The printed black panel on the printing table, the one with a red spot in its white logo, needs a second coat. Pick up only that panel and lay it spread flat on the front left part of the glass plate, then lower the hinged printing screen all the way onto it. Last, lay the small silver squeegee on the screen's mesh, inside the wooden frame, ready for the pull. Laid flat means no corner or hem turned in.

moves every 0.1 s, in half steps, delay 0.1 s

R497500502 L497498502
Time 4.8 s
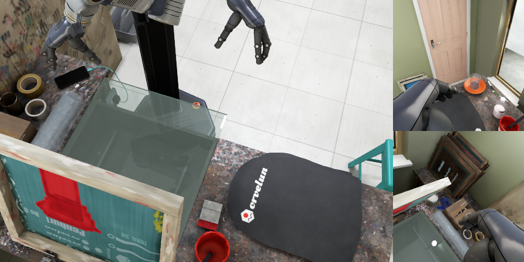C562 R416690399511599489401511496096t515488623i521606624m504606625r487607622l472604602e473690449 L521689407477584450411503545096t515512623i521394624m504394625r487393622l472396602e568688473

R497502502 L497502502
R498508504e499510498 L498508504e500510500
R498518504e499520498 L499518503e500520500
R498528501e499528498 L498526501e500530500
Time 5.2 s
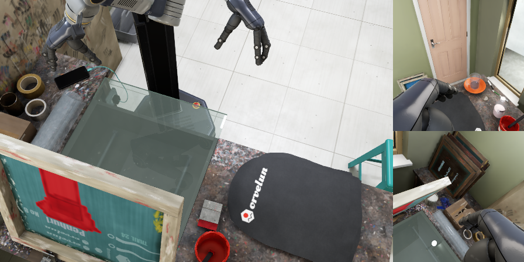C562 R416692399511599489401511496096t515488623i521606624m504606625r487607622l472604602e473691449 L521691407477584450411503545096t515512623i521394624m504394625r487393622l472396602e568689473

R498536501e499536498 L498534501e499538498
R497544502e499544498 L497542502e500544500
R497550502e502550499 L497550502e502550499
R498546504e502546499 L498546504e502546499
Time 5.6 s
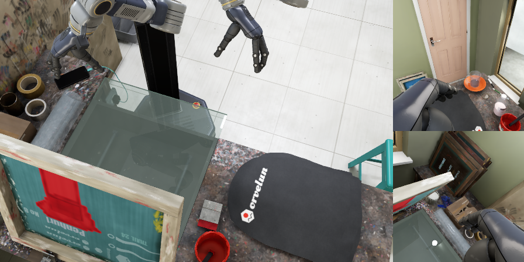C562 R416700399511599489401511496096t515488623i521606624m504606625r487607622l472604602e473699449 L521700407477584450411503545096t515512623i521394624m504394625r487393622l472396602e568697473

R498536504e500536500 L498536504e500536500
R498534504e499536498 L498534504e500536500
R498534501e498536497 L497534502e500536500
R498534501e498536497 L497534502e499536498
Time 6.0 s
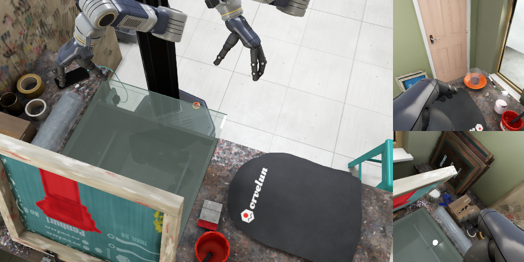C562 R416709399511599489401511496096t515488623i521606624m504606625r487607622l472604602e473708449 L521708407477584450411503545096t515512623i521394624m504394625r487393622l472396602e568706473

R497534502e499536498 L498534501e500536500
R497536502e499536498 L498534501e500538500
R497536502e499538498 L498534501e499538498
R499536503e499538498 L498534504e499538498
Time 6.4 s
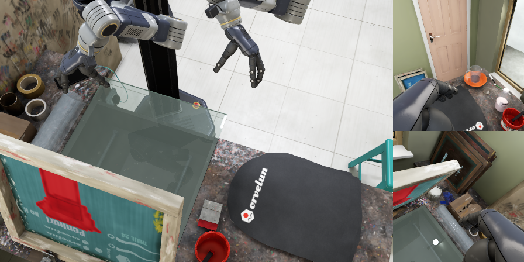C562 R416717399511599489401511496096t515488623i521606624m504606625r487607622l472604602e473716449 L521716407477584450411503545096t515512623i521394624m504394625r487393622l472396602e568714473

R498536504e499538498 L498536504e500538500
R497536502e499538498 L497536502e500538500
R497536502e499536498 L497536502e499538498
R498536501e499536498 L497534502e500538500
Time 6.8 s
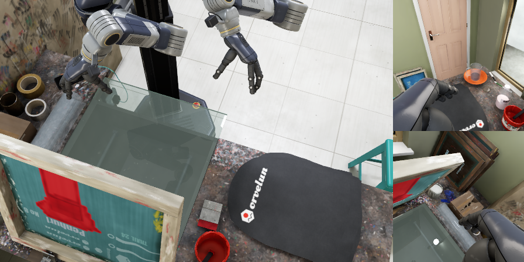C562 R416725399511599489401511496096t515488623i521606624m504606625r487607622l472604602e473724449 L521725407477584450411503545096t515512623i521394624m504394625r487393622l472396602e568722473

R498538501e499540498 L498538501e500540500
R497538502e499540498 L499538503e500540500
R498538504e499540498 L498538504e500540500
R498538504e499540498 L497538502e499540498
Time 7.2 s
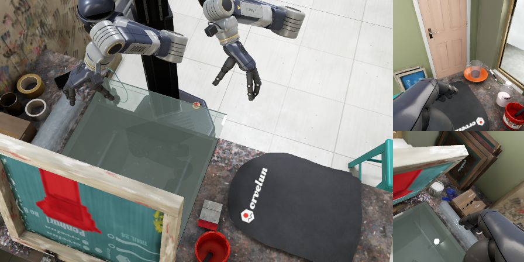C562 R416734399511599489401511496096t515488623i521606624m504606625r487607622l472604602e473732449 L521733407477584450411503545096t515512623i521394624m504394625r487393622l472396602e568731473

R498538501e499538498 L498536501e499540498
R498536501e499538498 L498534501e499538498
R498536501e499538498 L497536502e500538500
R497538502e499540498 L497538502e500540500
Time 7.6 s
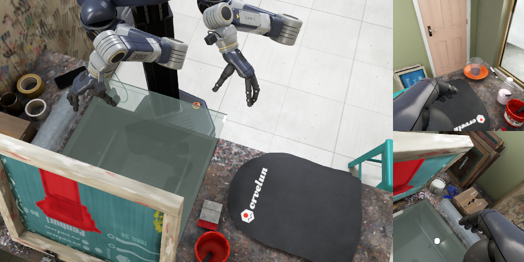C562 R416742399511599489401511496096t515488623i521606624m504606625r487607622l472604602e473741449 L521741407477584450411503545096t515512623i521394624m504394625r487393622l472396602e568739473

R497540502e499542498 L498540504e500542500
R498538504e499540498 L499536503e500542500
R498532504e497534499 L498530501e497536499
R498522501e496524498 L497522502e497528499
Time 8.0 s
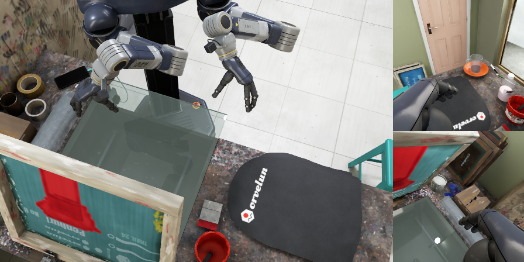C562 R416751399511599489401511496096t515488623i521606624m504606625r487607622l472604602e473749449 L521750407477584450411503545096t515512623i521394624m504394625r487393622l472396602e568748473

R498512501e498516497 L497512502
hold
hold
hold
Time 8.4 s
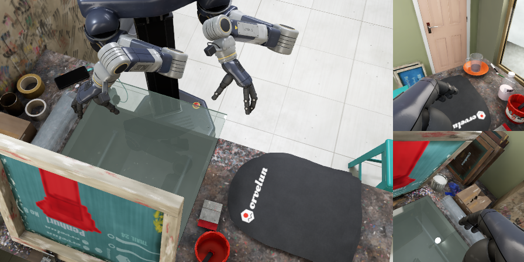C562 R416753399511599489401511496096t515488623i521606624m504606625r487607622l472604602e472753449 L521752407477584450411503545096t515512623i521394624m504394625r487393622l472396602e568751473

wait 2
Li498500500m500513500r500505501
Li496500500m500539491r500528499l501515506
Li495500500m501556468r501560478l505546502
Lm502546454r502559452l507563477
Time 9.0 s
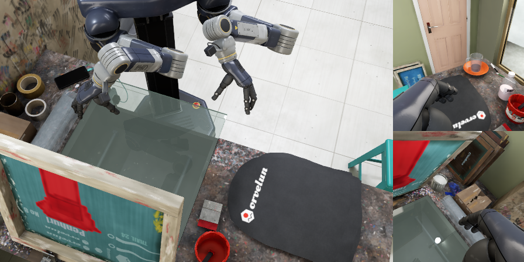C562 R416753399511599489401511496096t515488623i521606624m504606625r487607622l472604602e472753449 L521752407477584450411503545095t515512623i519394624m504411624r487402623l472399604e568751473

Li498500500m502523460r504534448l506547454
Lm501506479r502508467l504519458
Ll500500480
Lr500499497l501500496
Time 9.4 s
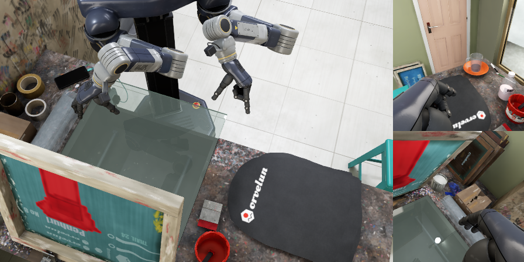C562 R416753399511599489401511496096t515488623i521606624m504606625r487607622l472604602e472753449 L521752407477584450411503545072t515512623i516395624m506456576r490460570l479462567e568751473

L498502501499502498500t500494501i500506501l500499497
L502510499498508494500t500488501i500511501r500500499e513502516
L506522494497516488500t500487501i500512501e520512523
L508532490496522483500t500487500i500513500e522526524
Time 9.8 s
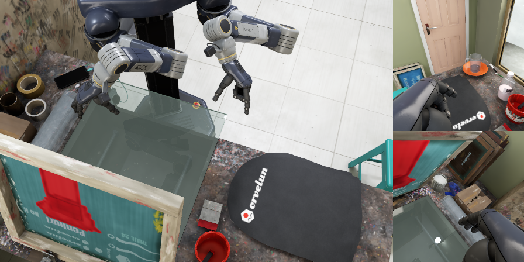C562 R416753399511599489401511496096t515488623i521606624m504606625r487607622l472604602e472753449 L521753407478584451412505548063t515506624i516401625m506457575r490459566l478461560e569751475

L510538486495526482500t500496501i500505501e525536527
L510540486496528479500t500483500i500518500m500500498r500500498l501500498e525534531
L510540486495528477500t500496500i500504500m500500499r499500500l501500500
L510540486493528478500t501480498i501519498m500500498r500500498l500500499
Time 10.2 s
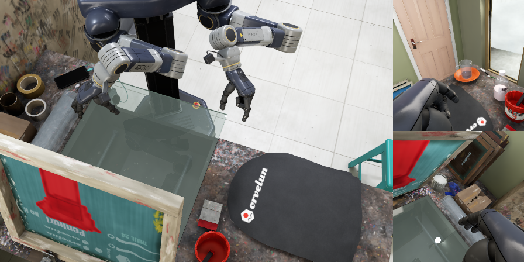C562 R416753399511599489401511496096t515488623i521606624m504606625r487607622l472604602e472753449 L524761404481586452424518563044t515494625i515414626m506457574r490460566l478461559e574757481

L510542486493528478500t500504500i500494500m500500501r500500501l500500501
L510542486495528477500i499493500
L510542486495528477500t499510500
L510542486495528477500
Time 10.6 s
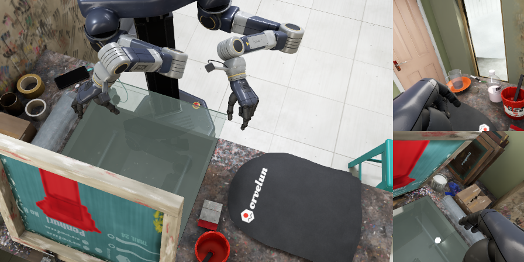C562 R416753399511599489401511496096t515488623i521606624m504606625r487607622l472604602e472753449 L527771400485587452444532576035t515488625i515418626m506457574r490460566l479461559e578766488

L510542486494530480500e511532538
L510542486494530480500
L511542488495528477500
L511542488495528477500
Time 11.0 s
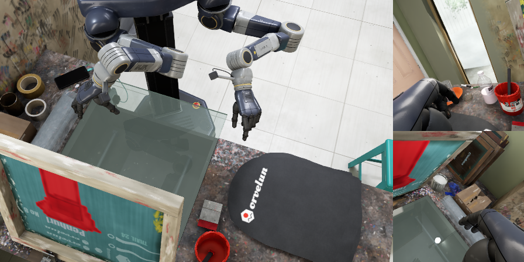C562 R416753399511599489401511496096t515488623i521606624m504606625r487607622l472604602e473753449 L530780397489587452468543585041t515492624i515415625m506457574r490460566l479461560e581774496

L510540486493528478500
L510542486494528480500
L510542486496530479500
L510540486495530477500e506488517
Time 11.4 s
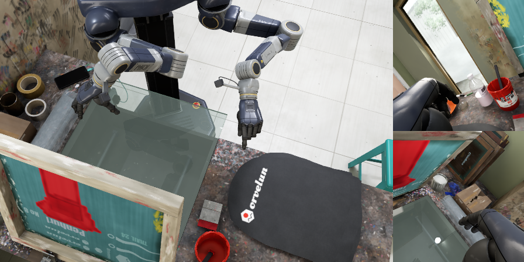C562 R416753399511599489401511496096t515488623i521606624m504606625r487607622l472604602e473753449 L533790393493587450494549587041t515492624i515415625m506457574r490460566l479461560e582779502

L510540486495528477500e507478510
L510542486495528477500e505470504
L510542486495530477500e503458498
L508542487496530479500e503444493
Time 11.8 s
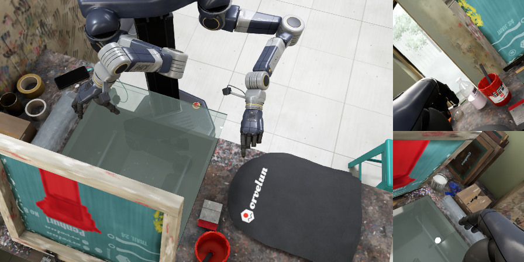C562 R416753399511599489401511496096t515488623i521606624m504606625r487607622l472604602e472753449 L536799390497586449522551583041t515492624i515415625m506457574r490460566l479461560e583774505

R497500502e500498500 L508540487494528480500e498436482
Re500502500 L510534489494524480500e497456481
L510528489495520482500e498520489
L507528488495522482500e495584492
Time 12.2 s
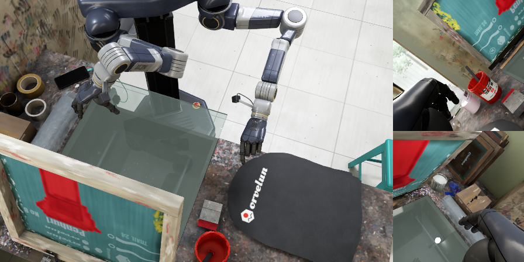C562 R416753399511599489401511496096t515488623i521606624m504606625r487607622l472604602e473753449 L539808387499584446546548575041t515492624i515415625m506457574r490460566l479461560e583763503

L507538488495526482500e488608493
L508542487496530479500
L510542486495530477500
L510542486494530476500
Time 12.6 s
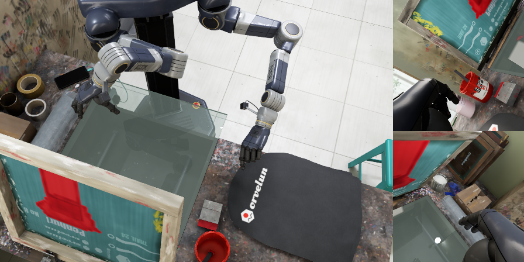C562 R416753399511599489401511496096t515488623i521606624m504606625r487607622l472604602e472753449 L541816384500583444565543563041t515492624i515415625m506457574r490460566l479461560e581782502

L510542486494530476500
L510542486494528476500
L510542486495528477500
L512540485495530477500
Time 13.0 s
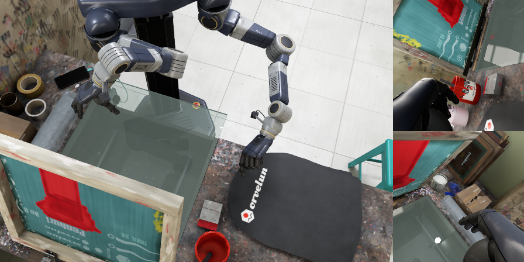C562 R416753399511599489401511496096t515488623i521606624m504606625r487607622l472604602e472753449 L544826380502580440583532545041t515492624i515415625m506457574r490460566l479461560e576794497

L513540487495530477500e482506461
L511542488495528477500e482500461
L510542486495528477500e479500456
L510540486495528477500e477498458
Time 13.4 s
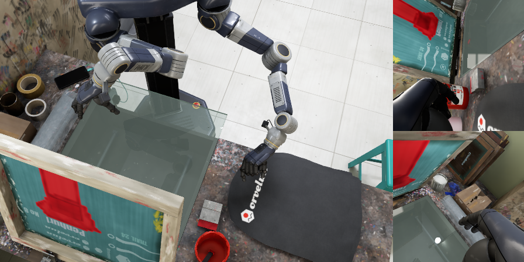C562 R416753399511599489401511496096t515488623i521606624m504606625r487607622l472604602e472753449 L547835377501578437595518524041t515492624i515415625m506457574r490460566l479461560e572796489

L510538486493526478500e477496458
L510530489495522482500
L507524493497518485500
L502514496499510491500
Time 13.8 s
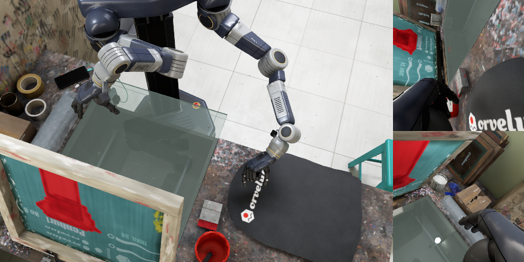C562 R416753399511599489401511496096t515488623i521606624m504606625r487607622l472604602e473753449 L550844374500575434600504505041t515492624i515415625m506457574r490460566l479461560e567795481

L500504500500504496500
hold
hold
hold
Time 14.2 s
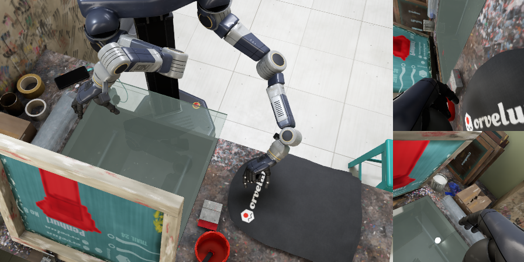C562 R416753399511599489401511496096t515488623i521606624m504606625r487607622l472604602e473753449 L550846373500575433600500499041t515492624i515415625m506457574r490460566l479461560e566795479

hold
hold
L495496503
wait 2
L498498501
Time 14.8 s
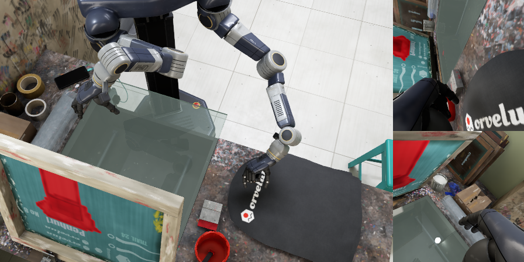C562 R416753399511599489401511496096t515488623i521606624m504606625r487607622l472604602e473753449 L550846373500575433600500500041t515492624i515415625m506457574r490460566l479461560e566795479

hold
L498500501
L504518500
L509536496
L507540496
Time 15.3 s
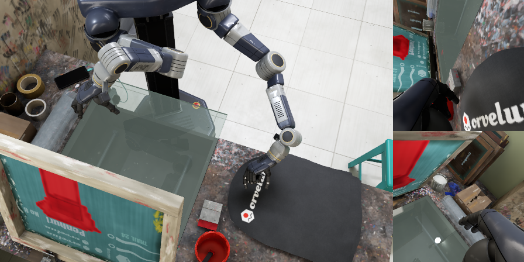C562 R416753399511599489401511496096t515488623i521606624m504606625r487607622l472604602e473753449 L551848373500575433600500500041t515492624i515415625m506457574r490460566l479461560e565796478

L502538499
L498532501
L498528501
L498528504
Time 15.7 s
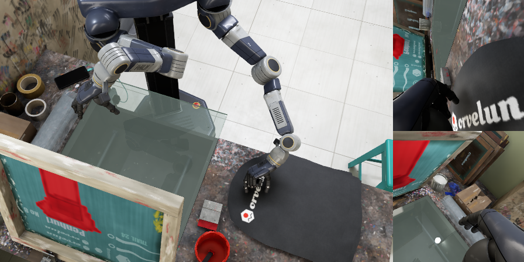C562 R416753399511599489401511496096t515488623i521606624m504606625r487607622l472604602e473753449 L552857372500575433600500499041t515492624i515415625m506457574r490460566l479461560e561798475

L498524504
L498516504i501500500
Lt503500500
L498514501
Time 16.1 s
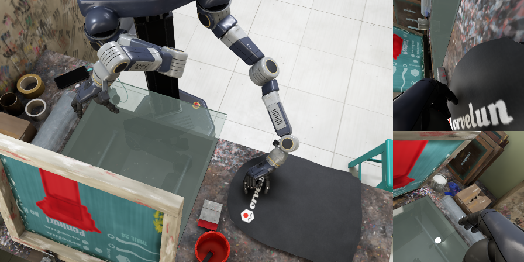C562 R415753400511599489401511496096t515488623i521606624m504606625r487607622l472604602e473753449 L552859372500574433600500500042t512492624i513415625m506457574r490460566l479461560e559800474

Lt505500501i503500501
Lt504495501i502505501
L498512501i502505500
Lt503496500i502504500
Li502504500
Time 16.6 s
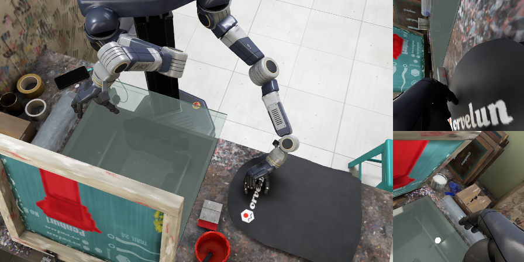C562 R415753399511599489401511496096t515488623i521606624m504606625r487607622l472604602e473753449 L552859372500574433600500500041t512492624i513416625m506457574r490460566l479461560e559800474

Li502505500
Lt503495500
Li502506500
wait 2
Lt504495501
Li502501501
Lt504490500i502510500m500500499
Lt505473496i504527496m500500497r500500497l500500498
L498510501t507457489i507543488l501500497
Lt508456485i508545484m500500497r500500497
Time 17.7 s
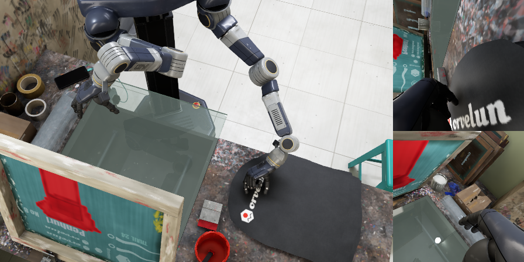C562 R416753399511599489401511496096t515488623i521606624m504606625r487607622l472604602e472753449 L552859372500574433600500500033t511486624i513420625m506456573r490460565l479461559e559800474

Lt506467486i506535484m500500497r500500497l501499497
Lt504477490i504525488m500500497r500500497
L503510505m500500497r500500497l500500498
Lt504475488i505528486m500500497r500500497l500500498
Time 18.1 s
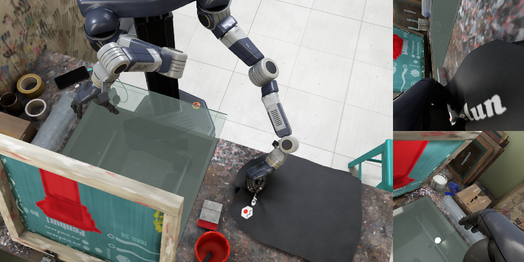C562 R415753399511599489401511496096t515488623i521606624m504606625r487607622l472604602e472753449 L551859372499574433600500499000t515459619i517444620m506457569r490460561l479460555e559800473

L504510502t505474486i506530484m500500497l500500498
Lt505472485i506531483m500500497r500499497l500499498
Lt506471484i507532482m500500497l500499498
L504512502t506470484i507533481m500499498
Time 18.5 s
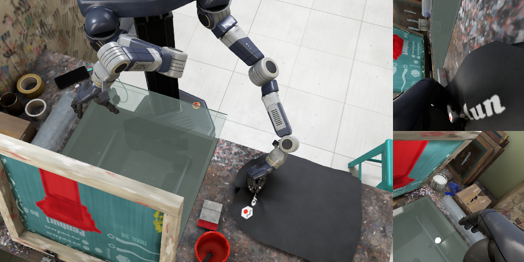C562 R415753399511599489401511496096t515488623i521606624m504606625r487607622l472604602e473753449 L551859372499574433600500499000t515459620i517445622m506456565r490460558l479460553e559800473

L504508502t506469483r500499499l500499499
L502490503i507533480m500499499l500499499
L497468507t506467482i508534479r499498499e524488518
L486440516e538484537
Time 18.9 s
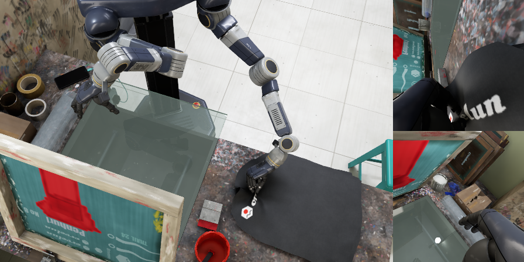C562 R416753399511599489401511496096t515488623i521606624m504606625r487607622l472604602e472753449 L551858372499574433600500499000t515460621i517445623m506455563r490459556l478458551e560800474

L475420531500498500500t506466481i508535478e547484551
L464414544e546482556
L460416549t506466480e540478550
L463422546t506465480i508536477e532476546
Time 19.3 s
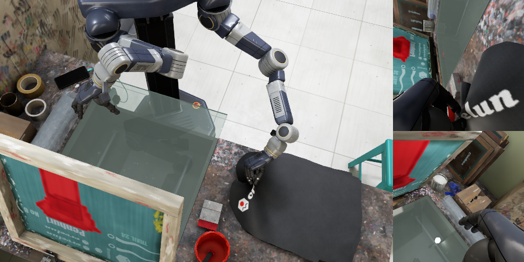C562 R416753399511599489401511496096t515488623i521606624m504606625r487607622l472604602e472753449 L547843378501575433600500501000t514460622i516446624m506455563r490457556l478458551e569796485

L467428541500498500500e527474535
L473444532e519478526
L480460525e513484516
L487478513t506464479e505492508
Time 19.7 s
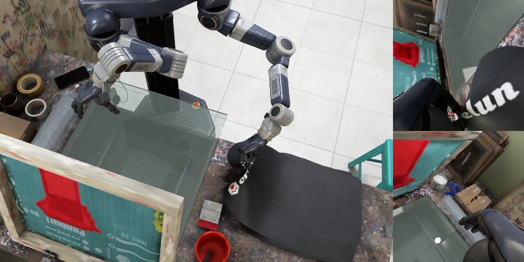C562 R416753399511599489401511496096t515488623i521606624m504606625r487607622l472604602e472753449 L541829386502575433600500502000t515460622i517445624m506455563r490457556l478458551e576791494

Le500498500
Li508537476
hold
hold
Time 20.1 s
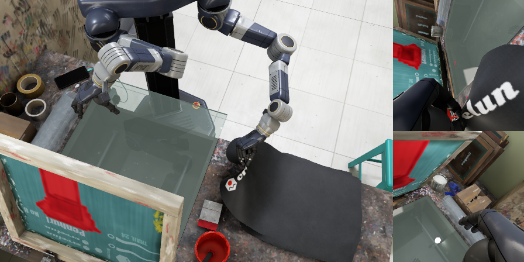C562 R416753399511599489401511496096t515488623i521606624m504606625r487607622l472604602e472753449 L539826388501575433600500502000t514459622i517445624m506455563r490457556l478458551e577789495

hold
hold
hold
hold
L475496514500500504500
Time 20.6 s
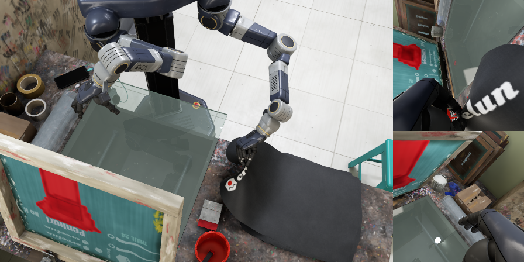C562 R416753399511599489401511496096t515488623i521606624m504606625r487607622l472604602e473753449 L539826388501575433600500502000t515459622i517445624m506455563r490457556l478458551e577790495

L452492526504500509500
L430488538506498513500e504506517
L413488547505498516500e505504518
L404488550506500520500e501510516
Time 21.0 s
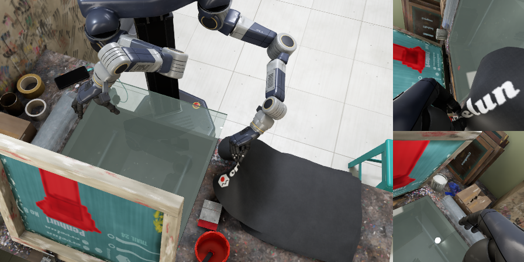C562 R416753399511599489401511496096t515488623i521606624m504606625r487607622l472604602e473753449 L530825392497576435600506502000t514459622i517445624m506455563r490457556l478458551e577791497

L402490551509500521500e499514513
L401494550509500521500e495516508
L400496548507498522500e492520503
L398500545508500523500e491522497
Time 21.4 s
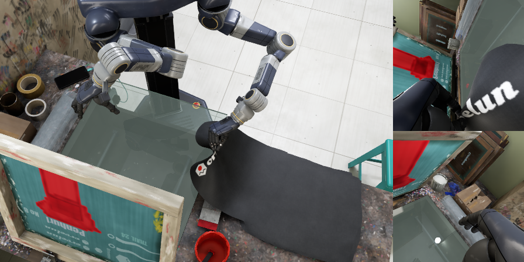C562 R416753399511599489401511496096t515488623i521606624m504606625r487607622l472604602e472753449 L509823403486578439598521504000t514459622i517445624m506455563r490457556l478458551e577793500

L397504543509500525500e486524490
L398506542509500525500e482528488
L397508540509500525500e479532485
L397510540509500525500e475534480
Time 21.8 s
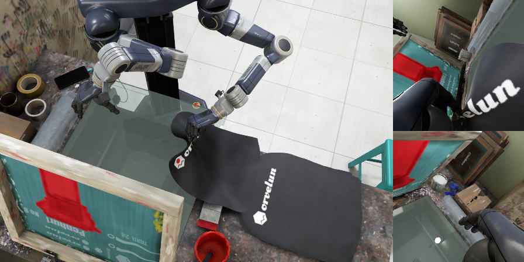C562 R416753399511599489401511496096t515488623i521606624m504606625r487607622l472604602e472753449 L486824413472578444592538506000t514459622i517445624m506455563r490457556l478458551e575798499

L397512540509500525500e473534477
L399516539508500523500e471532474
L403520539507500522500e469528470
L413532535504502514500e466528470
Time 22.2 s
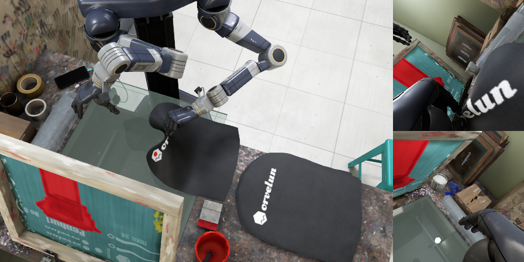C562 R416753399511599489401511496096t515488623i521606624m504606625r487607622l472604602e472753449 L464827421458575450584554510000t514459622i517445624m506455563r490457556l478458551e569804494

L422542531503500508500e456546483
L429548527e442570506
L437552524e439572520
L459554517498500497500e460542512
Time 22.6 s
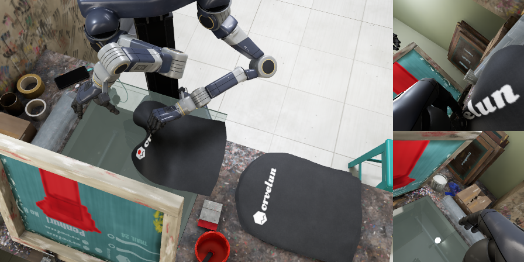C562 R416753399511599489401511496096t515488623i521606624m504606625r487607622l472604602e472753449 L446836427452573452579560511000t514459622i517445624m506455563r490457556l478458551e559815491

L480556510497502495500e483512499
L495556503497500492500e496500493
L500552500496500491500e494502494
L498534504495502489500e484520515
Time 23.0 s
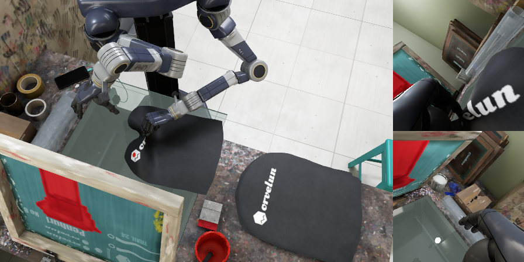C562 R416753399511599489401511496096t515488623i521606624m504606625r487607622l472604602e472753449 L440848430454574451581557510000t514459622i517445624m506455563r490457556l478458551e553821493

L498516504495500484500e471536536
L497506502494498483500e465538537
L497506502494500483500
L497506502495500484500
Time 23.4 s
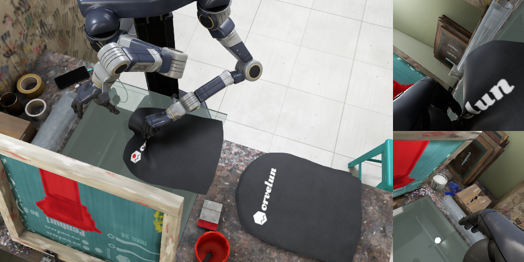C562 R416753399511599489401511496096t515488623i521606624m504606625r487607622l472604602e472753449 L440853430462576448587549508000t514459622i517445624m506455563r490457556l478458551e548827498

L498506501495500484500
L497506502495500484500e470520517
L498504504494500483500
L498506504494500483500
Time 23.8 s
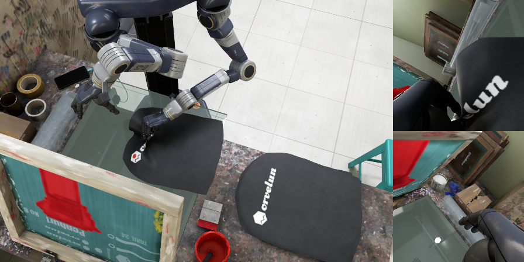C562 R416753399511599489401511496096t515488623i521606624m504606625r487607622l472604602e472753449 L440855430471578445592538506000t514459622i517445624m506455563r490457556l478458551e542831502

L497506502495500484500
L497506502495500484500
L497506502494500483500
L497506502493500485500
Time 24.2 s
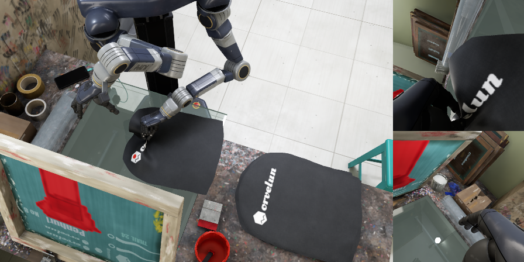C562 R416753399511599489401511496096t515488623i521606624m504606625r487607622l472604602e472753449 L440856430481579441596527504000t514459622i517445624m506455563r490457556l478458551e537834504

L498506504493500485500
L498508504494500483500
L497510502494500483500
L497512502495500484500
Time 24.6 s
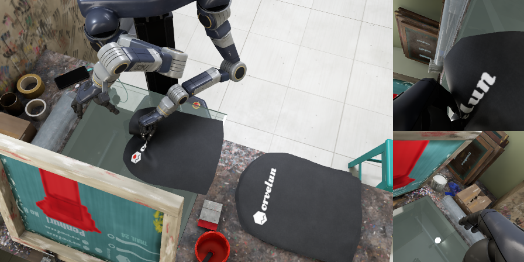C562 R416753399511599489401511496096t515488623i521606624m504606625r487607622l472604602e472753449 L440857430490577437599515503000t514458622i517445624m506455563r490457556l478458551e533836504

L497512502496500483500
L497510502496498483500
L498510504496498486500
L499508503497500492500
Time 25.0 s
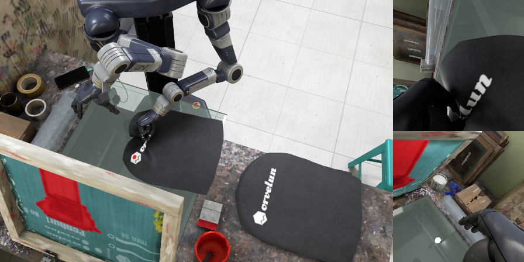C562 R416753399511599489401511496096t515488623i521606624m504606625r487607622l472604602e472753449 L440859430500575434600504504000t513458622i517445624m506455563r490457556l478458551e529836503

hold
hold
hold
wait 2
L501502502
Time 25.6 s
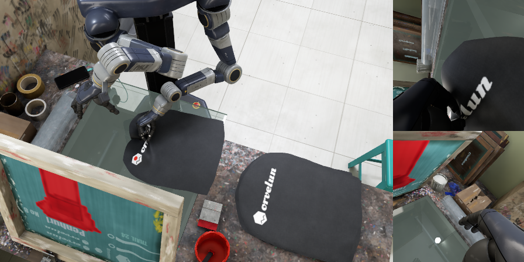C562 R415753399511599489401511496096t515488623i521606624m504606625r487607622l472604602e472753449 L440860430502575433600500503000t513458622i517445624m506455563r490457556l478458551e528837503

L501504502
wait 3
Lt506475487i506530484m500500501r500500501l500501501
Lt503502502i501503500m500501505r500500503l501502503
Lt502535505i498464503m500501510r500502508l501502506
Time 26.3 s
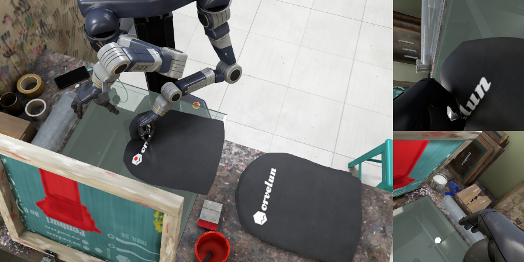C562 R415753399511599489401511496096t515488623i521606624m504606625r487607622l472604602e472753449 L440860430502575433600500503000t513458622i517445624m506455563r490457556l478458551e528837503

Lt503549502i498456501m500500507r500501506l501502507
Lt502547498i499455497m500500503r500501503
Lt501528495i501469492m500500503r500500502
Lt500512497i501488497r500500502l500500501
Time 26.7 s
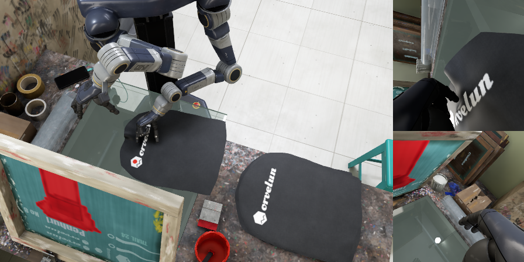C562 R416753399511599489401511496096t515488623i521606624m504606625r487607622l472604602e472753449 L440860430502575433600500504057t515502626i515404626m506456571r490459563l479461558e528837503

L499498503t499504499i500498500
Lt499500500r500500502
Lr500501501
L495502503500502500500r500501501
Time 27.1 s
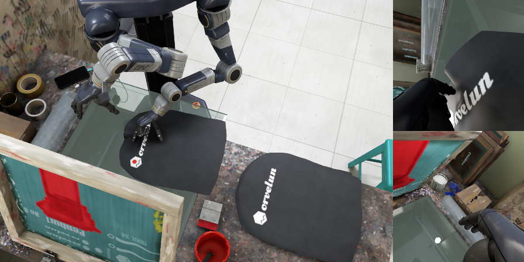C562 R415753399511599489401511496096t515488623i521606624m504606625r487607622l472604602e472753449 L440860430502575433600500503074t515513623i516393623m506456574r490459565l478461559e528837503

L485508507500504500500
L476508511500506500500i500499500
L467504515500510500500
L461502518500512500500
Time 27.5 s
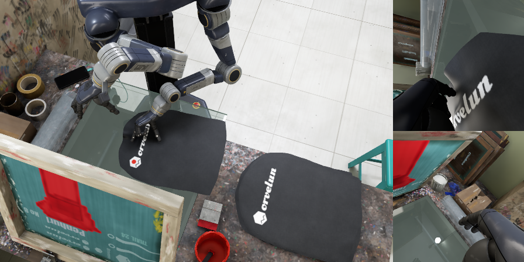C562 R416753399511599489401511496096t515488623i521606624m504606625r487607622l472604602e472753449 L437861431500575433600500501073t514513623i515395624m506456574r490460566l478461559e528836502

L461502518500510500500t502498501
L471502514499508498500
Li501499500
Lt502498501
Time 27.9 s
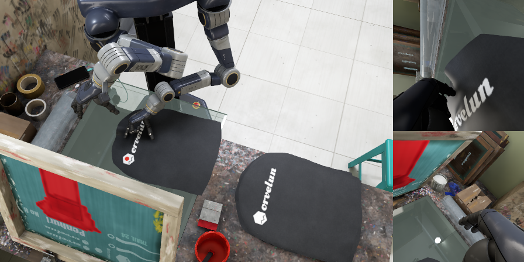C562 R416753399511599489401511496096t515488623i521606624m504606625r487607622l472604602e472753449 L430861434496574433600500494073t514513623i514395624m506456574r490460566l478461559e526836497

Lt502498501
Li502499500
L492500505500502500500t503498501
L476498511500506500500
L473480510500506500500
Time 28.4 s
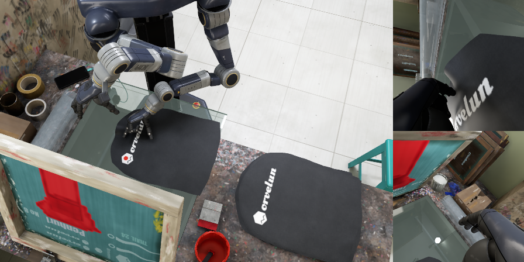C562 R416753399511599489401511496096t515488623i521606624m504606625r487607622l472604602e472753449 L429861434495574433600500493073t515513623i515394624m506456574r490460566l478461559e525835496

L485450507500504500500t502497501
L500422500t499500500i499500500
L509406499
L531414492
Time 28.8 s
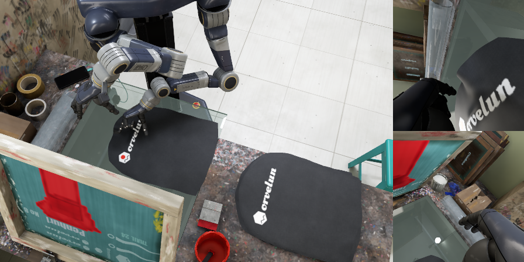C562 R415753399511599489401511496096t515488623i521606624m504606625r487607622l472604602e472753449 L425852435493574433599500489071t517510624i516394624m506456574r490460566l478461559e524833489

L560434483
L585456473
L596470471
L599476469
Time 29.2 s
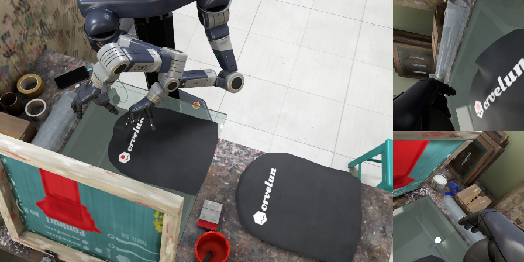C562 R415753399511599489401511496096t515488623i521606624m504606625r487607622l472604602e472753449 L437837432493574433599500489072t516512623i515394623m506456574r490460566l478461559e531830486

L599478469
L599478469502500499500
L600478471
L600476474
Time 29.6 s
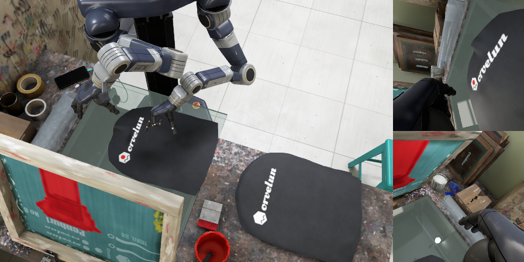C562 R416753399511599489401511496096t515488623i521606624m504606625r487607622l472604602e472753449 L459832425493574433599500489072t516512623i515394624m506456574r490460566l478461559e543828493

L600472478
L599468484e548474523
L598466489e546472523
L597462495
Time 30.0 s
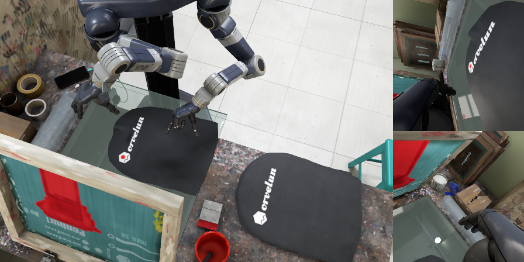C562 R416753399511599489401511496096t515488623i521606624m504606625r487607622l472604602e472753449 L481826420493574434599500489072t516512623i515394624m506456574r490460566l478461559e554823499

L597458502
L595456507
L593454511
L592452514
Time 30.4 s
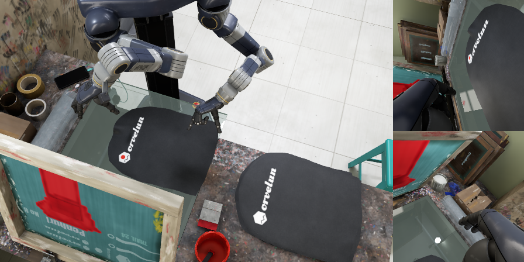C562 R416753399511599489401511496096t515488623i521606624m504606625r487607622l472604602e472753449 L503817420493574434599500489072t516512623i515394624m506456574r490460566l478461559e561818505

L592450517e535466520
L592450517e535464520
L590450518e530464516
L589450516e528464513
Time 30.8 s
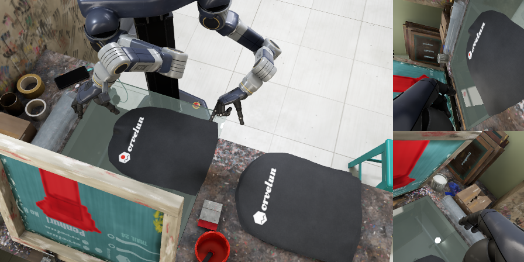C562 R416753399511599489401511496096t515488623i521606624m504606625r487607622l472604602e472753449 L524806423493574434599500489072t516512623i515394624m506456574r490460566l478461559e568812510

L591450515e528462510
L589452516e527460509
L584454515e524460504
L571460514e519464504
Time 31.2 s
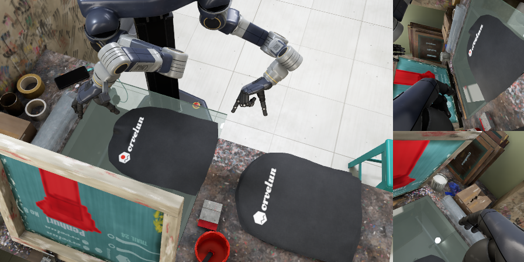C562 R416753399511599489401511496096t515488623i521606624m504606625r487607622l472604602e472753449 L544796427492574434599500489072t516512623i515394624m506456574r490460566l478461559e574803513

L553470511
L530480507
L509490503
hold
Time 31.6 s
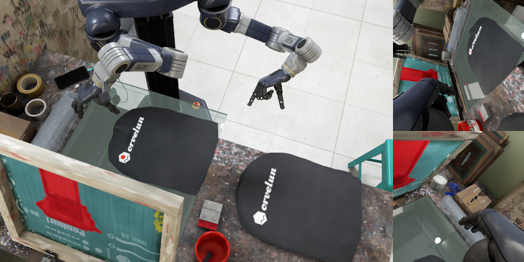C562 R416753399511599489401511496096t515488623i521606624m504606625r487607622l472604602e472753449 L557789429493575434599500489072t516512623i515394624m506456574r490460566l478461559e577797513

hold
L498500501
R498500501
R502508499499492503500e509502513
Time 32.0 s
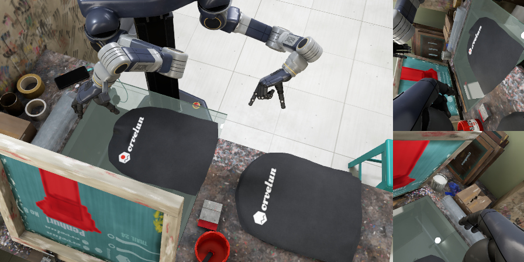C562 R416753399511599489401511496096t515488623i521606624m504606625r487607622l472604602e472753449 L557789429493575434599500489072t516512623i515394624m506456574r490460566l478461559e577797513

R508518495500484507500e516510525
R513526491499476510500e520522530
R518532488500472512500
R520538487500468514500
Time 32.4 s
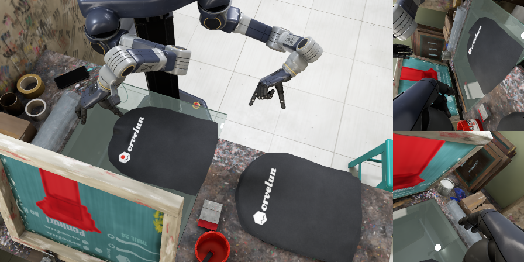C562 R418757397507599490402505483096t515488623i521606624m504606625r487607622l472604602e475755454 L557789429493575434599500489072t516512623i515394624m506456574r490460566l478461559e577797513

R520538487500466514500
R521538489500466514500
R521538489500466514500
R520540487500466514500
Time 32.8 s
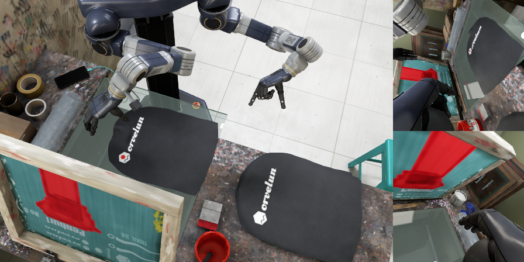C562 R423766394498600491409494458096t515488623i521606624m504606625r487607622l472604602e479765460 L557789429493575434599500489072t516512623i515394624m506456574r490460566l478461559e578797513

R522538486500468514500e509538532
R522538486500468514500e507536533
R521538489500466514500e505538533
R521538489500466514500e503538534
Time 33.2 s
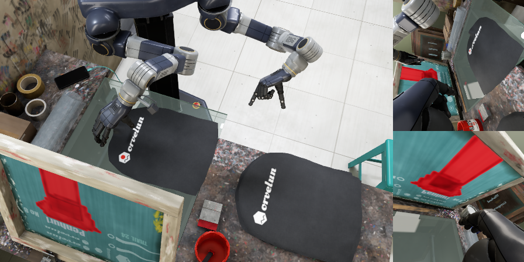C562 R428775391489599490424485437096t515488623i521606624m504606625r487607622l472604602e481773467 L557789429493575434599500489072t516512623i515394624m506456574r490460566l478461559e578797513

R521540489500466514500
R520540487500466514500
R520540487500466514500
R521538489500466514500
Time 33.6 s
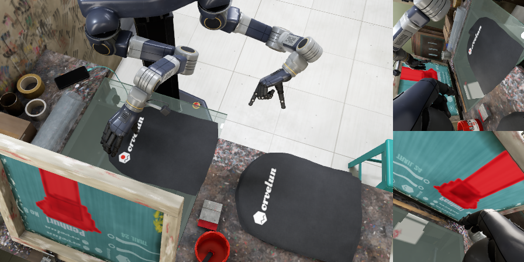C562 R433783388481597486445478420096t515488623i521606624m504606625r487607622l472604602e481782474 L557789429493575434599500489072t516512623i515394624m506456574r490460566l478461559e577797513

R521538489499468513500
R521540489499468513500e493528526
R520540490500466514500
R521538489500466514500
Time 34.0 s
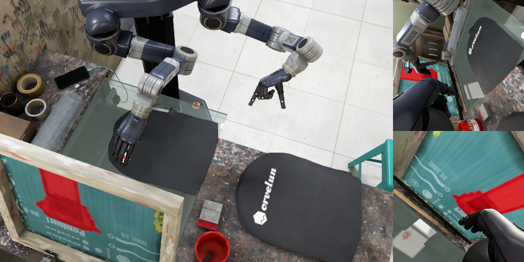C562 R438792385475595480469473409096t515488623i521606624m504606625r487607622l472604602e480790480 L557789429493575434599500489072t516512623i515394624m506456574r490460566l478461559e577797513

R520538487501466513500
R520540487501466513500
R520540490500466514500
R520538490500466514500
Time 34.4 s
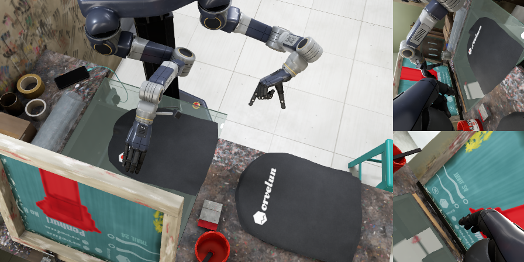C562 R443801381470592474497472404096t515488623i521606624m504606625r487607622l472604602e478796484 L557789429493575434599500489072t516512623i515394624m506456574r490460566l478461559e577797513

R521538489499466513500
R521540489499466513500e483528504
R520540490500466514500
R518540488500468514500
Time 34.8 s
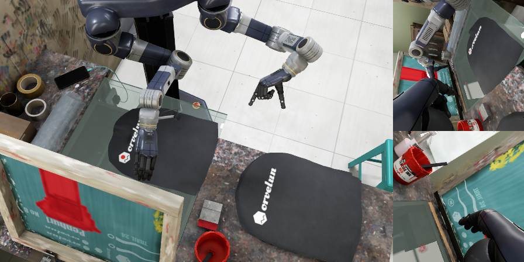C562 R448809378468588465525473407096t515488623i521606624m504606625r487607622l472604602e474804486 L557789429493575434599500489072t516512623i515394624m506456574r490460566l478461559e577797513

R518540488501468513500
R518538488501466513500
R520538490500466514500
R520540490500466514500
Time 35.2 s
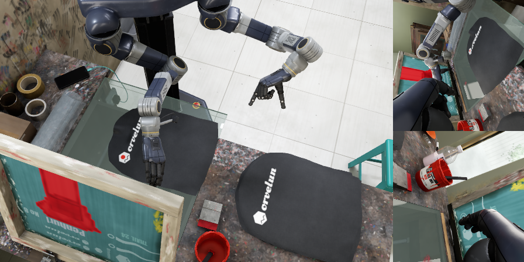C562 R452818375468585458550477416096t515488623i521606624m504606625r487607622l472604602e469811485 L557789429493575434599500489072t516512623i515394624m506456574r490460566l478461559e577797513

R518540488500466514500
R518538488500466512500e474526486
R518538488500466512500e476522485
R518540488500466514500e475522483
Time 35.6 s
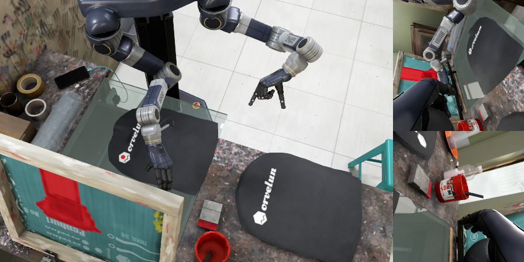C562 R457826372471581450572484432096t515488623i521606624m504606625r487607622l472604602e462819483 L557789429493575434599500489072t516512623i515394624m506456574r490460566l478461559e577797513

R518540488500466514500e476520482
R520538490500466514500
R520540490500466514500
R528552484500468512500
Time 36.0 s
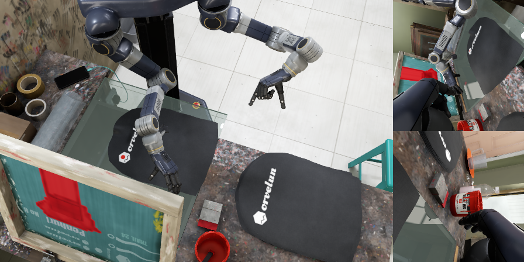C562 R462835369475578443588494453096t515488623i521606624m504606625r487607622l472604602e457823479 L557789429493575434599500489072t516512623i515394624m506456574r490460566l478461559e577797513

R537564481500472512500
R549574480500482507500e493502490
R556576480
R555562481
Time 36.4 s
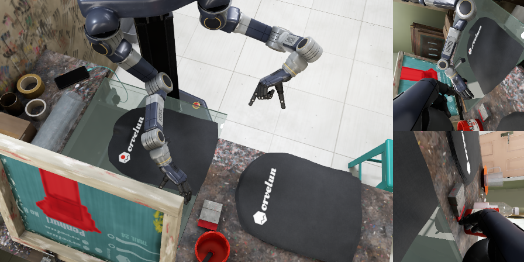C562 R472850364480577439595500469096t515488623i521606624m504606625r487607622l472604602e453825475 L557789429493575434599500489072t516512623i515394624m506456574r490460566l478461559e577797513

R548542483
R541520486
R533506488
R531498489
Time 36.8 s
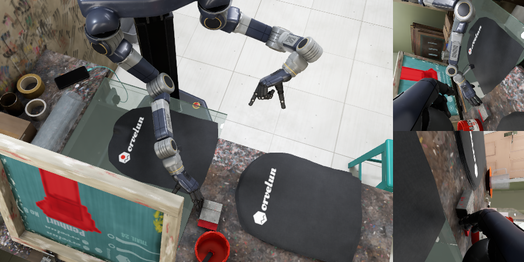C562 R482858360480577439595500468096t515488623i521606624m504606625r487607622l472604602e455823473 L557789429493575434599500489072t516512623i515394624m506456574r490460566l478461559e577797513

R530498490
R530500490
R525500491
R514498496
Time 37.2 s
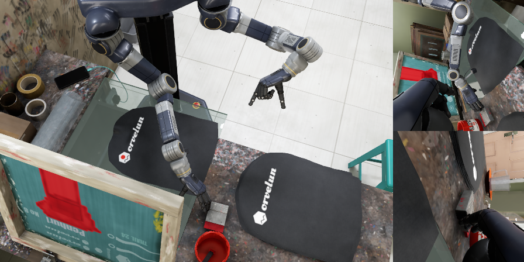C562 R489858358480577439595500469096t515488623i521606624m504606625r487607622l472604602e457820470 L557789429493575434599500489072t516512623i515394624m506456574r490460566l478461559e577797513

R503498501e508492497
hold
hold
hold
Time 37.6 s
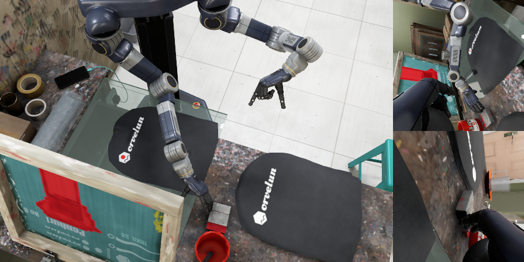C562 R491858358480577439595500469096t515488623i521606624m504606625r487607622l472604602e459819470 L557789429493575434599500489072t516512623i515394624m506456574r490460566l478461559e577797513

hold
hold
R497498502
hold
R497498502
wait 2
R489478505t500508501i500492501m500492500r500492500l500494503
R478452510499502498500t500512501i500488501m500488500r500488500l500491505
R471428514498510494500t500508501i500493501m500489500r500489500
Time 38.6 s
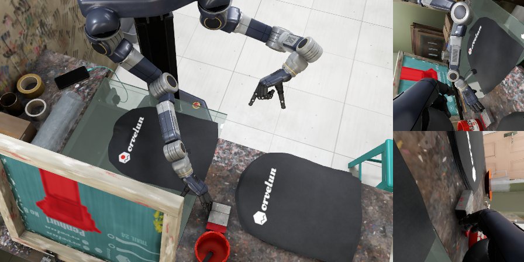C562 R489857358480577439595500469096t515490624i521603625m504605625r488605622l472603603e459819470 L557789429493575434599500489072t516512623i515394624m506456574r490460566l478461559e577797513

R469414518499520487500t500505500i500496500m500495500r500495500l500499501e521488522
R470406520498526482500t500505501i500498500m500499500r500498500l501498501e529480526
R468404521497528481500t500515501i500492501m500498500e528476525
R467402519497530481500t500504500i500499500m500499500e531470523
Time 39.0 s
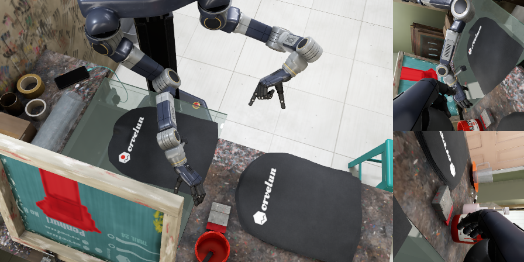C562 R483839362479578440590491457079t515500625i521594626m504594625r488594622l472596606e462817475 L557789429493575434599500489072t516512623i515394624m506456574r490460566l478461559e577797513

R466404517497532481500t500510500i500495500m500496500e534466519
R469404515496532479500t500492499i500503499m500501500e534460516
R470402512496530479500m500501500e535452510
R472402508497530481500e537446505
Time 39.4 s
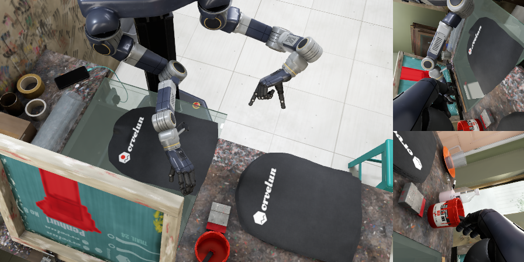C562 R477818365478579443575476438067t515509625i521590626m504592625r488594622l473595607e469810480 L557789429493575434599500489072t516512623i515394624m506456574r490460566l478461559e577797513

R472402504497532481500e536442500
R474402500494532480500e533438495
R475400497494530480500e528436492
R476400492497530481500e525434484
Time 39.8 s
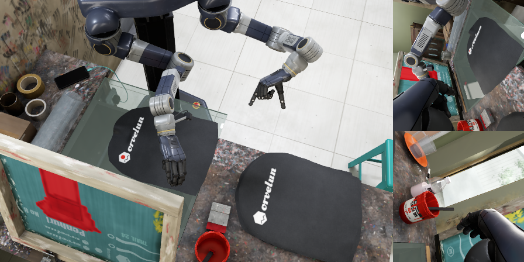C562 R471797366478581446554464424077t515501624i521593625m504593625r488594622l473595607e477798480 L557789429493575434599500489072t516512623i515394624m506456574r490460566l478461559e577797513

R475400487497530481500e520434475
R477402484494530480500e514436474
R479400483494530480500
R479400483496530479500
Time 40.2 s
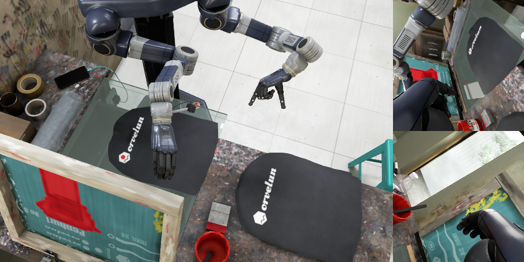C562 R467776364479583449529456415078t515501624i521593625m504593625r488594622l473595607e481783476 L557789429493575434599500489072t516512623i515394624m506456574r490460566l478461559e577797513

R478402481496532479500
R477402479497532481500
R477400479497530481500e491438453
R478400481494530480500e485434455
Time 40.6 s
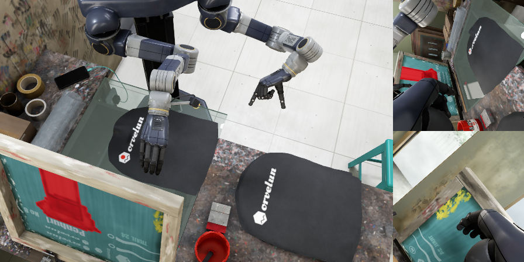C562 R463754359480585452502451413078t515501624i521593625m504593625r488594622l473595607e481770467 L557789429493575434599500489072t516512623i515394624m506456574r490460566l478461559e577797513

R477402479494530480500e478436452
R474410467495524482500e468434440
R471418452496518486500e455440427
R471434440497510492500e444454422
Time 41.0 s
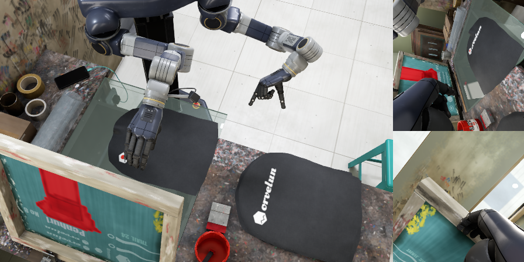C562 R458733354482586453476450417078t515501624i521593625m504593625r488594622l473595607e477755456 L557789429493575434599500489072t516512623i515394624m506456574r490460566l478461559e577797513

R470452436500504496500e436464420
R476466444e442468435
R481476460e454478458
R490486480
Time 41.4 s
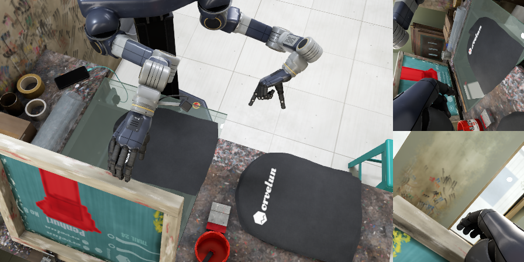C562 R453722340483587454470451418078t515501624i521593625m504593625r488594622l473595607e464746440 L557789429493575434599500489072t516512623i515394624m506456574r490460566l478461559e577797513

hold
hold
hold
R491514487t500505500i500495500m500496500r500496500l500496501
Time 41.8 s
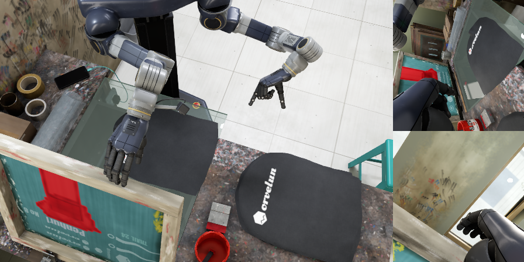C562 R452720337483587453470450418078t515501624i521593625m504593625r488594622l473595607e461744437 L557789429493575434599500489072t516512623i515394624m506456574r490460566l478461559e577797513

R487528473t500508500m500493500r500493500l500491502
R485540474t500512501i500494501m500497500l500495502
R488546482t500502500i500497500m500498500r500498500l500495501
R491546487t500503500i500495500m500495500r500495500l500497500
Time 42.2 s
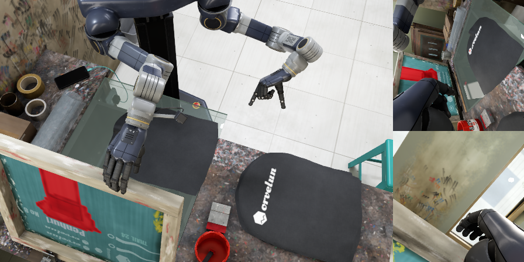C562 R450725333483587453470450418065t515508625i521588625m504588625r488588622l473588609e460747435 L557789429493575434599500489072t516512623i515394624m506456574r490460566l478461559e577797513

R495538492i500497500m500495500
R492528505i500497500m500495500
R490520518498500501500t501515499i500492500m500496500
R497516525t500501500i500499500m500499500
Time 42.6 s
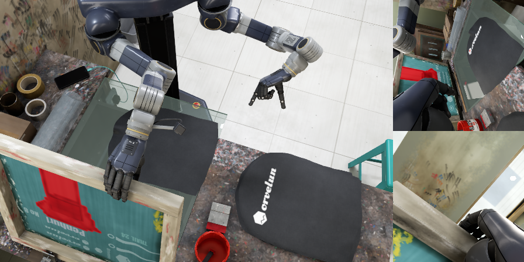C562 R449734331483587453470450418058t515510625i521584626m504584625r488583622l473585609e462754435 L557789429493575434599500489072t516512623i515394624m506456574r490460566l478461559e577797513

R507514533498500501500
R513516546496500500500
R518522557494502502500e539546546
R521528565492502503500m500499500l500498501
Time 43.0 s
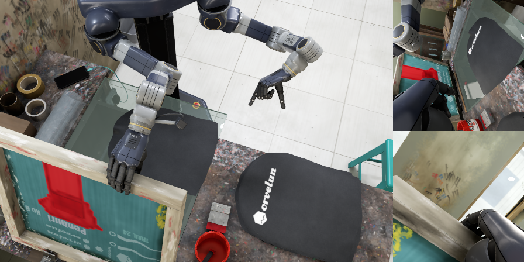C562 R450737338483585451471448420055t515512625i521583626m504583625r488583622l473586609e467761440 L557789429493575434599500489072t516512623i515394624m506456574r490460566l478461559e577797513

R522532571492500503500
R525540579492500503500r500499500
R527546582491502504500i500499500l500498500
R527552582491502504500e515584574
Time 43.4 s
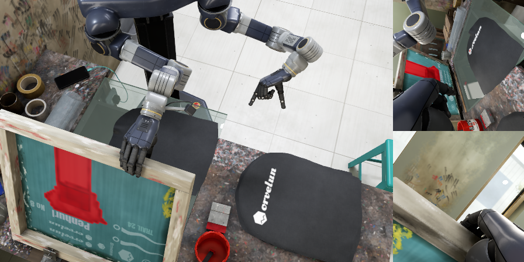C562 R456744353481582446472442423056t515512625i521583626m504583625r488583622l473585610e475775453 L557789429493575434599500489072t516512623i515394624m506456574r490460566l478461559e577797513

R526554581491500504500m500499500l499499500
R525558579492500505500l500501500
R524562577492500503500
R524566575492500503500
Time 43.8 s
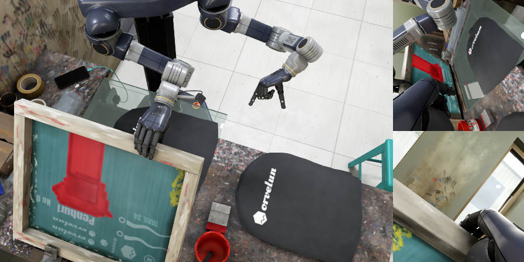C562 R462756370478576439474436428056t515512625i521583626m504583625r488583622l472584610e476795469 L557789429493575434599500489072t516512623i515394624m506456574r490460566l478461559e577797513

R522568571491502504500
R523570569491502504500e448580560
R522574567492500503500e442574557
R520578564492500503500e432570549
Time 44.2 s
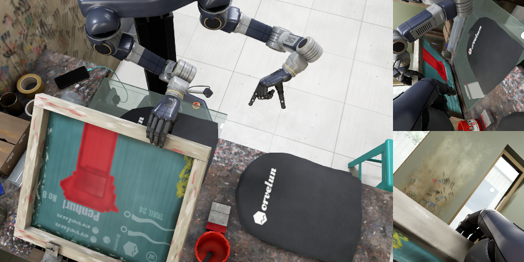C562 R468771386476571434475430433055t515512625i521582626m504582626r488583622l473585609e466814483 L557789429493575434599500489072t516512623i515394624m506456574r490460566l478461559e577797513

R517578560491500504500
R517582556491500504500
R518584553491502504500t500503500
R516588551492502505500
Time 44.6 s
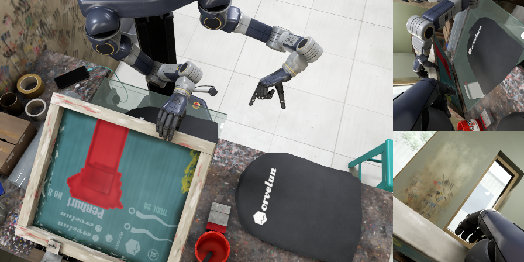C562 R472788399475565428478424439058t515509625i521582626m504582626r488583622l473585609e449829492 L557789429493575434599500489072t516512623i515394624m506456574r490460566l478461559e577797513

R515584545493500504500t500504500
R510566534494500502500
R504542521
R500520512500500500500t500505500
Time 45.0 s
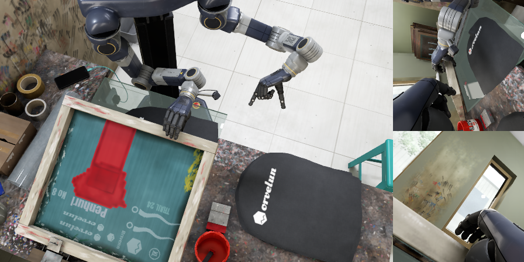C562 R476806408473559424480419444058t515509625i521582626m504582626r488583622l473585609e434836494 L557789429493575434599500489072t516512623i515394624m506456574r490460566l478461559e577797513

Rt500505499
R498498501
Rt500505499
R498500501t500501500i500504500m500505500r500505500l500504500
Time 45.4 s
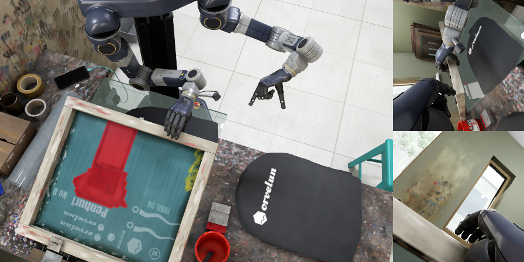C562 R476809409473559424480419445057t515510624i521582626m504582626r488583622l473585609e432837494 L557789429493575434599500489072t516512623i515394624m506456574r490460566l478461559e577797513

R497510502t500499500i500505500l500503500
R498522504502500499500l500502500
R500538507506500498500t500499501l500502500
R502552511508500497500e488504508
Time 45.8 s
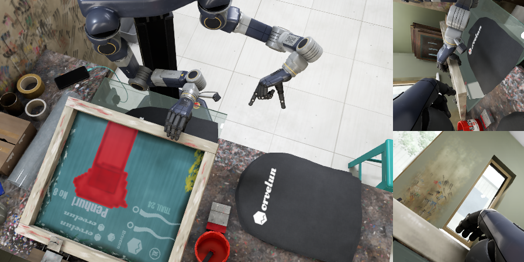C562 R476811409473559424480420444065t515507624i521587626m504587625r488587622l473588609e431837494 L557789429493575434599500489072t516512623i515394624m506456574r490460566l478461559e577797513

R501568513509500496500
R503578515509500496500
R501580513509502496500
R500580512509502496500t500504500
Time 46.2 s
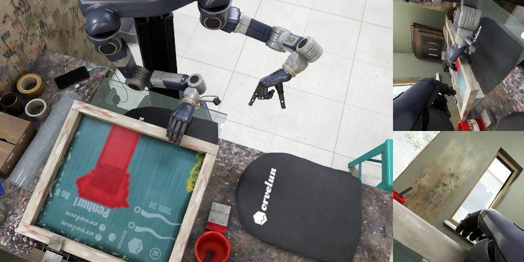C562 R477826412474565428478424439067t515504625i521587626m504587625r488587622l473588609e427838494 L557789429493575434599500489072t516512623i515394624m506456574r490460566l478461559e577797513

R501576509511500495500
R499570506509500496500t500505500
R498560504508500497500
R498550504508500497500
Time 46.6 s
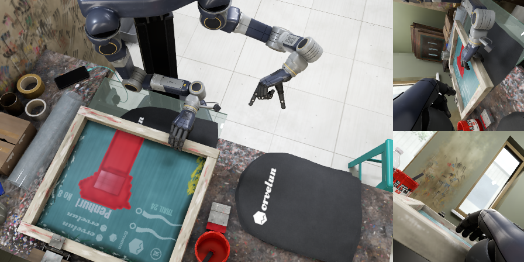C562 R478843414475570433476429434067t515505625i521587626m504587625r488587622l473588609e424839494 L557789429493575434599500489072t516512623i515394624m506456574r490460566l478461559e577797513

R498538501t500505500
R498528501503500498500
R499514506
R502502511t500505500
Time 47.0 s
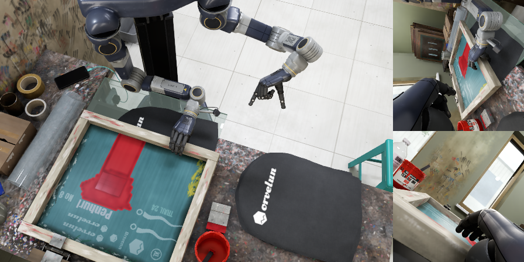C562 R478853414476573436475432432066t515505624i521587626m504587625r488587622l473588609e423839493 L557789429493575434599500489072t516512623i515394624m506456574r490460566l478461559e577797513

R503496512
R503496512t500505499
R500498512
R500498512
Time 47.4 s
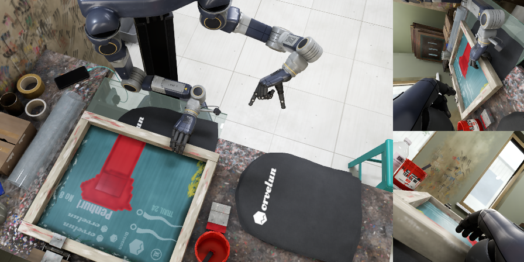C562 R479853416477573436475432431065t515506624i521587626m504587625r488587622l473588609e423839493 L557789429493575434599500489072t516512623i515394624m506456574r490460566l478461559e577797513

R500500512t500502500
R503498512t500498501
R504494517t500496501
R504488521e507498510
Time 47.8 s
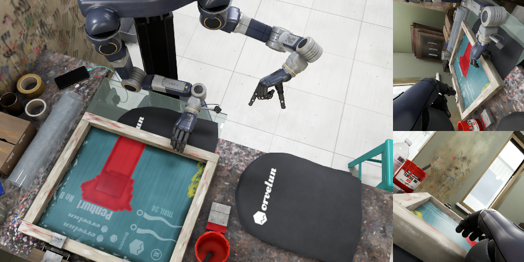C562 R480853419477573436475432431062t515510624i521587626m504587625r488587622l473588609e423839494 L557789429493575434599500489072t516512623i515394624m506456574r490460566l478461559e577797513

R506472520t500498500
R504460517t500499500
R501470509
hold
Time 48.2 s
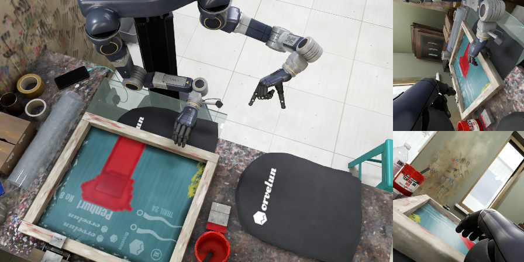C562 R481848423477573436475432431065t515507624i521587626m504587625r488587622l473589609e424839495 L557789429493575434599500489072t516512623i515394624m506456574r490460566l478461559e577797513

R498498501
hold
R498496501501498502500t500495500i500505500m500505500r500505500l499505498
R504486500502492506500t500487500i500513500m500513500r500512500l499511496
R511474495504488509500r500512500
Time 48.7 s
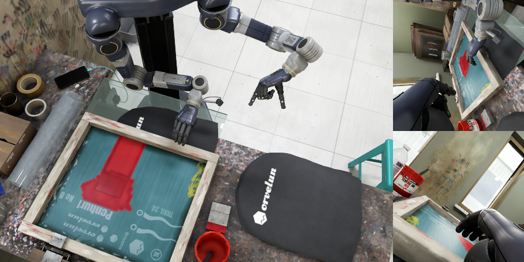C562 R481846423476573436475432431067t515506625i521588626m504588626r488588622l473589609e424839495 L557789429493575434599500489072t516512623i515394624m506456574r490460566l478461559e577797513

R518462488506482513500r500508500l499509496
R523458480506476517500
R523468466508472519500m500501500
R523478452508472519500
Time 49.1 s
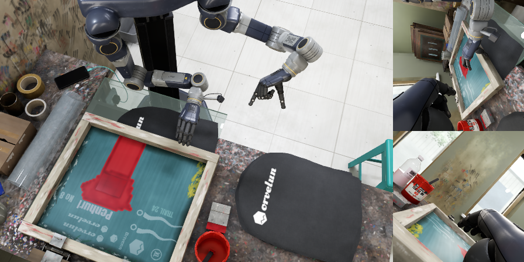C562 R485839420477574436492433426091t515494624i521600626m504600626r488600622l472598606e425839495 L557789429493575434599500489072t516512623i515394624m506456574r490460566l478461559e577797513

R521484441509472521500
R519486438509472521500
R519488438507470522500
R522490438509470521500e527492494
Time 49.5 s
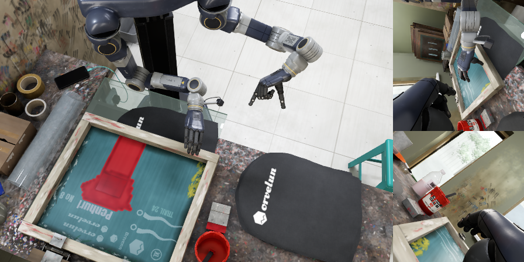C562 R491835408479574437518439423091t515493624i521600626m504600626r488601622l472598606e428838493 L557789429493575434599500489072t516512623i515394624m506456574r490460566l478461559e577797513

R522492438508470519500e535488492
R522494438508470519500
R522496438509470521500
R522500438509470521500
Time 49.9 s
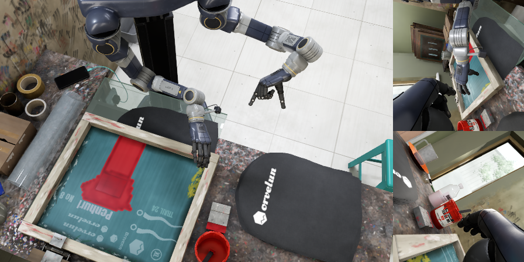C562 R496833395481575437544449426091t515493624i521600626m504600626r488601622l472598606e435836491 L557789429493575434599500489072t516512623i515394624m506456574r490460566l478461559e577797513

R522506438509472521500
R525510439509472521500
R526514440509470521500
R527516442509470521500
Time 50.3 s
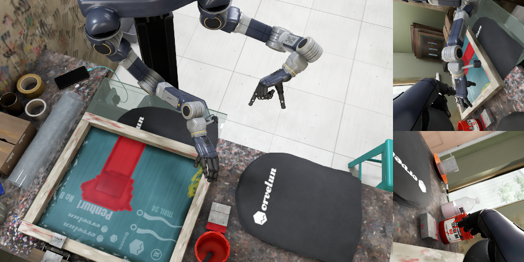C562 R502834381481576438566463435091t515493624i521600626m504600626r488601622l472598606e445832484 L557789429493575434599500489072t516512623i515394624m506456574r490460566l478461559e577797513

R527518442508470519500
R527520442510470520500
R527522442510470520500
R525520443509470521500
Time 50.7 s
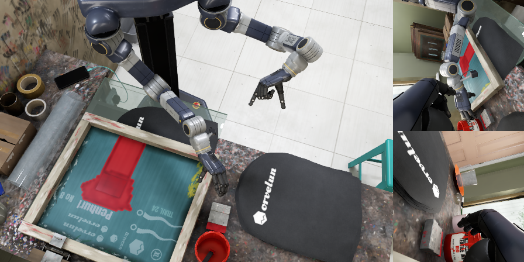C562 R508838368483577439584479450091t515493624i521600626m504600626r488601622l472598606e452825471 L557789429493575434599500489072t516512623i515394624m506456574r490460566l478461559e577797513

R525520446508472519500
R523518452509474518500
R518514462507478515500 L497498502
R511510474505484508500
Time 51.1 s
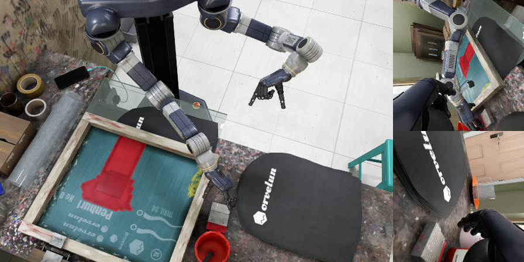C562 R514842355483578440594495467091t515493624i521600626m504600626r488601622l472598606e456816456 L557789429493575434599500489072t516512623i515394624m506456574r490460566l478461559e577797513

R504506488502492503500
hold
R497498502500500500500
hold
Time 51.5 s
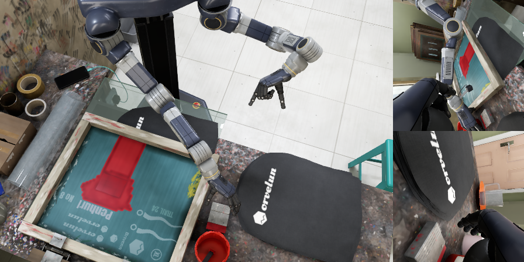C562 R516844352484579440597500474091t515493624i521600626m504600626r488601622l472598606e456811451 L557789429493575434599500489072t516512623i515394624m506456574r490460566l478461559e577797513

R498502501
R498518501
R498534501
R497542502
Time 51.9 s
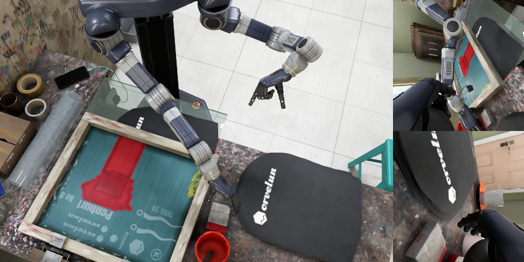C562 R516845351484579440597500474091t515493624i521600626m504600626r488601622l472598606e456811451 L557789429493575434599500489072t516512623i515394624m506456574r490460566l478461559e577797513

R497538502
R498532504e502500499
R499530503e502496499
R499528503e500496496
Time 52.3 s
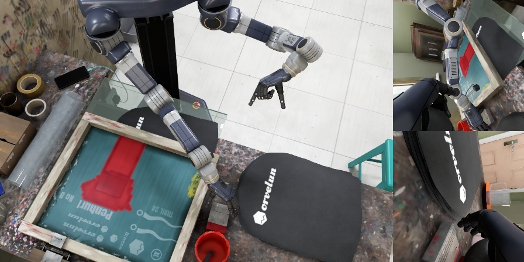C562 R516854352484579440597500474091t515493624i521600626m504600626r488601622l472598606e455812451 L557789429493575434599500489072t516512623i515394624m506456574r490460566l478461559e577797513

R497524502e498498494
R497514502
hold
hold
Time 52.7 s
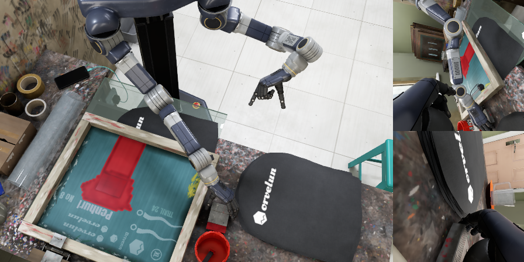C562 R516859352484579440597500474091t515493624i521600626m504600626r488601622l472598606e455812451 L557789429493575434599500489072t516512623i515394624m506456574r490460566l478461559e577797513

hold
hold
hold
R497496499
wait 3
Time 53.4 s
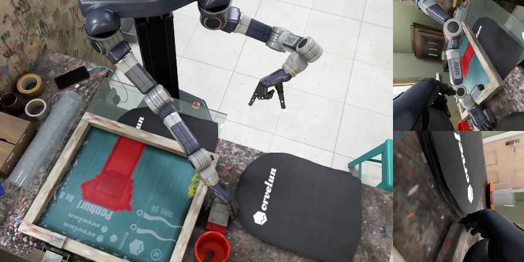C562 R516859351484579440597500474091t515493624i521600626m504600626r488601622l472598606e455812450 L557789429493575434599500489072t516512623i515394624m506456574r490460566l478461559e577797513

Rt500505500i500496500m500496500r500496500l500495502
hold
Rt500504500i500496500m500496500r500496500l500495502
Rt500504500i500497500m500495500r500496500l500494501
Rt500504500i500496500r500496500l499495501
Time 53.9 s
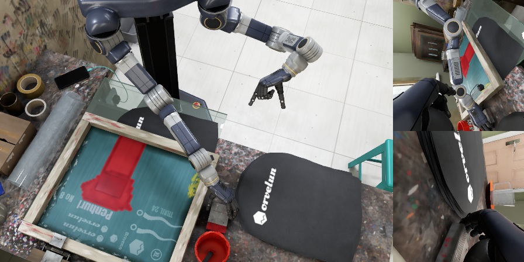C562 R516859351484579440597500474082t515499625i521595626m504596626r488596622l473590609e455812450 L557789429493575434599500489072t516512623i515394624m506456574r490460566l478461559e577797513

Rt500504500m500495500r500496500l499497500
Rt500504500i500497500m500495500r500496500l499501499
Rt500504500i500496500m500495500r500496500l499503498
Rt500499500m500500499r500496500l499504498
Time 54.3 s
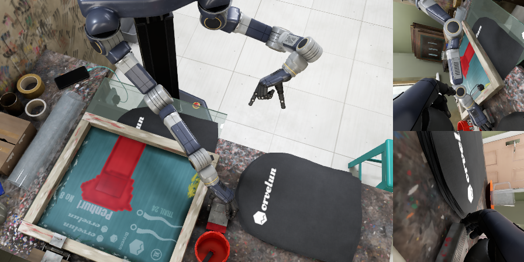C562 R516859351484579440597500474073t515503625i521591626m504591626r488591622l473582611e455812450 L557789429493575434599500489072t516512623i515394624m506456574r490460566l478461559e577797513

Rt499500500i500501500r500496500l499508498
Rt500518500i500494501m500496500
Rt502537496i500484500m500490500r500498500l499505499
Rt503547490i499475498m500486499
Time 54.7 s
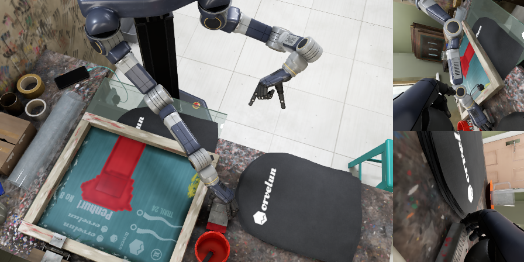C562 R516859351484579440597500474071t515505625i521591626m504591625r488587622l473589609e455812450 L557789429493575434599500489072t516512623i515394624m506456574r490460566l478461559e577797513

Ri499474498m500484498l500499500
Ri499472497m500482497r500498500
Rl500499500
Rl500498500
hold
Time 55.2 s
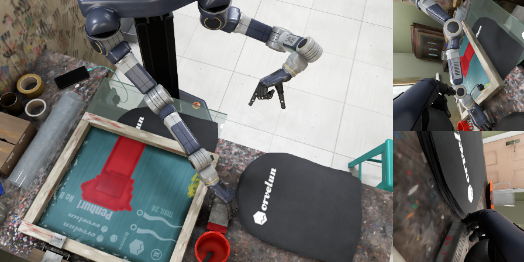C562 R516859351484579440597500474068t515507625i520591626m504591625r488585622l473586609e455812450 L557789429493575434599500489072t516512623i515394624m506456574r490460566l478461559e577797513

hold
R497474502m501483498l500498500
R497448502
R497428502
R490424507
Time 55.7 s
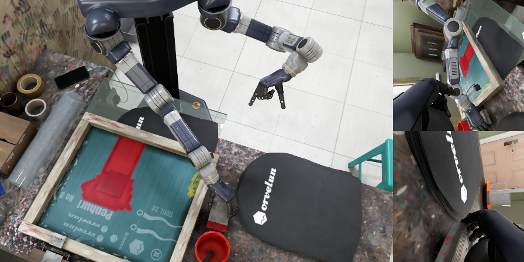C562 R516852351484579440597500474068t515507625i521591626m504591625r488585622l473584609e455812451 L557789429493575434599500489072t516512623i515394624m506456574r490460566l478461559e577797513

R459438517500502500500l500501500
R425462527500506500500
R406484535500506500500
R398496537500506500500
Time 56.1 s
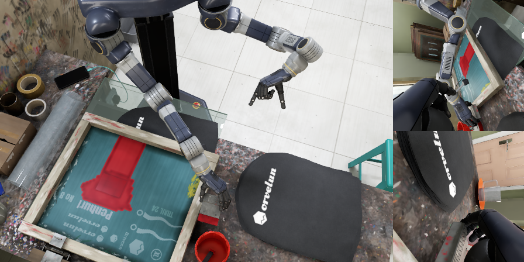C562 R505841356483578440596500472068t515507625i521591626m504591625r488585622l473585609e454817455 L557789429493575434599500489072t516512623i515394624m506456574r490460566l478461559e577797513

R395500540500506500500e462548541
R396502539501508502500
R400510536501508502500
R405520533
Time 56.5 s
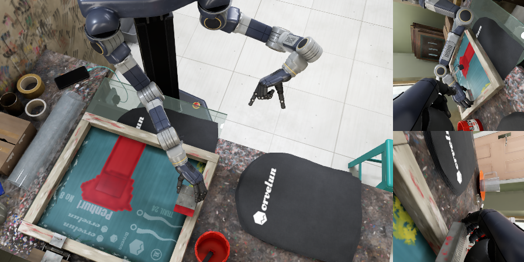C562 R483841364480578441595500468068t515507625i521591626m504591625r488585622l473585609e445828465 L557789429493575434599500489072t516512623i515394624m506456574r490460566l478461559e577797513

R422540527502504499500
R445558519
R467558512
R481548508
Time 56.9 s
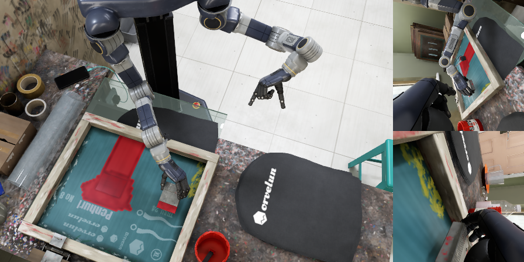C562 R469851369479579442594500466068t515507625i521591626m504591625r488585622l473585609e434835473 L557789429493575434599500489072t516512623i515394624m506456574r490460566l478461559e577797513

R491536504
R497526502
R498512501
hold
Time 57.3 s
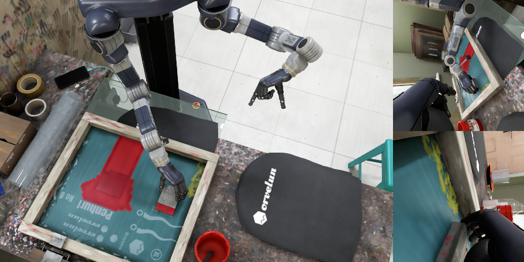C562 R467858369479579442594500466068t515507625i521591626m504591625r488585622l473585609e430837475 L557789429493575434599500489072t516512623i515394624m506456574r490460566l478461559e577797513

hold
Rt501523498i500486500m500491500
Rt501500500i500499500m500499500
Rt500499500i500501500m500501500r500502500l500502500
Rt500498500i500503500m500503500r500503500l501500501
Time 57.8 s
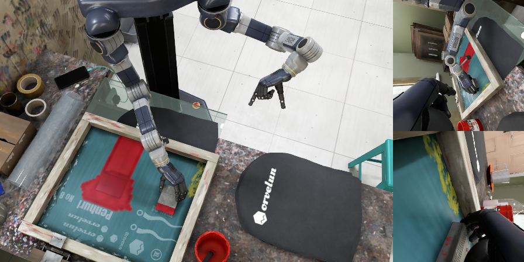C562 R467858369479579442594500466071t514505625i521591625m504592625r488585622l473585609e430837475 L557789429493575434599500489072t516512623i515394624m506456574r490460566l478461559e577797513

Rt500498500i500504500m500504500r500505500l501501500
Rt501490499i500508500m500508500r500510500l500509497
Rt501484498i500510499m500512500r500516500l499514495
Rt501487499r500512500
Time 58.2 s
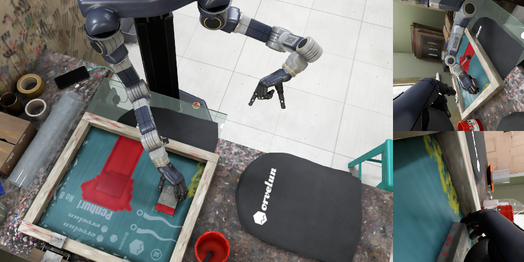C562 R467858369479579442594500466085t515499624i521599626m504598625r488593622l474590609e430837475 L557789429493575434599500489072t516512623i515394624m506456574r490460566l478461559e577797513

Ri500505499m500504500r500509499l499508496
Rt500499500i500501500l499506497
Rm500499500r500502500
hold
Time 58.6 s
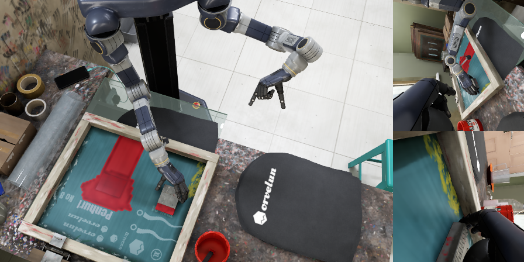C562 R467858369479579442594500466096t515489623i521605624m504605625r488605621l473600604e430837475 L557789429493575434599500489072t516512623i515394624m506456574r490460566l478461559e577797513

hold
hold
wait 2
R499488503
R499470503
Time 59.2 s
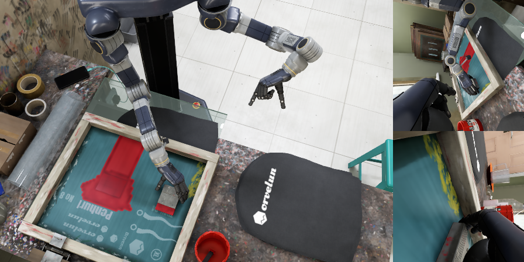C562 R467858369479579442594500466096t515489623i521604625m504605625r488605622l472603603e430837475 L557789429493575434599500489072t516512623i515394624m506456574r490460566l478461559e577797513

R500452507
R500440512e521492491
R501430521e523492495
R499422532
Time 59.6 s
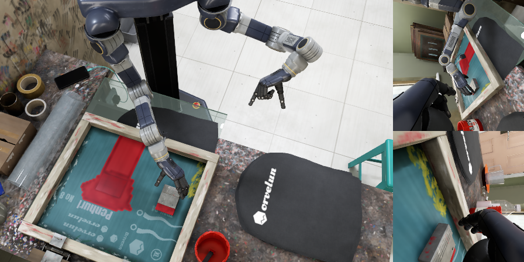C562 R468847371479579442594500466096t515489623i521604625m504605625r488605622l472603603e432836474 L557789429493575434599500489072t516512623i515394624m506456574r490460566l478461559e577797513

R500418540
R502416547
R502420547
R499426543
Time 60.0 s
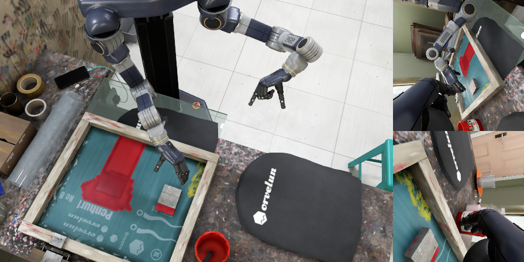C562 R468829380479579442594500466096t515489623i521604625m504605625r488605622l472603603e435835473 L557789429493575434599500489072t516512623i515394624m506456574r490460566l478461559e577797513

R500438536
R499452527
R499470517
R498486508
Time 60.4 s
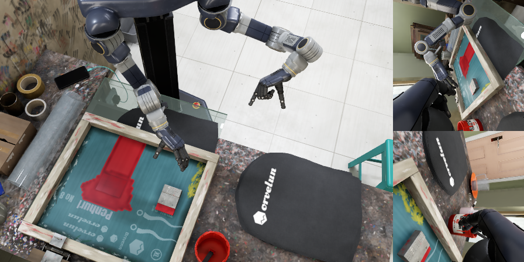C562 R469817387479579442594500466096t515489623i521604625m504605625r488605622l472603603e440832471 L557789429493575434599500489072t516512623i515394624m506456574r490460566l478461559e577797513

hold
hold
hold
hold
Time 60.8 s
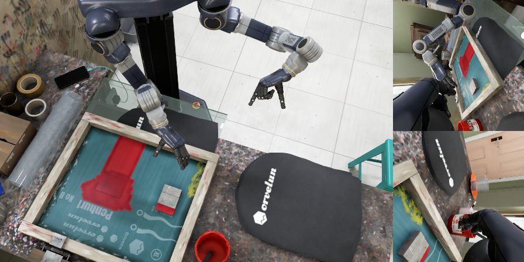C562 R469816387479579442594500466096t515489623i521604625m504605625r488605622l472603603e441832471 L557789429493575434599500489072t516512623i515394624m506456574r490460566l478461559e577797513

hold
hold
hold
hold
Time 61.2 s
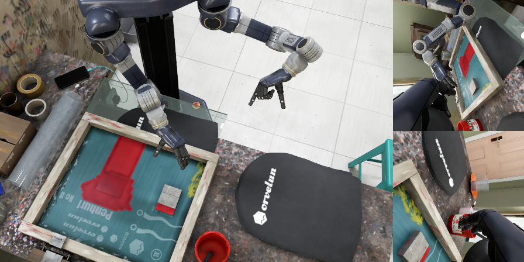C562 R469816387479579442594500466096t515489623i521604625m504605625r488605622l472603603e441832471 L557789429493575434599500489072t516512623i515394624m506456574r490460566l478461559e577797513

done
